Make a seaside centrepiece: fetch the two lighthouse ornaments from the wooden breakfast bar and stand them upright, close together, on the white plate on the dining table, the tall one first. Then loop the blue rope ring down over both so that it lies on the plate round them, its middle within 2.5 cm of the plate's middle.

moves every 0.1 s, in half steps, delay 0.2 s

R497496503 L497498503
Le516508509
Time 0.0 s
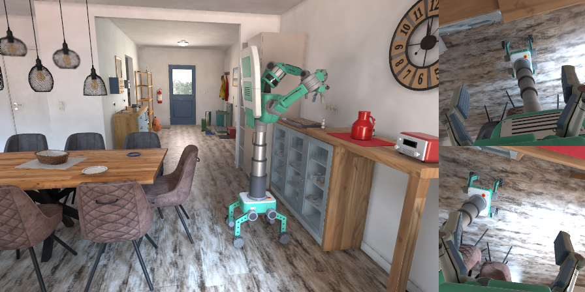C514 R691538766500600500516500401116e649500695 L689536856500600500516500401116e624466909

L496498502e532520530
Le545530545
Le551536548
Le552538544
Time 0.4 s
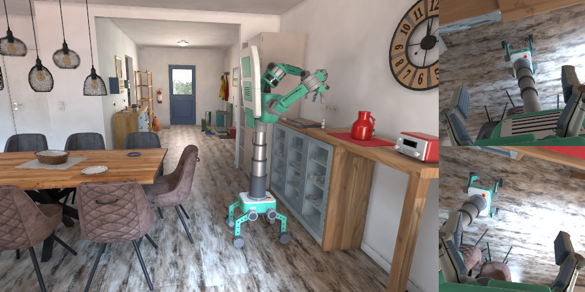C514 R691538766500600500516500401116e649500695 L689536856500600500516500401116e629469915

R503498503500500497464 L503504503500502497464e546536536
R523500505500502494500 L513520501500504492500e533526517
R548502507500504492500 L527542501501506484500e523516502
R575504511501504487500 L544564500499508477500e521514495
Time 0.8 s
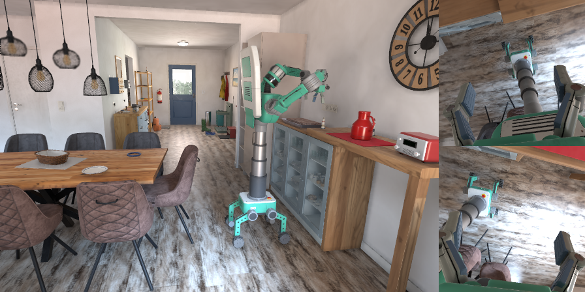C514 R693539767501600500516500401116e650500695 L691538856502600500515500401081e637475923

R594506514500504483500 L557580501499512472500e524516492
R605506517499506480500 L564590502501514467500e525518488
R608506517501506479500 L564592502500514465500e526516481
R609506515501506479500 L562592501500514465500e528516474
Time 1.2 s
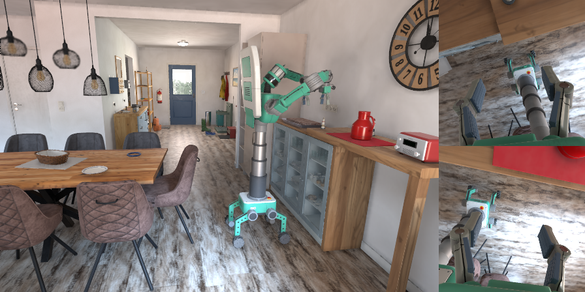C514 R712540769511599500512499401080e656498701 L702553856520598500507498400080e641478922

R609504515501506479500 L564592500500514465500e530516462
R609504518501506479500 L566592500500514465500e531518450
R609506518499506477500 L566588500499514466500e531520441
R611506517499506477500 L564578500499512472500e534526438
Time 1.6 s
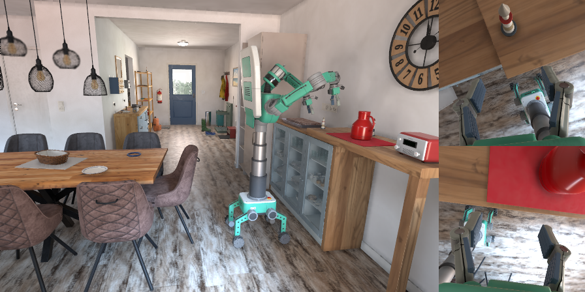C514 R734542772524597500508498400080e664497710 L716573856543590498497499400080e646481915

R611504517501506479500 L564564500499508477500e537532444
R608504517502506477500 L565546498500506486500
R609506518501506476500 L561534497500504492500
R611506517499506477500e548522560 L551520499
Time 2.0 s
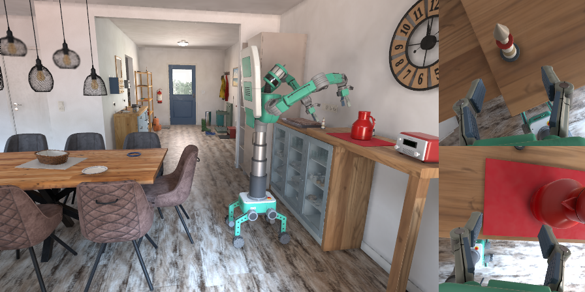C514 R757544775537593499503498400080e673499720 L729587855555583494490500400080e653487905

R605512517499506477500e550532558 L535510500
R601528516501506476500e548540551 L516502501
R591548512502508474500
R574570506501508473500
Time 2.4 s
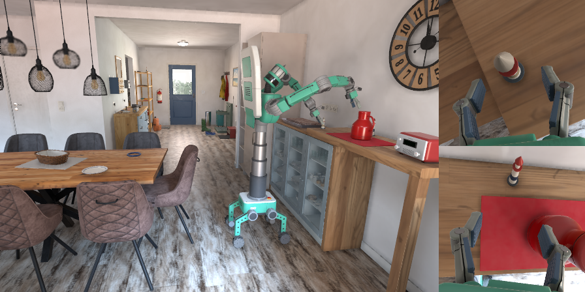C514 R780548778550587497498497400080e682503731 L738591854556582494490500401080e658493904

R552586503499506475500
R537598502501506476500e526546508
R530598501501506479500e526550508
R531592499502504483500e527552515
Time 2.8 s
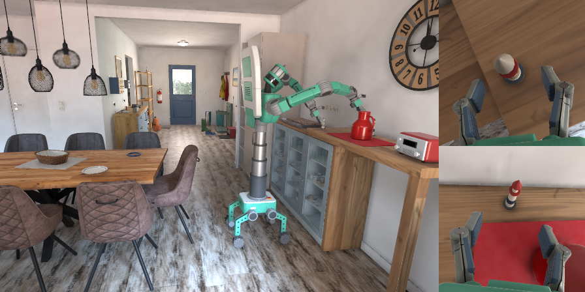C514 R793565779563577494493498400080e688511735 L737591854557582494489500401080e658492903

R538576498501504487500e528554526
R548556496500502492500
R549538497500502494500
R544520497
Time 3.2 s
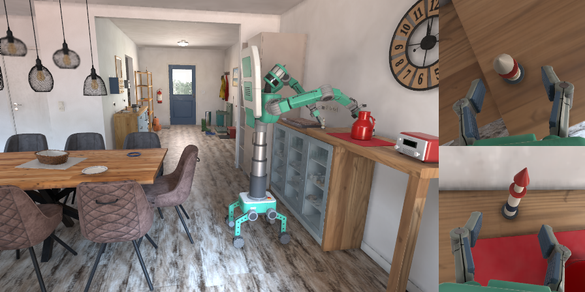C514 R801582778569572493490500400080e693520739 L737591854557582494490500401080e658492903

R530510498
R513500498
hold
hold
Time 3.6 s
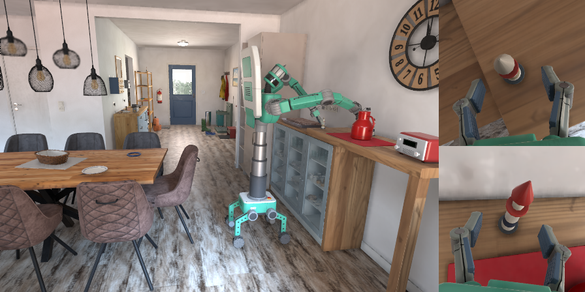C514 R809586777570571493490500401080e696527744 L738591854557582494490500401080e657492903

hold
hold
hold
R494494503
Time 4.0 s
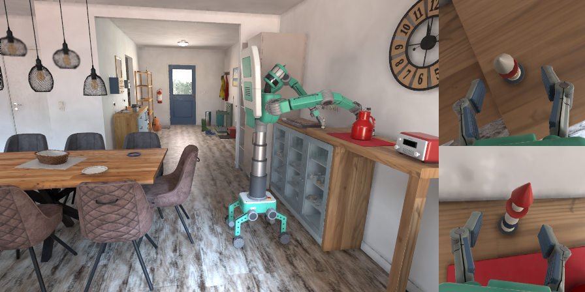C514 R809585777570571493490500401080e696526744 L737591854557582494490500401080e657492903

R493492504 L494494503
hold
hold
hold
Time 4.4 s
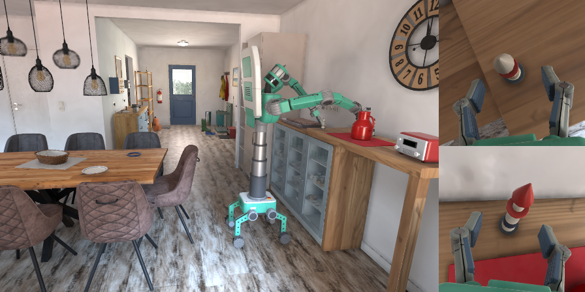C514 R808585778570571493490500401080e695526744 L737590854557582494490500401080e657492904

R506502500500500500470 L506502503501500499470
R513506498 L514508502
R516510498 L517510500
R513508498 L514508500
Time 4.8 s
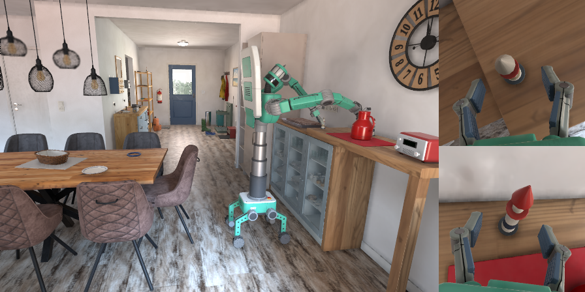C514 R810586777570571493490500401078e696528746 L739591854557582494490501401080e658493903

R506504500 L507500501499498499500
hold
hold
R494494503499500499462 L496498502500500500462
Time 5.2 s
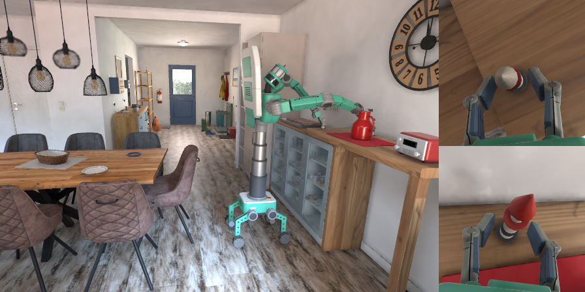C514 R812588777570571493490500401050e697531748 L741592854557582495490500400050e659495902

hold
hold
hold
hold
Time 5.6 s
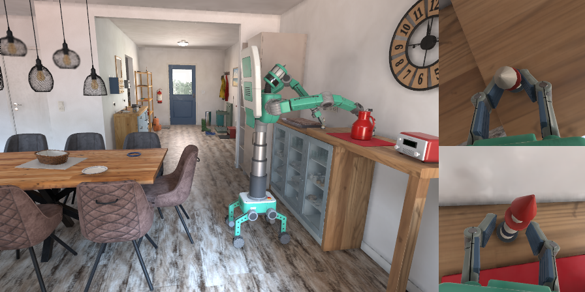C514 R812588777570571492490500401025e697530748 L741592854557582495490500400022e659495902

hold
R494492500 L496494502
R494474500 L496480502
R490452502500498500500 L494458503500502500500
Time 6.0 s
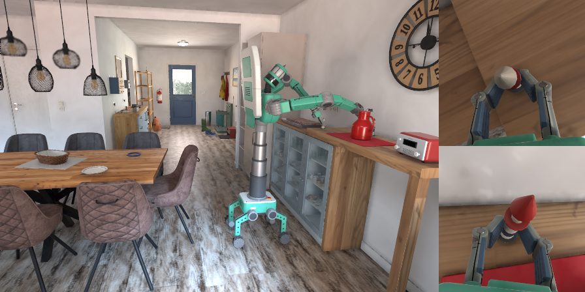C514 R812588777570571492490500401023e697530748 L741592854557582495490500400022e659495902

R472428506500494500500e490468479 L483434506500506500500e487480534
R448422511500490500500e479452458 L468422511500510500500e476472549
R421436516500486500500e467444436 L445428517499518499500e466466562
R397464518500482500500e460448426 L424440525500528500500e458464573
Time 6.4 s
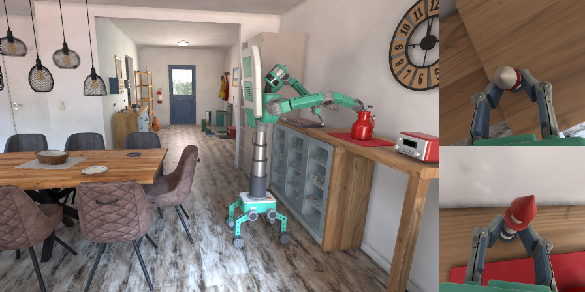C514 R808576778571571495493500400023e694522742 L739581855557582493487500401022e655489908

R386482522500478500500e455456422 L413452528500534500500e454468583
R383486522500476500500e456466428 L409462529500534500500e454480586
R385488523500478503500e456476433 L414468526500532500500
R386488522500478503500e457482440 L426472523500528500500
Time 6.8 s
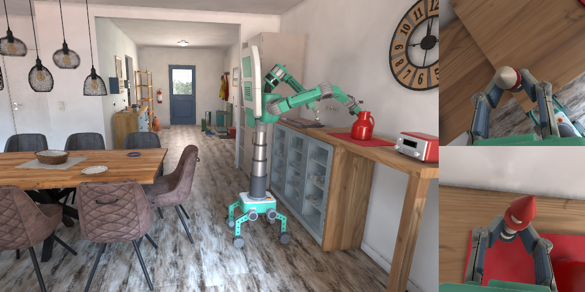C514 R787571781571570505507500400023e684511726 L723571860555582481466500406022e644481924

R386490522500478503500e457486443 L445478517499522501500
R386490522499476501500e459492445 L461486512500514503500
R387490520499476501500 L480492506501508501500
R387488520501478501500
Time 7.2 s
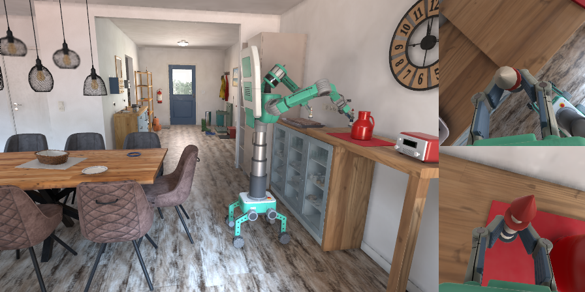C514 R764569785569570516523500403023e675508713 L711567863551582472452500412022e637481936

R394490518501480501500
R404490517499482501500
R425492515499484501500 L497498503
R449494513499490501500
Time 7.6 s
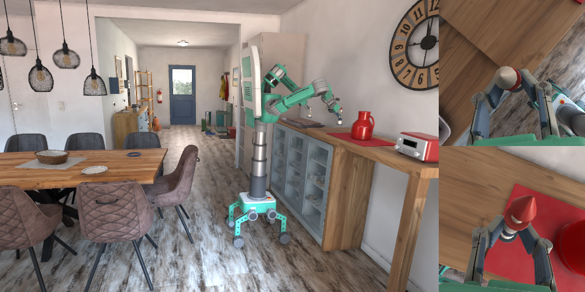C514 R743567788566570526536500407023e666506704 L710567863550582472451500413022e637481937

R473496508500494500500
R490496505500498500500
hold
hold
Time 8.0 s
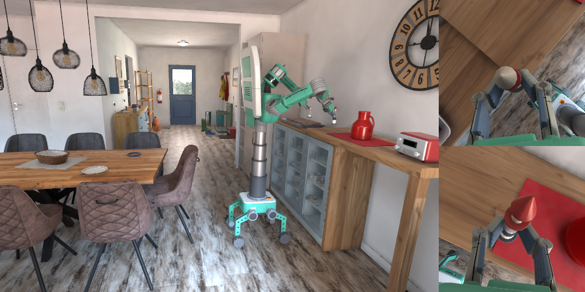C514 R737566790565570529541500409023e664506701 L710567863550582472451500413022e637481937

hold
B500499497
B501496493
B502493487
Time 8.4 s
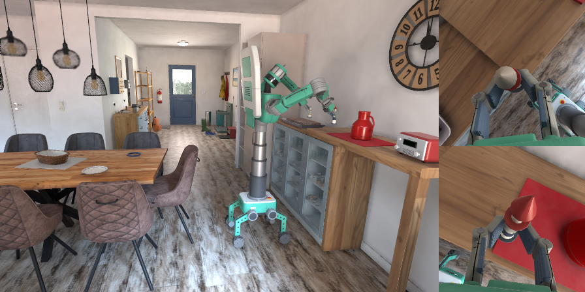C514 R737566789565571529541500409023e663506701 L710567863550582472450500413022e637481937

B503489482
B504486476
B505483471
B505481465
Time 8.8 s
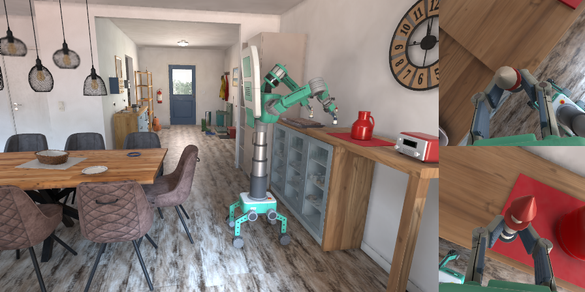C514 R736566780566571525536499407023e659506694 L713567855549582469446500416022e644481931

B506478460
B506476455
B507473450
B507470445
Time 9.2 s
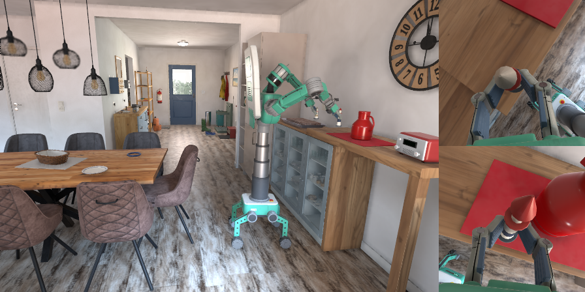C514 R733566756568571518526500403023e647506679 L719567832545582464437500422022e658481916

B508468441
B508465437
R496498496 B509463433
B510461429
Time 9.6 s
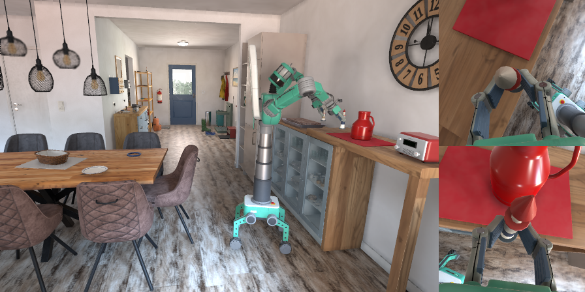C514 R724566721570571507510500400023e626506660 L722567800538582457425500433022e676481892

B510459425
B510457421
B510455419
B510455417
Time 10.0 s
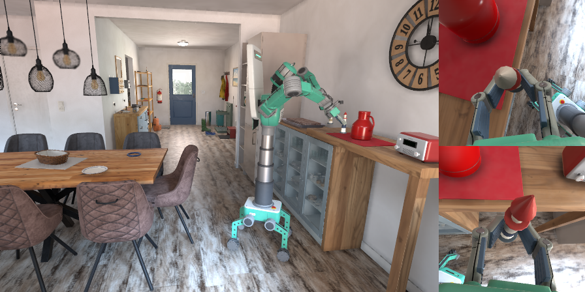C514 R707566685570571494492500400023e604507646 L720567763530582451415500448022e689481867

B510453414
B510452412
B510450411
B511450410
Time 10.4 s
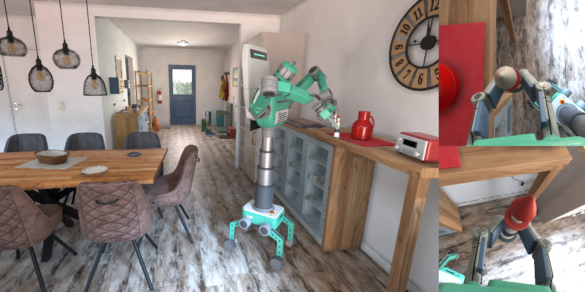C514 R671566639566571475465500406023e556507628 L703567710516582445404500473022e702481814

B511449409
B511449408
B510449408
B511449407
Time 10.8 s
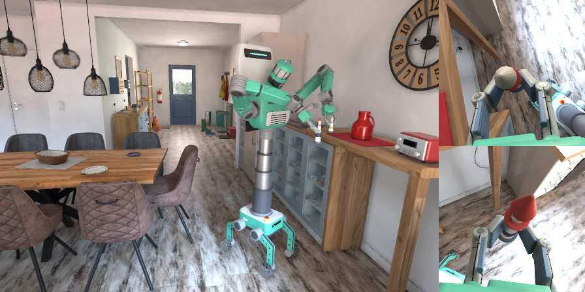C514 R625567605558571459443500418023e511507624 L675567666501582443400500498022e700481766

B511450408
B511450409
B510451410
B510451412
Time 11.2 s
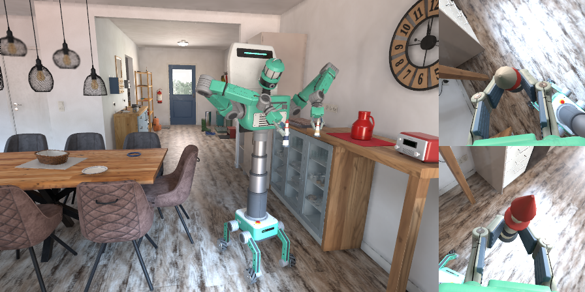C514 R572567585545571446423500436023e467507632 L636567630487582445403500524022e687481721

B510453414
B511453415
L502496504499500501500 B510455417
B510456421
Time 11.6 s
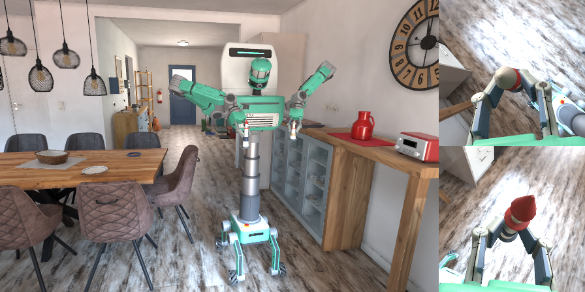C514 R518566578531571436410500457023e428507650 L591567607473582449412501547022e663481682

B509458423
B509460427
B509462430
B509464434
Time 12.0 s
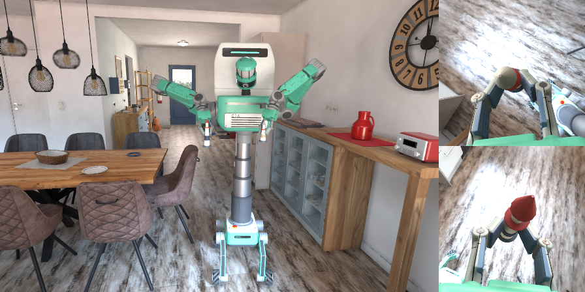C514 R476567583518571431403500475023e405506667 L553567596464582455423500563022e642481660

B508467439
B507469443
B507471448
B507473452
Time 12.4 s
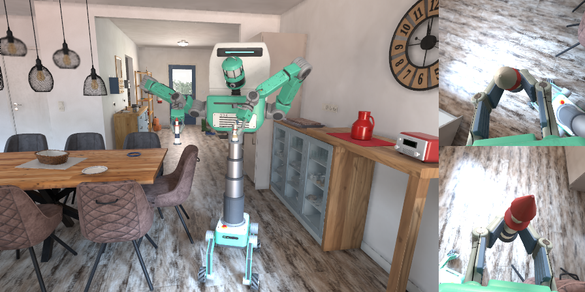C514 R434567596504571429400500495023e379506696 L512567593456582464437500578022e608481635

B506477457
B505480462
B505483468
B505485473
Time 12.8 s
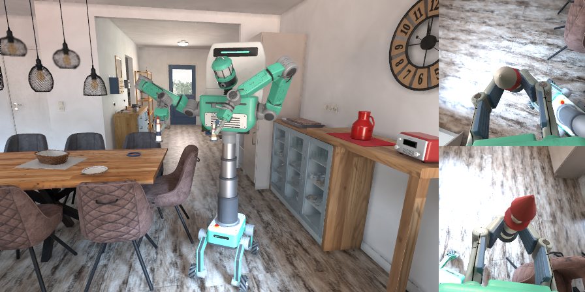C514 R409567608495571429400500508023e368506715 L486567596451582470447500585022e587481625

B504488478
B502491484
B501494489
hold
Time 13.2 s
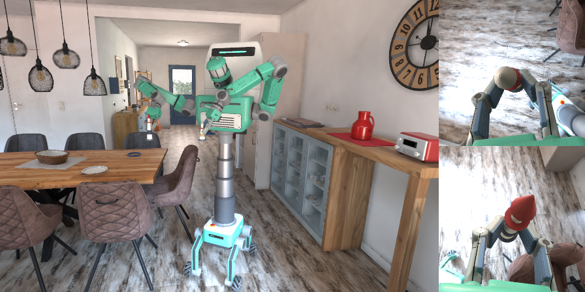C514 R397567616490571430401500514023e363506725 L474567599449582473453500588022e576481621

hold
hold
hold
hold
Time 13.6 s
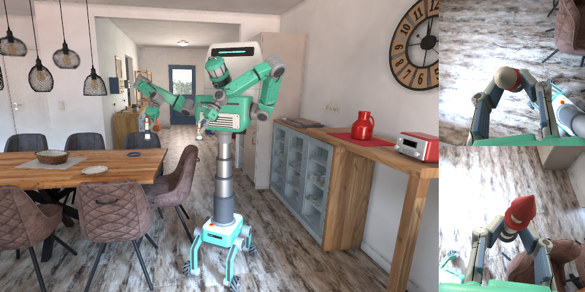C514 R396566617489571430401500515023e362506726 L472567599449582473454500589022e575481621

hold
hold
R501502501 L501502501
R503512503e501518496 L504514501e498520496
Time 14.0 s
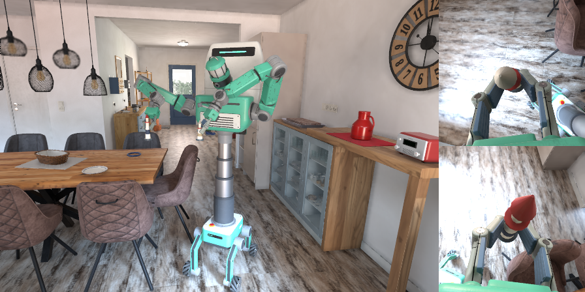C514 R396566617489571430401500515023e362506727 L472567599449582473454500589022e574481621

R504528501e501534496 L504528501e498538496
R504542501e500546497 L504542501e498550496
R503548500e500548494 L501548501e493548496
R503550503e500548494 L503550503e493548496
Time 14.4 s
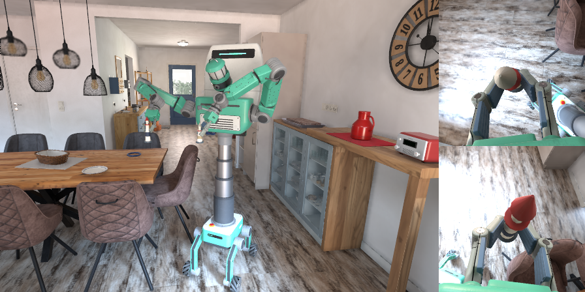C514 R396572617489571430401500515023e362512726 L472573599449582473454500589022e574486621

R503548503e500548494 L504548501e494548497
R503542503e500546497 L504542501e497548497
R504540501e501546496 L504542501e498548496
R504538501e500544497 L503538503e498548496
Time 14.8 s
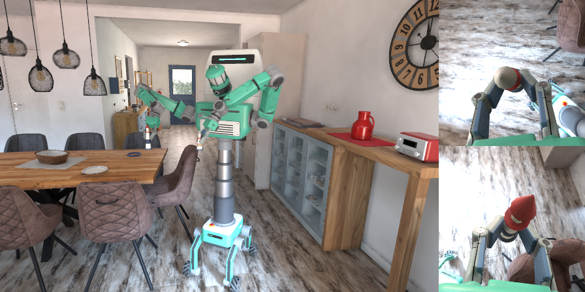C514 R396583617489571430401500515023e362522726 L472583599449582473454500589022e573495621

R504540501e501546496 L504542501e498548496
R503542503e500546497 L504542501e498550496
R503540503e500546497 L503542503e498550496
R503540500e500546497 L503540503e498548496
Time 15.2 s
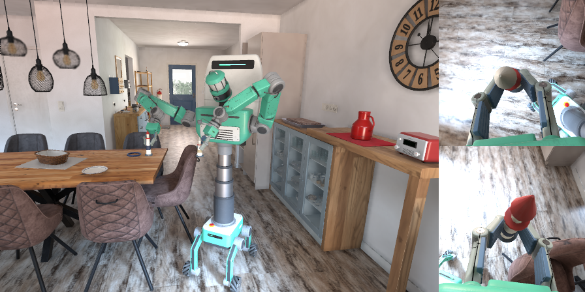C514 R396592617489571430401500515023e362531726 L472593599449582473454500589022e573505621

R503536500e500544497 L503538503e498548496
R504532501e501542499 L504532501e503548497
R503518503e501530501 L503520500e504538496
hold
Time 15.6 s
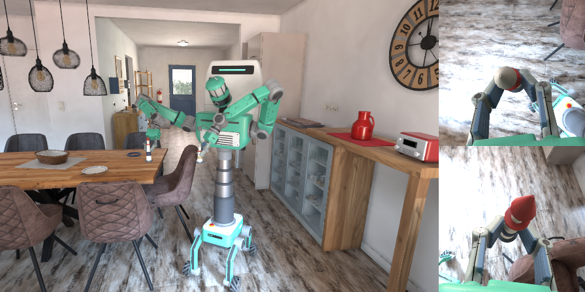C514 R396600617489571430401500515023e362538726 L472600599449582473454500589022e573512621

hold
L503496503
hold
hold
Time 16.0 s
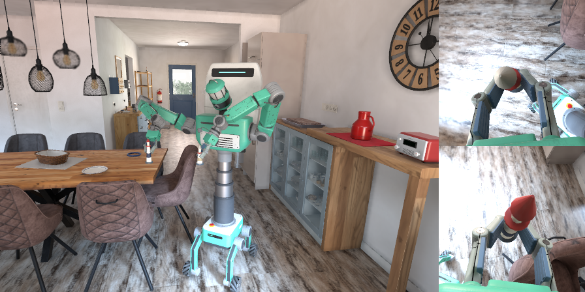C514 R396601617489571430401500515023e362541727 L472602599449582473454500589022e574516621

R486502512500504500500 L524502492500494500500
R467508526500510500500 L549504483500486500500
R442516541500518500500 L578508472500476500500
R426520552500522500500 L595508466500470500500e551490516
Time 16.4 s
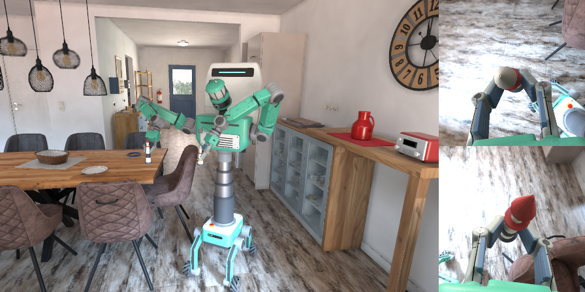C514 R393603619487571430402500518023e361543729 L476603597450582471450500587022e577515622

R417524559500526500500 L608512459500466500500e561496514
R415526560500528500500 L612512457500466500500e564502511
R413528563501528501500 L616512456500466500500e565506512
R414526567500528503500 L615512457500468500500e567510511
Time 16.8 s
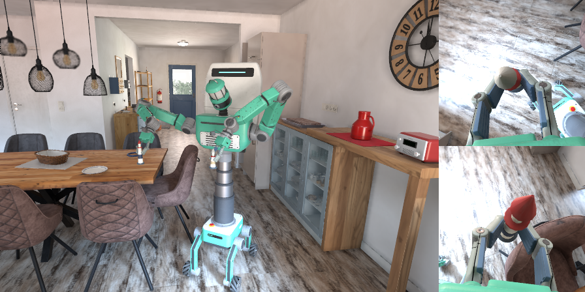C514 R376608630476571433406501535023e356552742 L497605590457582461432500574022e589513626

R416526572500528503500 L615512457499468499500e568514512
R417526573501526501500 L615510457500470497500e568518512
R420526576501526501500 L615510457500470497500e570522514
R423524579500528500500 L615510457500472500500e570524516
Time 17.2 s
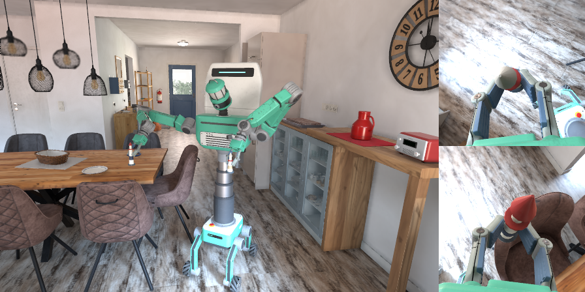C514 R360613642465570438413500549023e354562754 L517608582465581454420499559022e601515628

R426524581500528500500 L616510459499472499500e570526522
R429524581501526501500 L614508462499474499500
R440522572501522501500 L600506470500476497500
R454516561500520503500 L584504478500480500500
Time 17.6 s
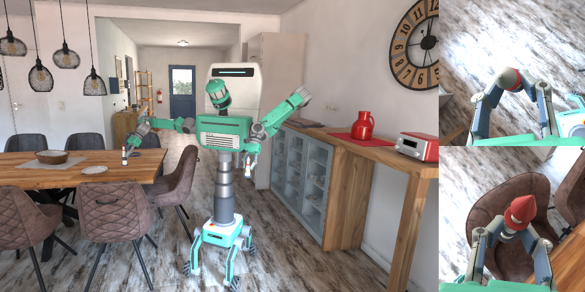C514 R345619658455571446423501564023e355581769 L539610574475582448410499543022e617520632

R460512553500518503500 L574504482499484499500e561546511
R465512549501516501500 L566504485499486499500e600612493
R472508545500514500500 L561502491500488500500e610662486
R476506540500512500500 L556504493500488500500e593672489
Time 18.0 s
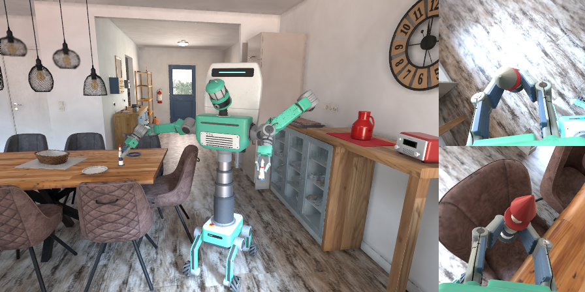C514 R333624671447571453433500575023e361601780 L557611569482582445405500530022e635533637

R477508539500512500500 L555502494499488499500e564650497
R476510540501512501500 L555502494499488499500e544636503
R470514552501514501500 L565500495499486499500e539656512
R462518566500518500500 L583504499500482500500e526676522
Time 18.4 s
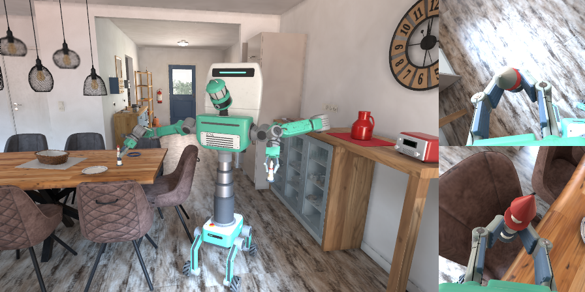C514 R328626679443571458440500580023e365609784 L568613568487582444403499522022e651566637

R455522579499524501500 L602506503500478500500e518664539
R453524588500526500500 L612508507500476500500e513630553
R446528592500528500500 L621510512500474497500e513590565
R442528594500528500500 L624508518500472497500e515562572
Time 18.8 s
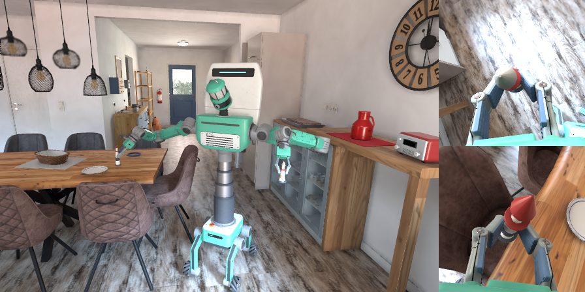C514 R319631694438571466452500588023e373618790 L586614568493582443400498509022e655599644

R437528592501530501500 L622506522500472497500e513544573
R435528590501528501500 L620508528500472497500
R432528587500528500500 L620510533500470497500
R429528584499528501500 L617510539501468499500
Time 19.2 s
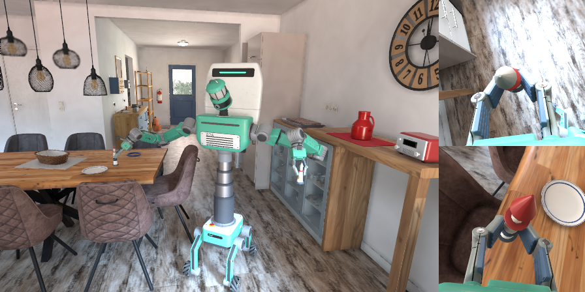C514 R306637712433571479470500596023e380623795 L611617572505582443400499491022e657612659

R429526581500528503500 L614510545501466499500
R434524575501526501500 L613510549501466499500
R444518562500522500500e497502494 L609510554500466497500e499518574
R459512546500516500500e498504493 L599510555499466499500e503502575
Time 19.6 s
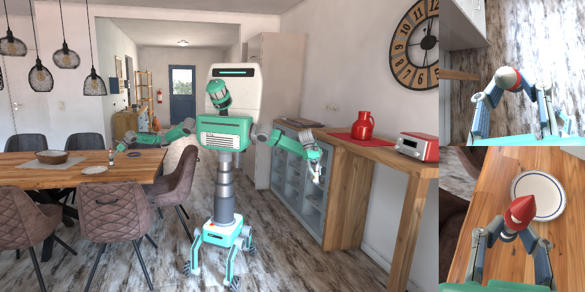C514 R292644729430571492489500599023e382624797 L633620581517582446405499469022e656622673

R474508530500510500500 L585508550499470499500e506488569
R488502513 L565506539501478499500e503492549
R497496503 L543502524501486499500e501496528
L521500509
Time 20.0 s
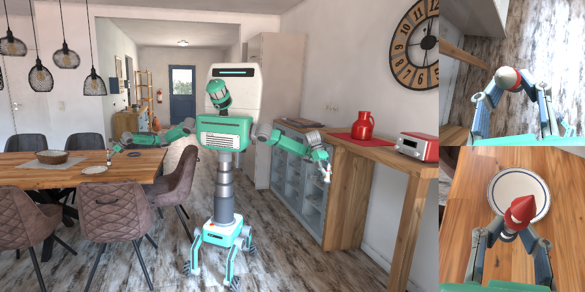C514 R286646736430571498497500600023e382624796 L649622590527582450413499452022e656622684

hold
hold
L500498500
hold
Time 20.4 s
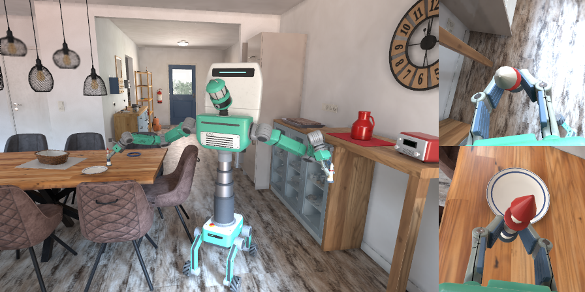C514 R286646736430571498497500600023e382624796 L653622592530582451415500448022e656622688

hold
R499496499 L500500500
L499500499
hold
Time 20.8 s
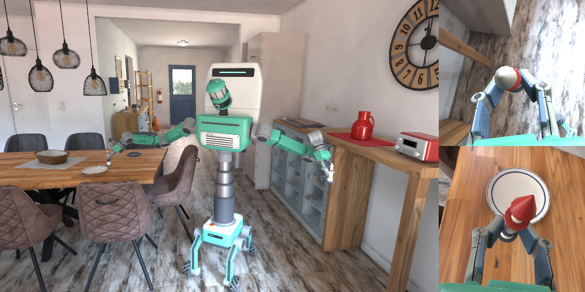C514 R286646736430571498497500600023e382624796 L653622592530582451415500448022e656622688

R501498499
hold
R500496500
R482498505
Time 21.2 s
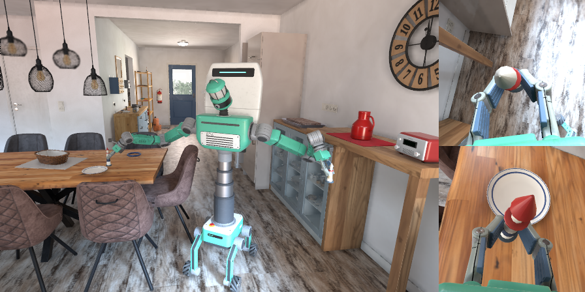C514 R285646735430571498497500600023e381624796 L653622592530582451415500448022e656622688

R461502510499502501500
R431508515
R410510519501504501500e457474467
R397512521501504501500e445454462
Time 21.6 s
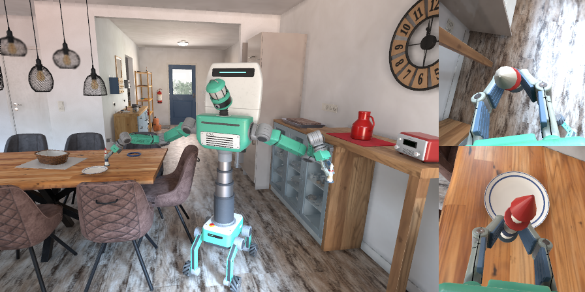C514 R280647736429571498498501600023e380623795 L653623592530582451415500448022e656622688

R396512520500504500500e444438461
R413516517e451440462
R434522512499502501500e459448464
R458528507e468454473
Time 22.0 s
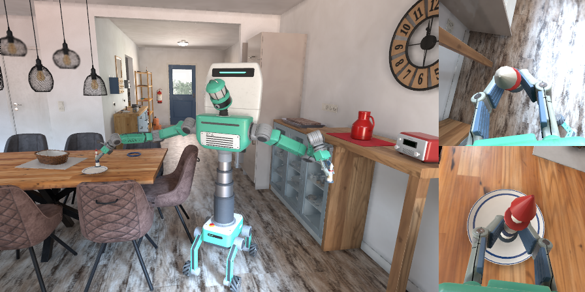C514 R257651740430571500500500600023e367611785 L652622592530582451415500448022e656622688

R472530504e474462475
R483530500e478472477
R489524500501500501527e485478481
R494512500e488482486
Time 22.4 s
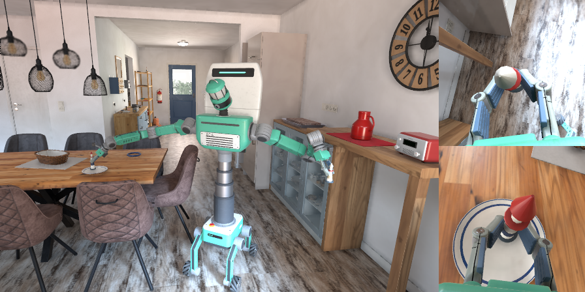C514 R250658741429571500501500600023e362603780 L652622592530582451415500448022e656622688

R499502501500500500500e497492494
R503498503
hold
hold
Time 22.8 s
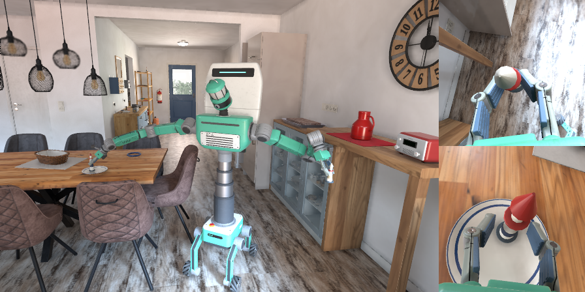C514 R249660741429570501501500600050e360601778 L652622592530582451415500448022e656622688

hold
hold
hold
hold
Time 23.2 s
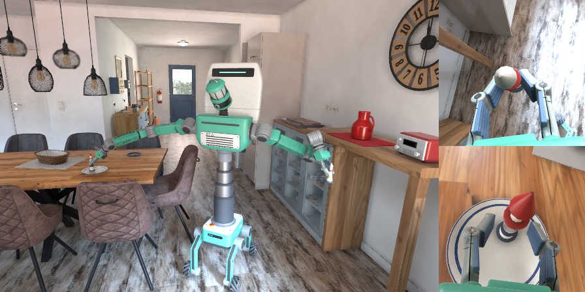C514 R249660741429570501501500600050e361601778 L652622592530582451415500448022e656622688

R503494500
hold
hold
hold
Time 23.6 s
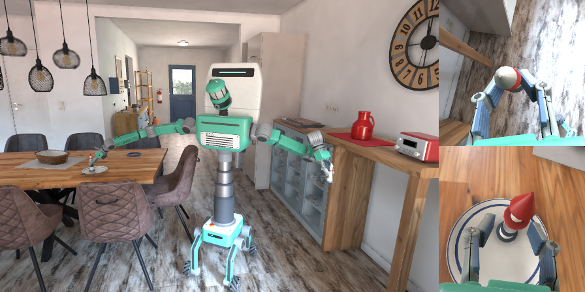C514 R249660741429570501501500600050e361601778 L652622592530582451415500448022e656622688

R523488499
R544478497499500499530
R564460500
R576444501500500500500
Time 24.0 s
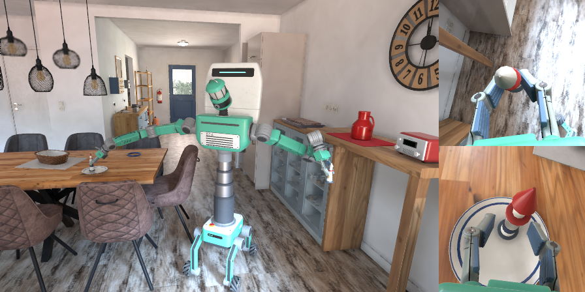C514 R253659741429571501501500600050e363603782 L652622592530582451415500448022e656622688

R585432500e551540557
R585424500e547534547
R583420499
R581420499
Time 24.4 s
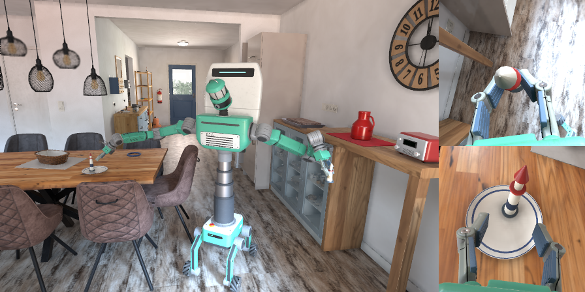C514 R269646741429571500501500600080e373611794 L652622592530582451415500448022e656622688

R582420498
R581420496
R576424498
R568434498e514508511
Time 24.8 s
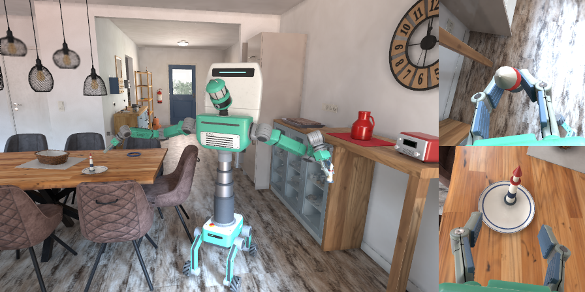C514 R285630741429570500501500600080e380613801 L652622592530582451415500448022e656622688

R551450499
R535466498
R518482498
R507492498
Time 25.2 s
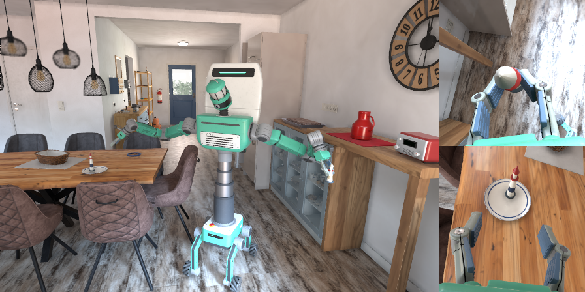C514 R296620741429570501501500600080e382614803 L653623592530582451415500448022e656622688

hold
hold
hold
hold
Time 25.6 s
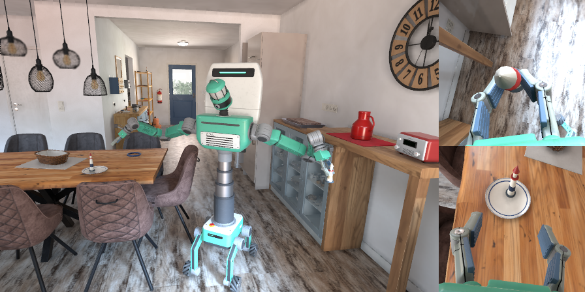C514 R297619741429571501501500600080e382614803 L653623592530582451415500448022e656622688

R499500499
hold
hold
hold
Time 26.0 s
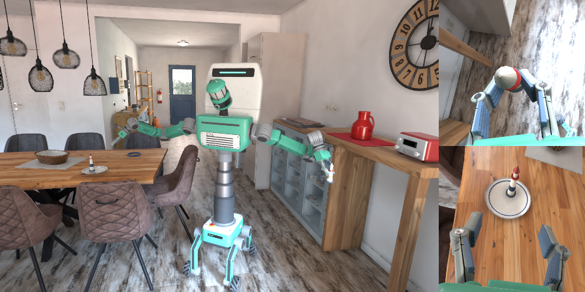C514 R297620741429571501501500600080e382614802 L653622592530582451415500448022e656622688

hold
B500500498
B501501494
B502501489
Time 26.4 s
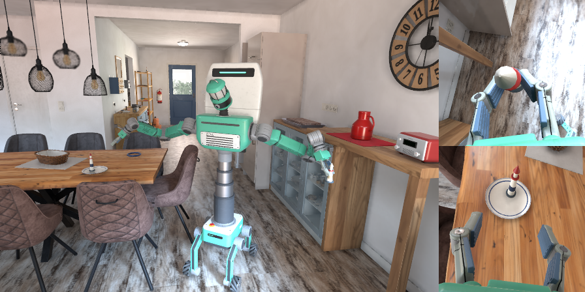C514 R297620741429571501501500600080e382614803 L652623592530582451415500448022e656622687

B502502484
B503502480
B504502475
B505502471
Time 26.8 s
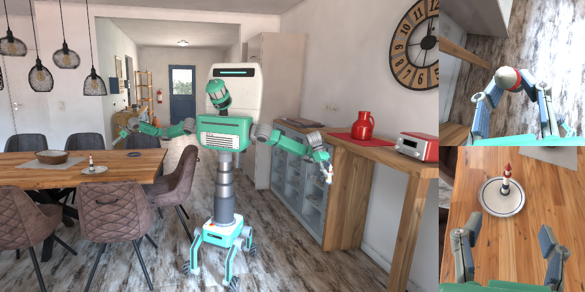C514 R298620749429571504505500600080e386614807 L647622585528582450413500452022e655622680

B505502466
B505503462
B506503457
B507504453
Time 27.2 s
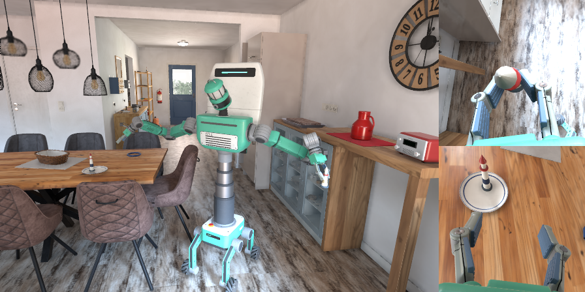C514 R302620766430571510514500599080e395614816 L635622571523582448408500460022e651622665

B508504449
B508504445
B509504442
B510504438
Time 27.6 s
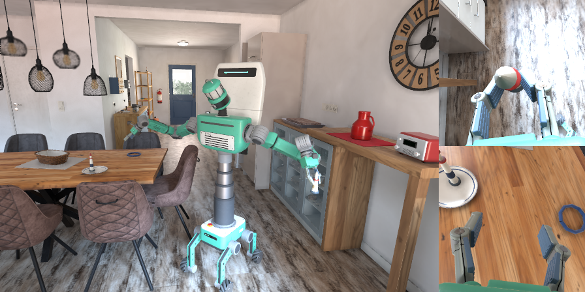C514 R311620792432571520528500596080e410614828 L613623551515582445404500473022e643622642

B510505434
B510505431
B511505428
B512505425
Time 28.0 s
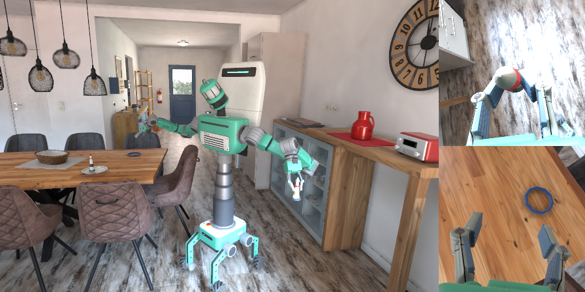C514 R329620823437571532545500589080e433614840 L581622530505582443400500491022e627622614

B512506422
B512506420
B512506418
B513506416
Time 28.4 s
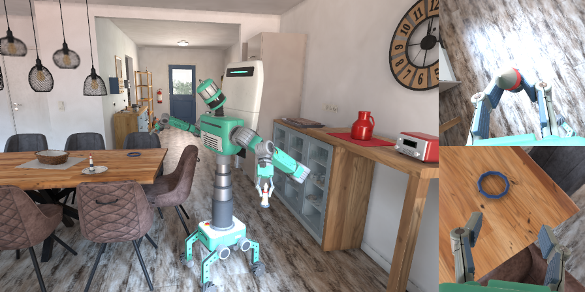C514 R356620854445571545564500577080e461614848 L538623514493582443401500513022e602622586

B513506414
B514506412
B514506410
L501496501 B514506409
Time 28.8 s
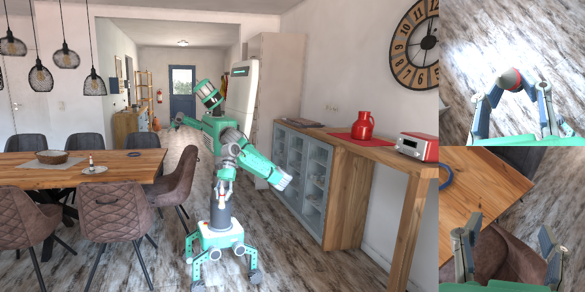C514 R394619881458571557580500559080e495614850 L489623507479582447407500537022e567622561

B514506407
B514507407
B514507407
B514507407
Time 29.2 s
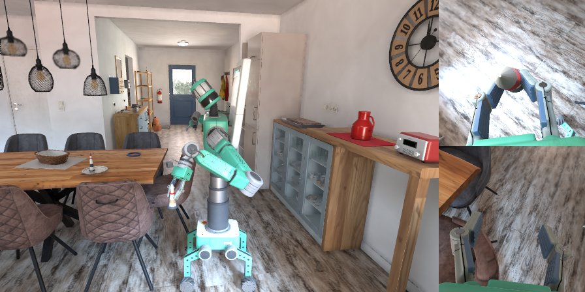C514 R441620899474571566593500536080e530614843 L435622513466582454420500560022e525622545

B514506407
B515506406
B515506407
B514507408
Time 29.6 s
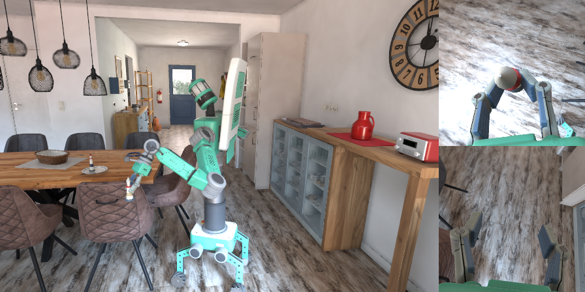C514 R491619904492571570599500511080e562614827 L384623534455582465438500579022e480622541

B513507409
B513506411
B514506412
B514506413
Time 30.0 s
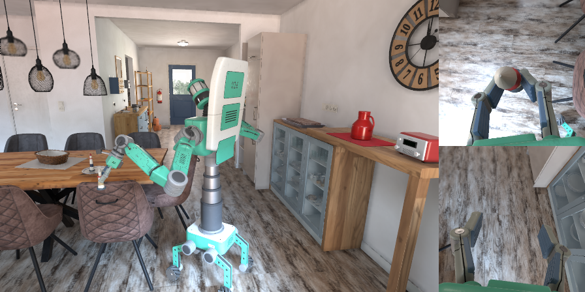C514 R540619897510571570599500485080e589614803 L342623566448582477461500592022e436622548

B513506415
B513506417
B512506419
B512505422
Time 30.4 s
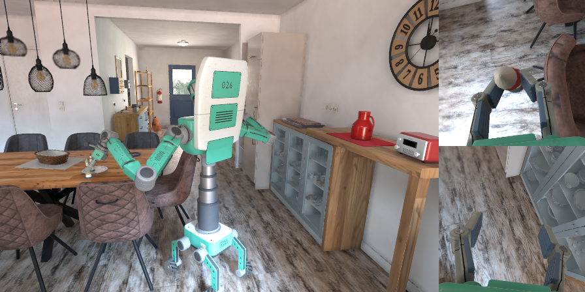C514 R582619878527571565592500461080e607614776 L310623605444582491484500599022e397622565

B511505425
B511505428
B511505430
B510505433
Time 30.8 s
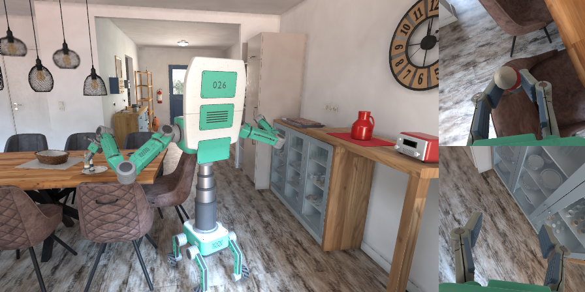C514 R616620854540571558582500443080e618614748 L291622645443582503506500600022e367622588

B509505437
B509505441
B509504444
B508504448
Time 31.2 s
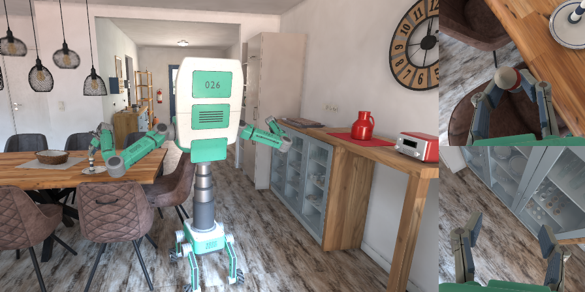C514 R639619828550571550570500429080e622614724 L282622682444582513523500597022e346622611

B507503453
B506503457
B506503461
B505503465
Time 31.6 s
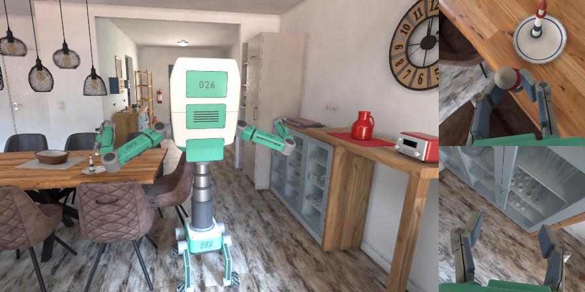C514 R653619806557571542559500420080e622614705 L279623710447582521537500593022e334622632

B505502470
B504502474
B503502479
B502502483
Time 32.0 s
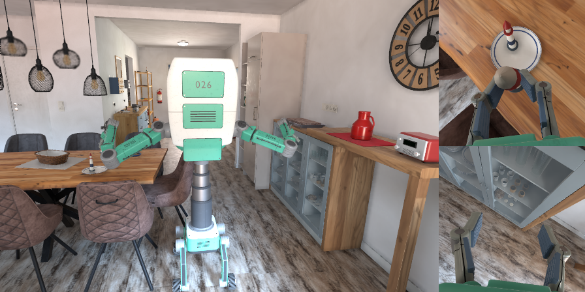C514 R660619792560571537553500415080e621614695 L280623727449582525544500590022e328622643

B502501488
B501500493
hold
hold
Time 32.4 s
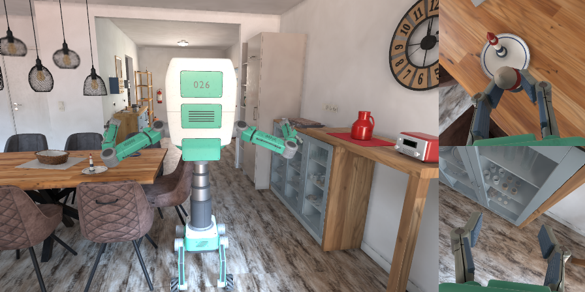C514 R663619784562571535549500413080e620614688 L280623737450582528548500588022e325622652

R501498499
hold
hold
hold
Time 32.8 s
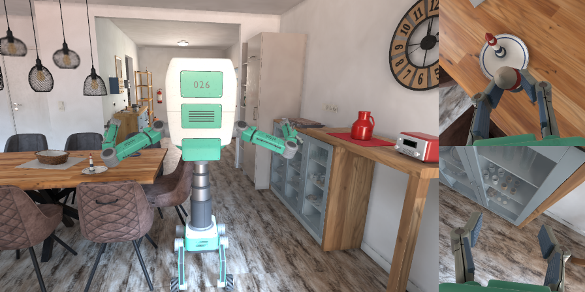C514 R664620784562571534549500413080e620614688 L281622737450582528548500588022e325622652

L492516500500494500500
L482538502500488500500
L470562502500482500500
L465576502500478500500e507514501
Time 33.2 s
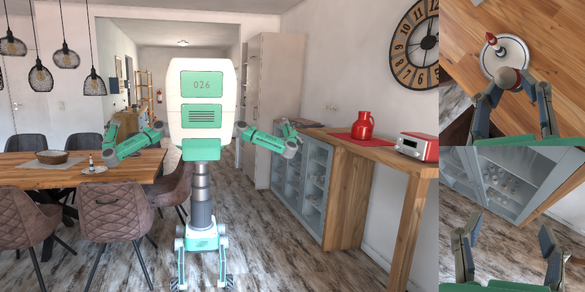C514 R664620784562571534549500413080e620614688 L279626737449582525545500589022e325622651

L459590503500472500500e504518507
L456594503501472501500e503518514
L458590504501474501500e499514516
L462580502500476500500e498512517
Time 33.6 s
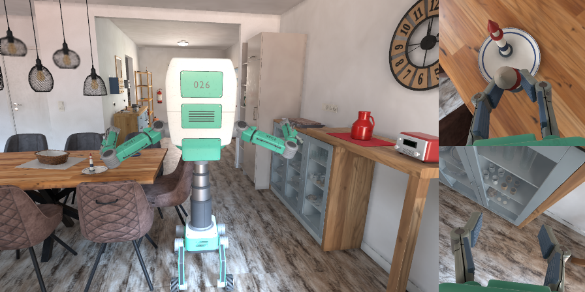C514 R664620784562571534549500413080e620614688 L271644737445582516528500596022e326625652

L466564504500484500500e495510517
L470550505500492500500
L476540502e492490503
L480532503e487476499
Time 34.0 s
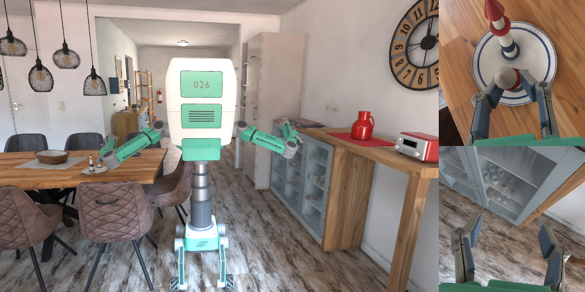C514 R664620784562571534549500413080e620614688 L265657738444582509517500599022e325627655

L486526500e490480499
L490520502500500500527
L496512499
hold
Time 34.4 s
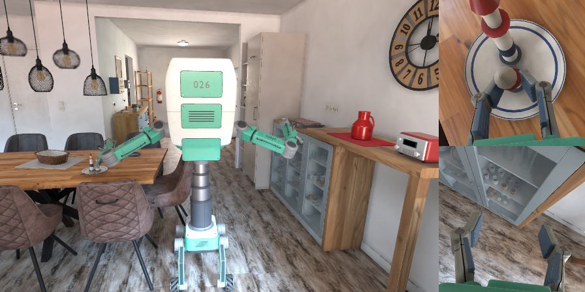C514 R664619784562571534549500413080e620614688 L260664739444582509516500599022e323623656

L499504499
hold
hold
hold
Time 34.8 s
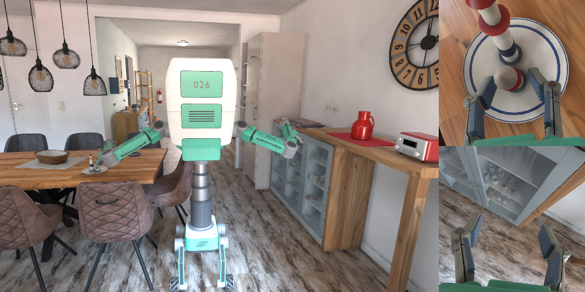C514 R664620784562571534549500413080e620614688 L260665739444582509516500599050e323624656

hold
L520488497
L541476495
L564466505
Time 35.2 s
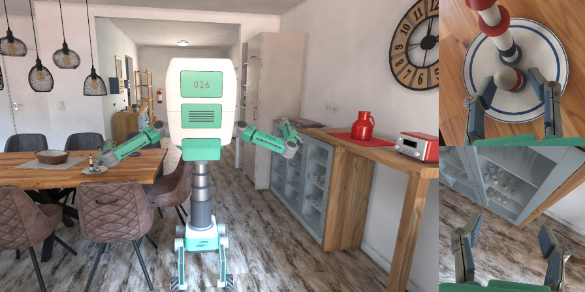C514 R664619784562571534549500413080e620614688 L261665739444582509516500599050e323624656

L574464523501500499500e499504504
L564472560503502497500e478500537
L544486594504502496500e457488572
L527494614504502496500e444474591
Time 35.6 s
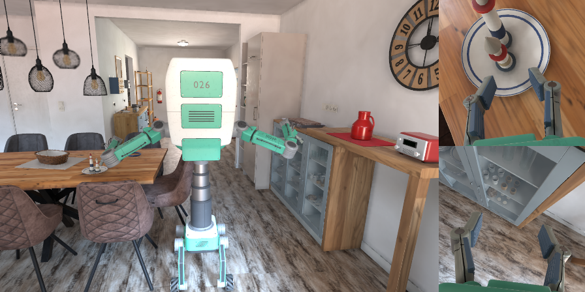C514 R664620783562571534549500413080e620614688 L275658744444582510517499599050e323624656

L523500615503502494500e445464599
L524498614503502494500e441434601
L524496611504502496500e436386602
L520496593504502496500e447368596
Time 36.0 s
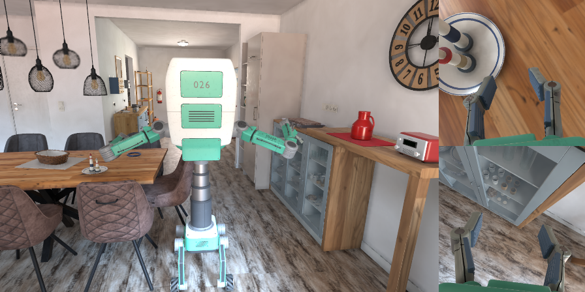C514 R664619784562571534549500413080e620614688 L280658767447584512517497598050e311616676

L515496572504502496500e464362587
L510496559e481350592
L512496563503502497500e497348610
L516494584504502496500e521360638
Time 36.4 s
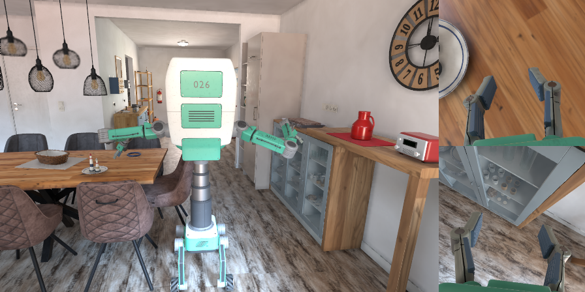C514 R664619784562571534549500413080e620614688 L283658782448584514518495598050e303594690

L526498604504502493500e535402643
L526494612505502494500
L526496612505502494500
L524496611504502496500
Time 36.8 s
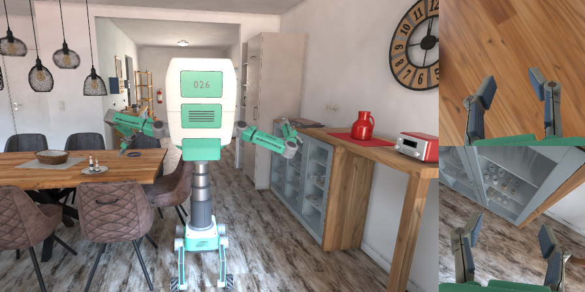C514 R664620784562571534549500413080e620614688 L287658803451585516519492598050e308565724

L523496613504502496500
L523494610504502496500e548516589
L521496608505502494500e548528584
L516502603504502496500e550538581
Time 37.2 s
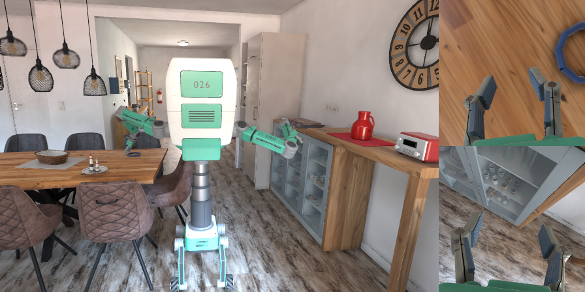C514 R664620784562571534549500413080e620614688 L292658826453586519519489598050e318564745

L505512590506502497500
L492528564504502498500
L478538537
L471538516
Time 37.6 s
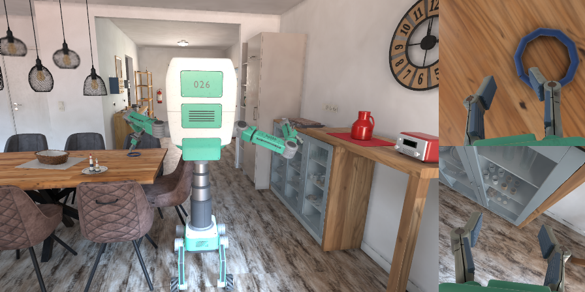C514 R664620784562571534549500413080e620614688 L294661845456587521520486597050e328573760

L473530505
L484514499
hold
hold
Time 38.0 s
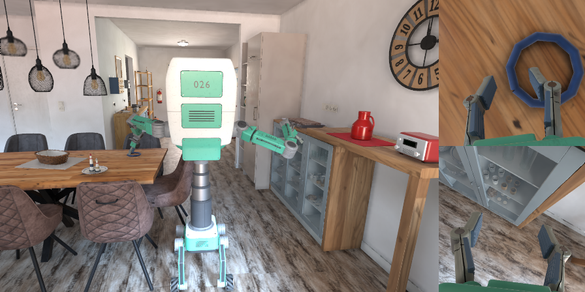C514 R664620784562571534549500413080e620614687 L290668848456587522520486597050e331580763

hold
hold
hold
hold
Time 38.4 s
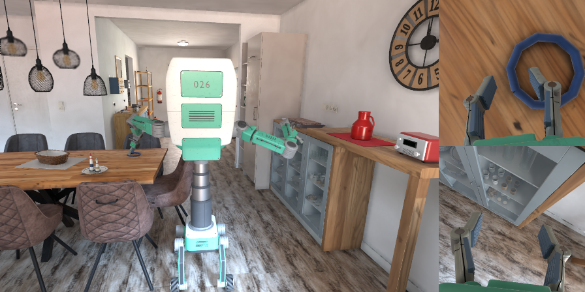C514 R664620784562571534549500413080e620614687 L290668848456587522520486597050e330580763

L498496496
hold
hold
L499498499
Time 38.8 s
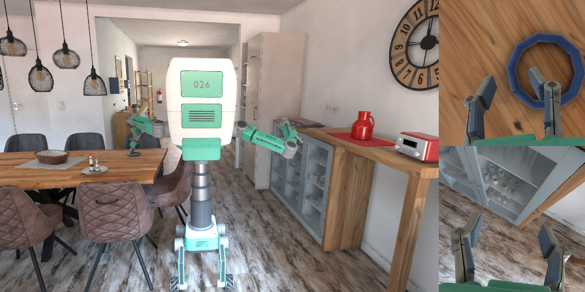C514 R664620784562571534549500413080e620614687 L290668848456587522520486597050e330580763

L499498499500500500486
L500508500499498499500
L501520501499494499500
L504530501499492499500
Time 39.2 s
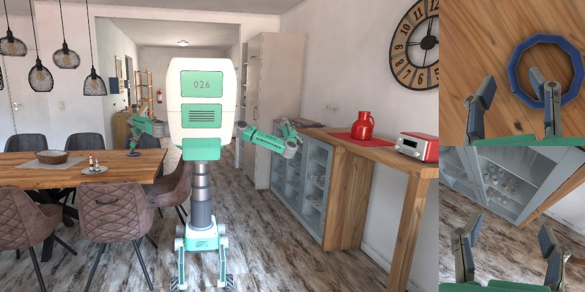C514 R664620784562571534549500413080e620614687 L290668848456587521520486597050e331580763

L504530501501492499500
L503520500
hold
L499500499500500500500
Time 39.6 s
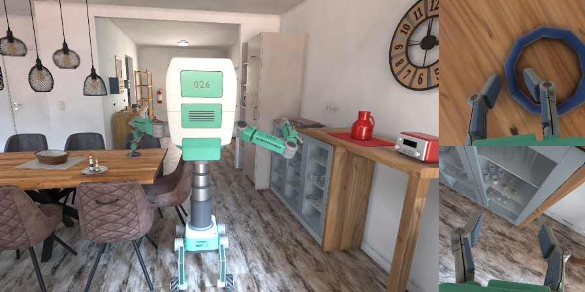C514 R664620784562571534549500413080e620614687 L291674848456588519515486598036e334585766

L499500499500500500477
hold
hold
hold
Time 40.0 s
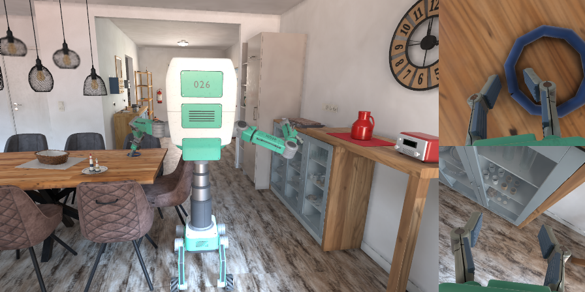C514 R664620784562571534549500413080e620614687 L291674848456588519515486598036e334585766

hold
hold
hold
L497484497
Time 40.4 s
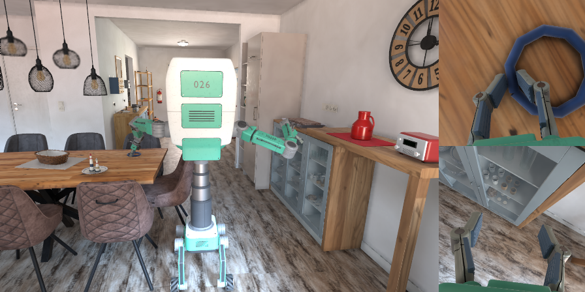C514 R664620784562571534549500413080e620614687 L291674849456588519515486598016e334586766

L498462496500500500495
L494436483e475454477
L488422464e459438456
L477424437e444434436
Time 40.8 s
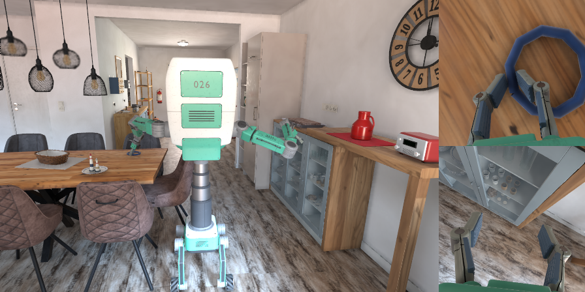C514 R664620784562571534549500413080e620614687 L290668848455587519515486598016e332580764

L471440415
L466454399499500499500
L465460395497500500500
L465460395e446476397
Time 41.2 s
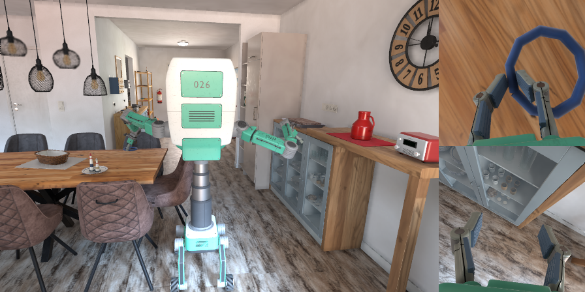C514 R664620784562571534549500413080e620614687 L286655832456587520515486598015e320567748

L465462398
L463462396
L465460395
L465460395497500500500e461544372
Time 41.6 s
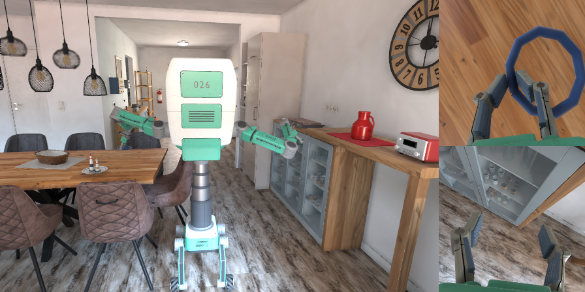C514 R664620784562571534549500413080e620614688 L279648812456588519515486598014e309564725

L465460398e467588369
L468464403e480636373
L472466407e497654395
L471466406e513638416
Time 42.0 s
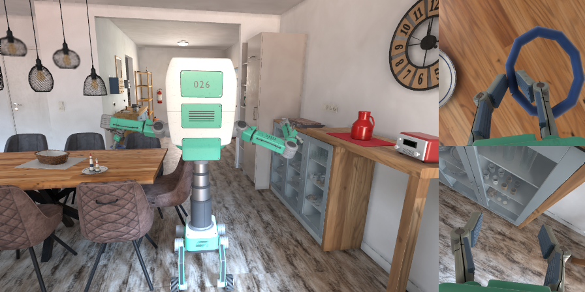C514 R664620784562571535549500413080e620614688 L273640792456588519516487598014e303581698

L463462399
L463464393496500502500
L463470391
L463474391
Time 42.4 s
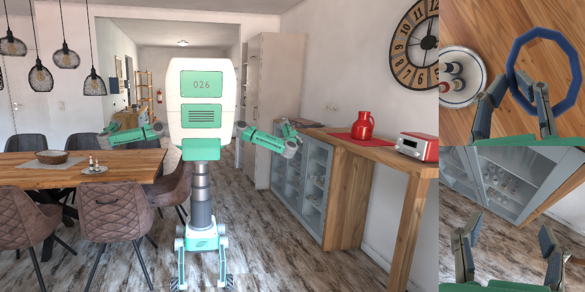C514 R664619784562571534549500413080e620614688 L267633773456588519516487598014e307606682

L463480391e532554445
L463486388e533548448
L463492388e535542448
L464496392e533532451
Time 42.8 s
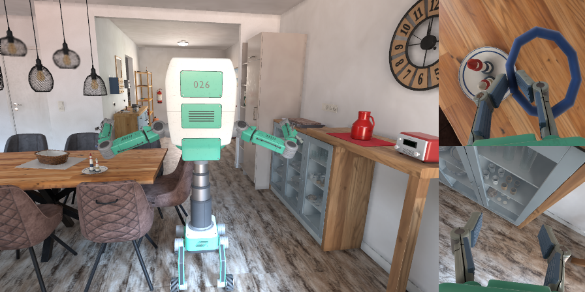C514 R664620784562571534549500413080e620614688 L260629751456588518516488598014e313618671

L468498400497500500500e530524457
L472500413e523516464
L480496437e518510475
L488496461499498501500
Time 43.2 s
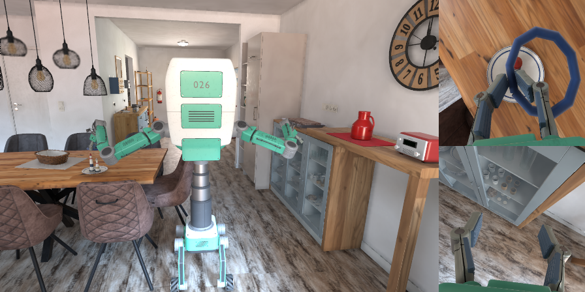C514 R664619784562571535549500413080e620614688 L253629731456588518517489598014e320623662

hold
hold
hold
hold
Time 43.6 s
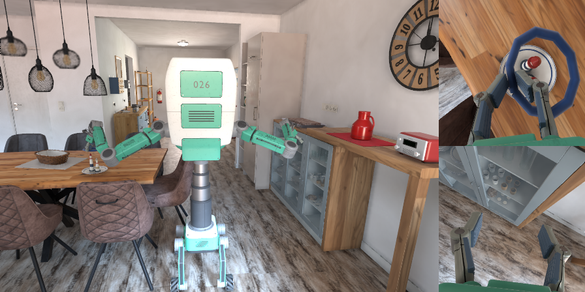C514 R664619784562571534549500413080e620614688 L252629726456588517516489598013e321624660

hold
L501498501
hold
L501496501
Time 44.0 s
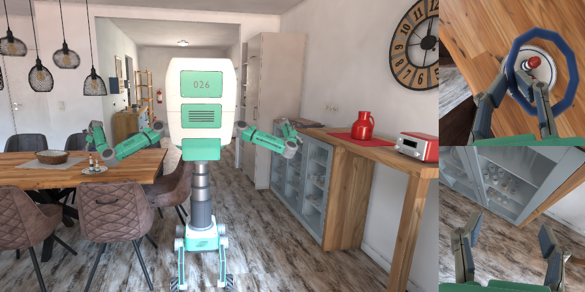C514 R664619784562571534549500413080e620614688 L252629726456588517516489598013e321624660

hold
hold
hold
Le498486487
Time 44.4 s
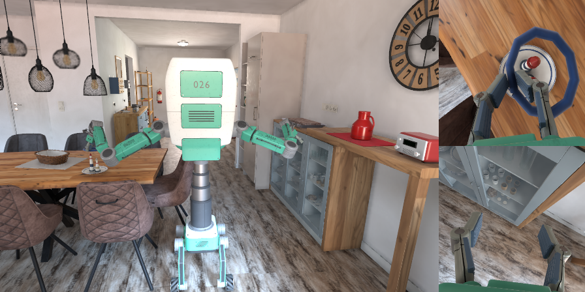C514 R664619784562571534549500413080e620614688 L252629727456588517516489598013e321624660

Le496468475
Le495456468
Le496454469
Le496454472
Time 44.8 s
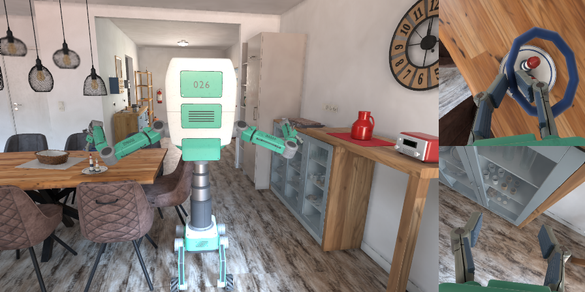C514 R664619784562571534549500413080e620614688 L252629727455588517516490598013e320618656

Le496454475
Le496450475
Le498450476
Le498456482
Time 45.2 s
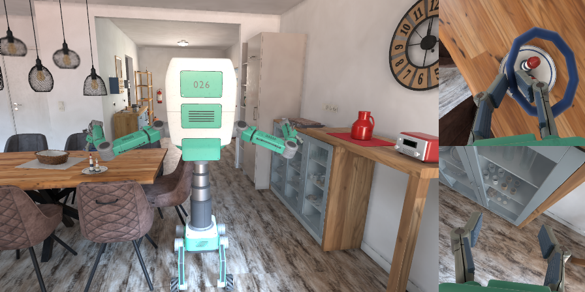C514 R664619784562571534549500413080e620614688 L252629727455588517516490598013e319609651

hold
hold
hold
L503518500
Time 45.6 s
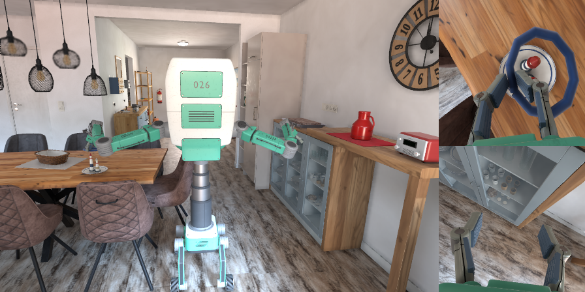C514 R664619784562571534549500413080e620614688 L252629727456588517516489598013e319603649

L503538500
L503560497
L501574499
L501582499500502500500
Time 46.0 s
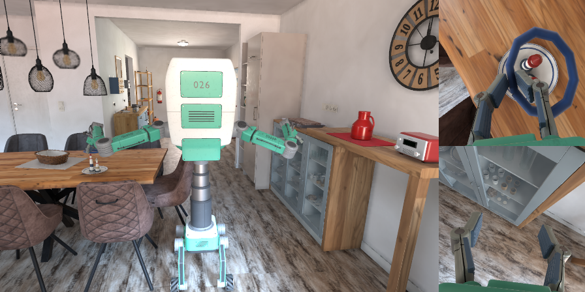C514 R664619784562571534549500413080e620614688 L252636727455588517516490598013e320604647

L500582500
L501582499e507518498
L501580499e507524501
L503566500
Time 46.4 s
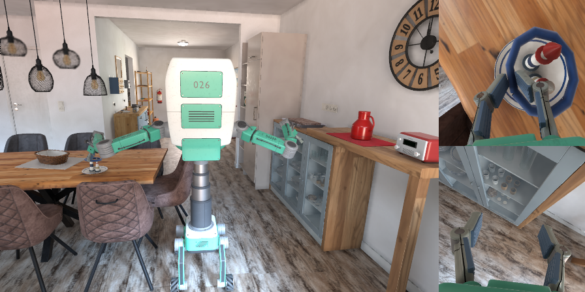C514 R664619784562571534549500413080e620614688 L252654727456588517517490598013e322607646

L501552499
L500538500501500501500
L500530500
L501526501
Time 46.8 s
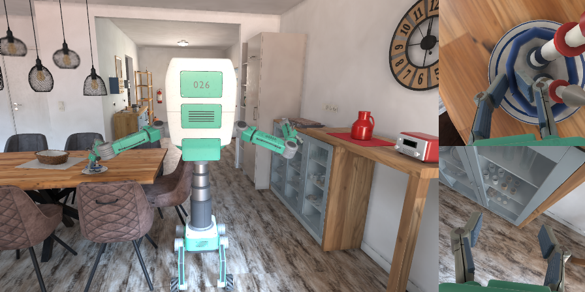C514 R664619784562571534549500413080e620614688 L252666727455588517517490598013e322610647

L501522499500500500503
L500512500
L500504500500500500511
hold
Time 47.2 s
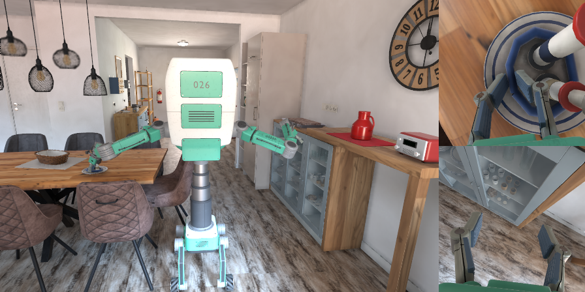C514 R664619784562571534549500413080e620614688 L252671727455588517517490598013e322611647

hold
hold
hold
hold
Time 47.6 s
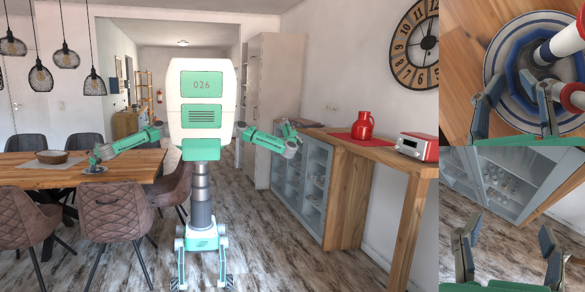C514 R664619784562571534549500413080e620614688 L252671727455588517517489598024e322611648

L501476496
L504454490e507498490
L521434481
L539426471
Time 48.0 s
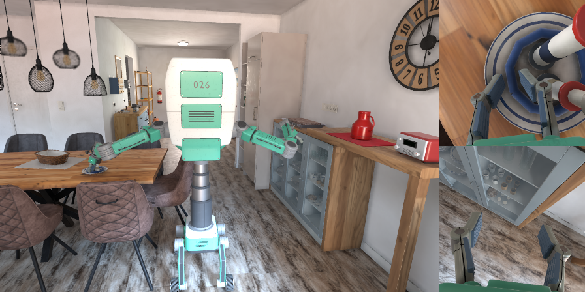C514 R663619784562571534549500413080e620614688 L253667726455588517517489598024e323610646

L558424462499498499500
L572428458499498499540
L582434462500500500540e548494446
L587440466500500500540e548498452
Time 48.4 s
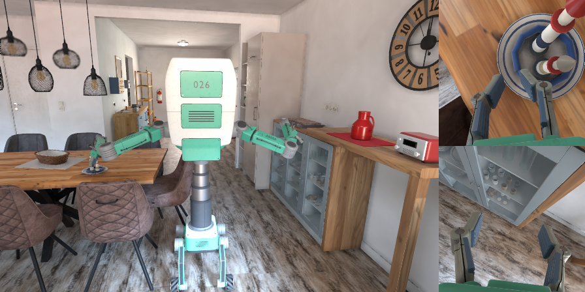C514 R664619783562571535549500413080e620614688 L261654720455588516516490598024e327608640

L584446475500500500540e541498462
L576452481499500499521e534494467
L559464487
L541476492
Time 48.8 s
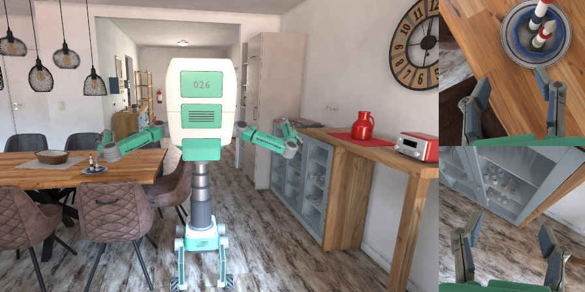C514 R664620783562571535549500413080e620614688 L280641713455588517516490598064e339607629

L520488497
L507496498
hold
hold
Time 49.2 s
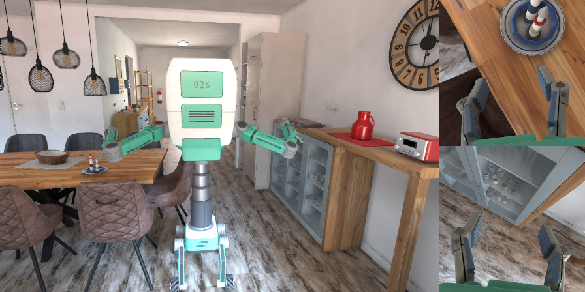C514 R664620783562571535549500413080e620614688 L286638712455588516516490598070e341606627

hold
L499500501
hold
hold
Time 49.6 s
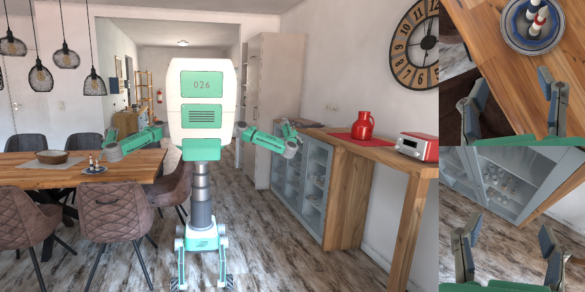C514 R664620783562571535549500413080e620614688 L286638712455588516516490598070e341606627

hold
hold
hold
L497500500
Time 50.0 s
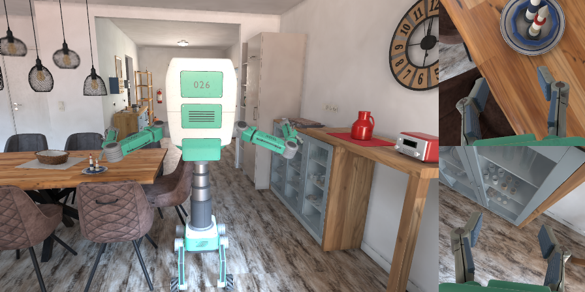C514 R664620783562571535549500413080e620614688 L286638712455588516516490598070e341606627

hold
hold
hold
hold
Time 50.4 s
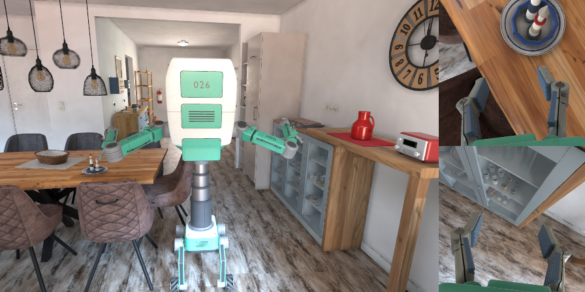C514 R664620783562571535549500413080e620614688 L286638712455588516516490598070e341606627

hold
hold
hold
hold
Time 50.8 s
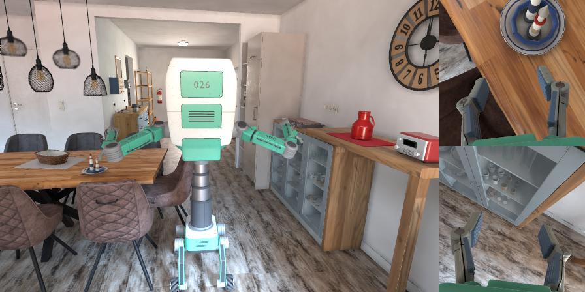C514 R664620783562571535549500413080e620614688 L286638712455588516516490598070e341606627

hold
hold
hold
hold
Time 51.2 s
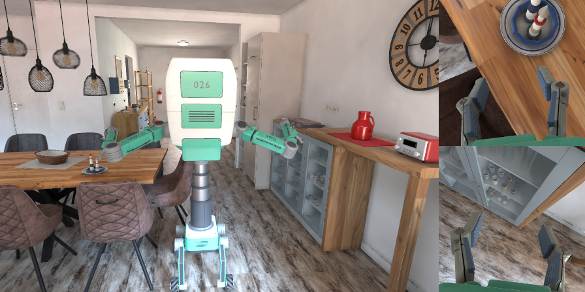C514 R664620783562571535549500413080e620614688 L286638712455588516516490598070e341606627

hold
hold
hold
hold
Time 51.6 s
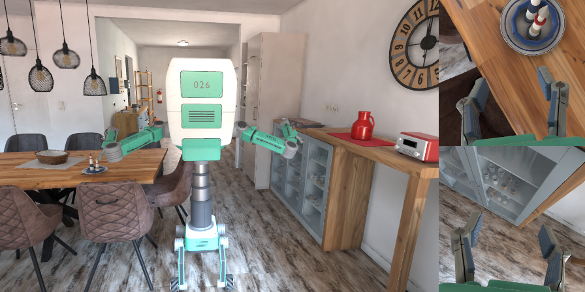C514 R664620783562571535549500413080e620614688 L286638712455588516516490598070e341606627

done
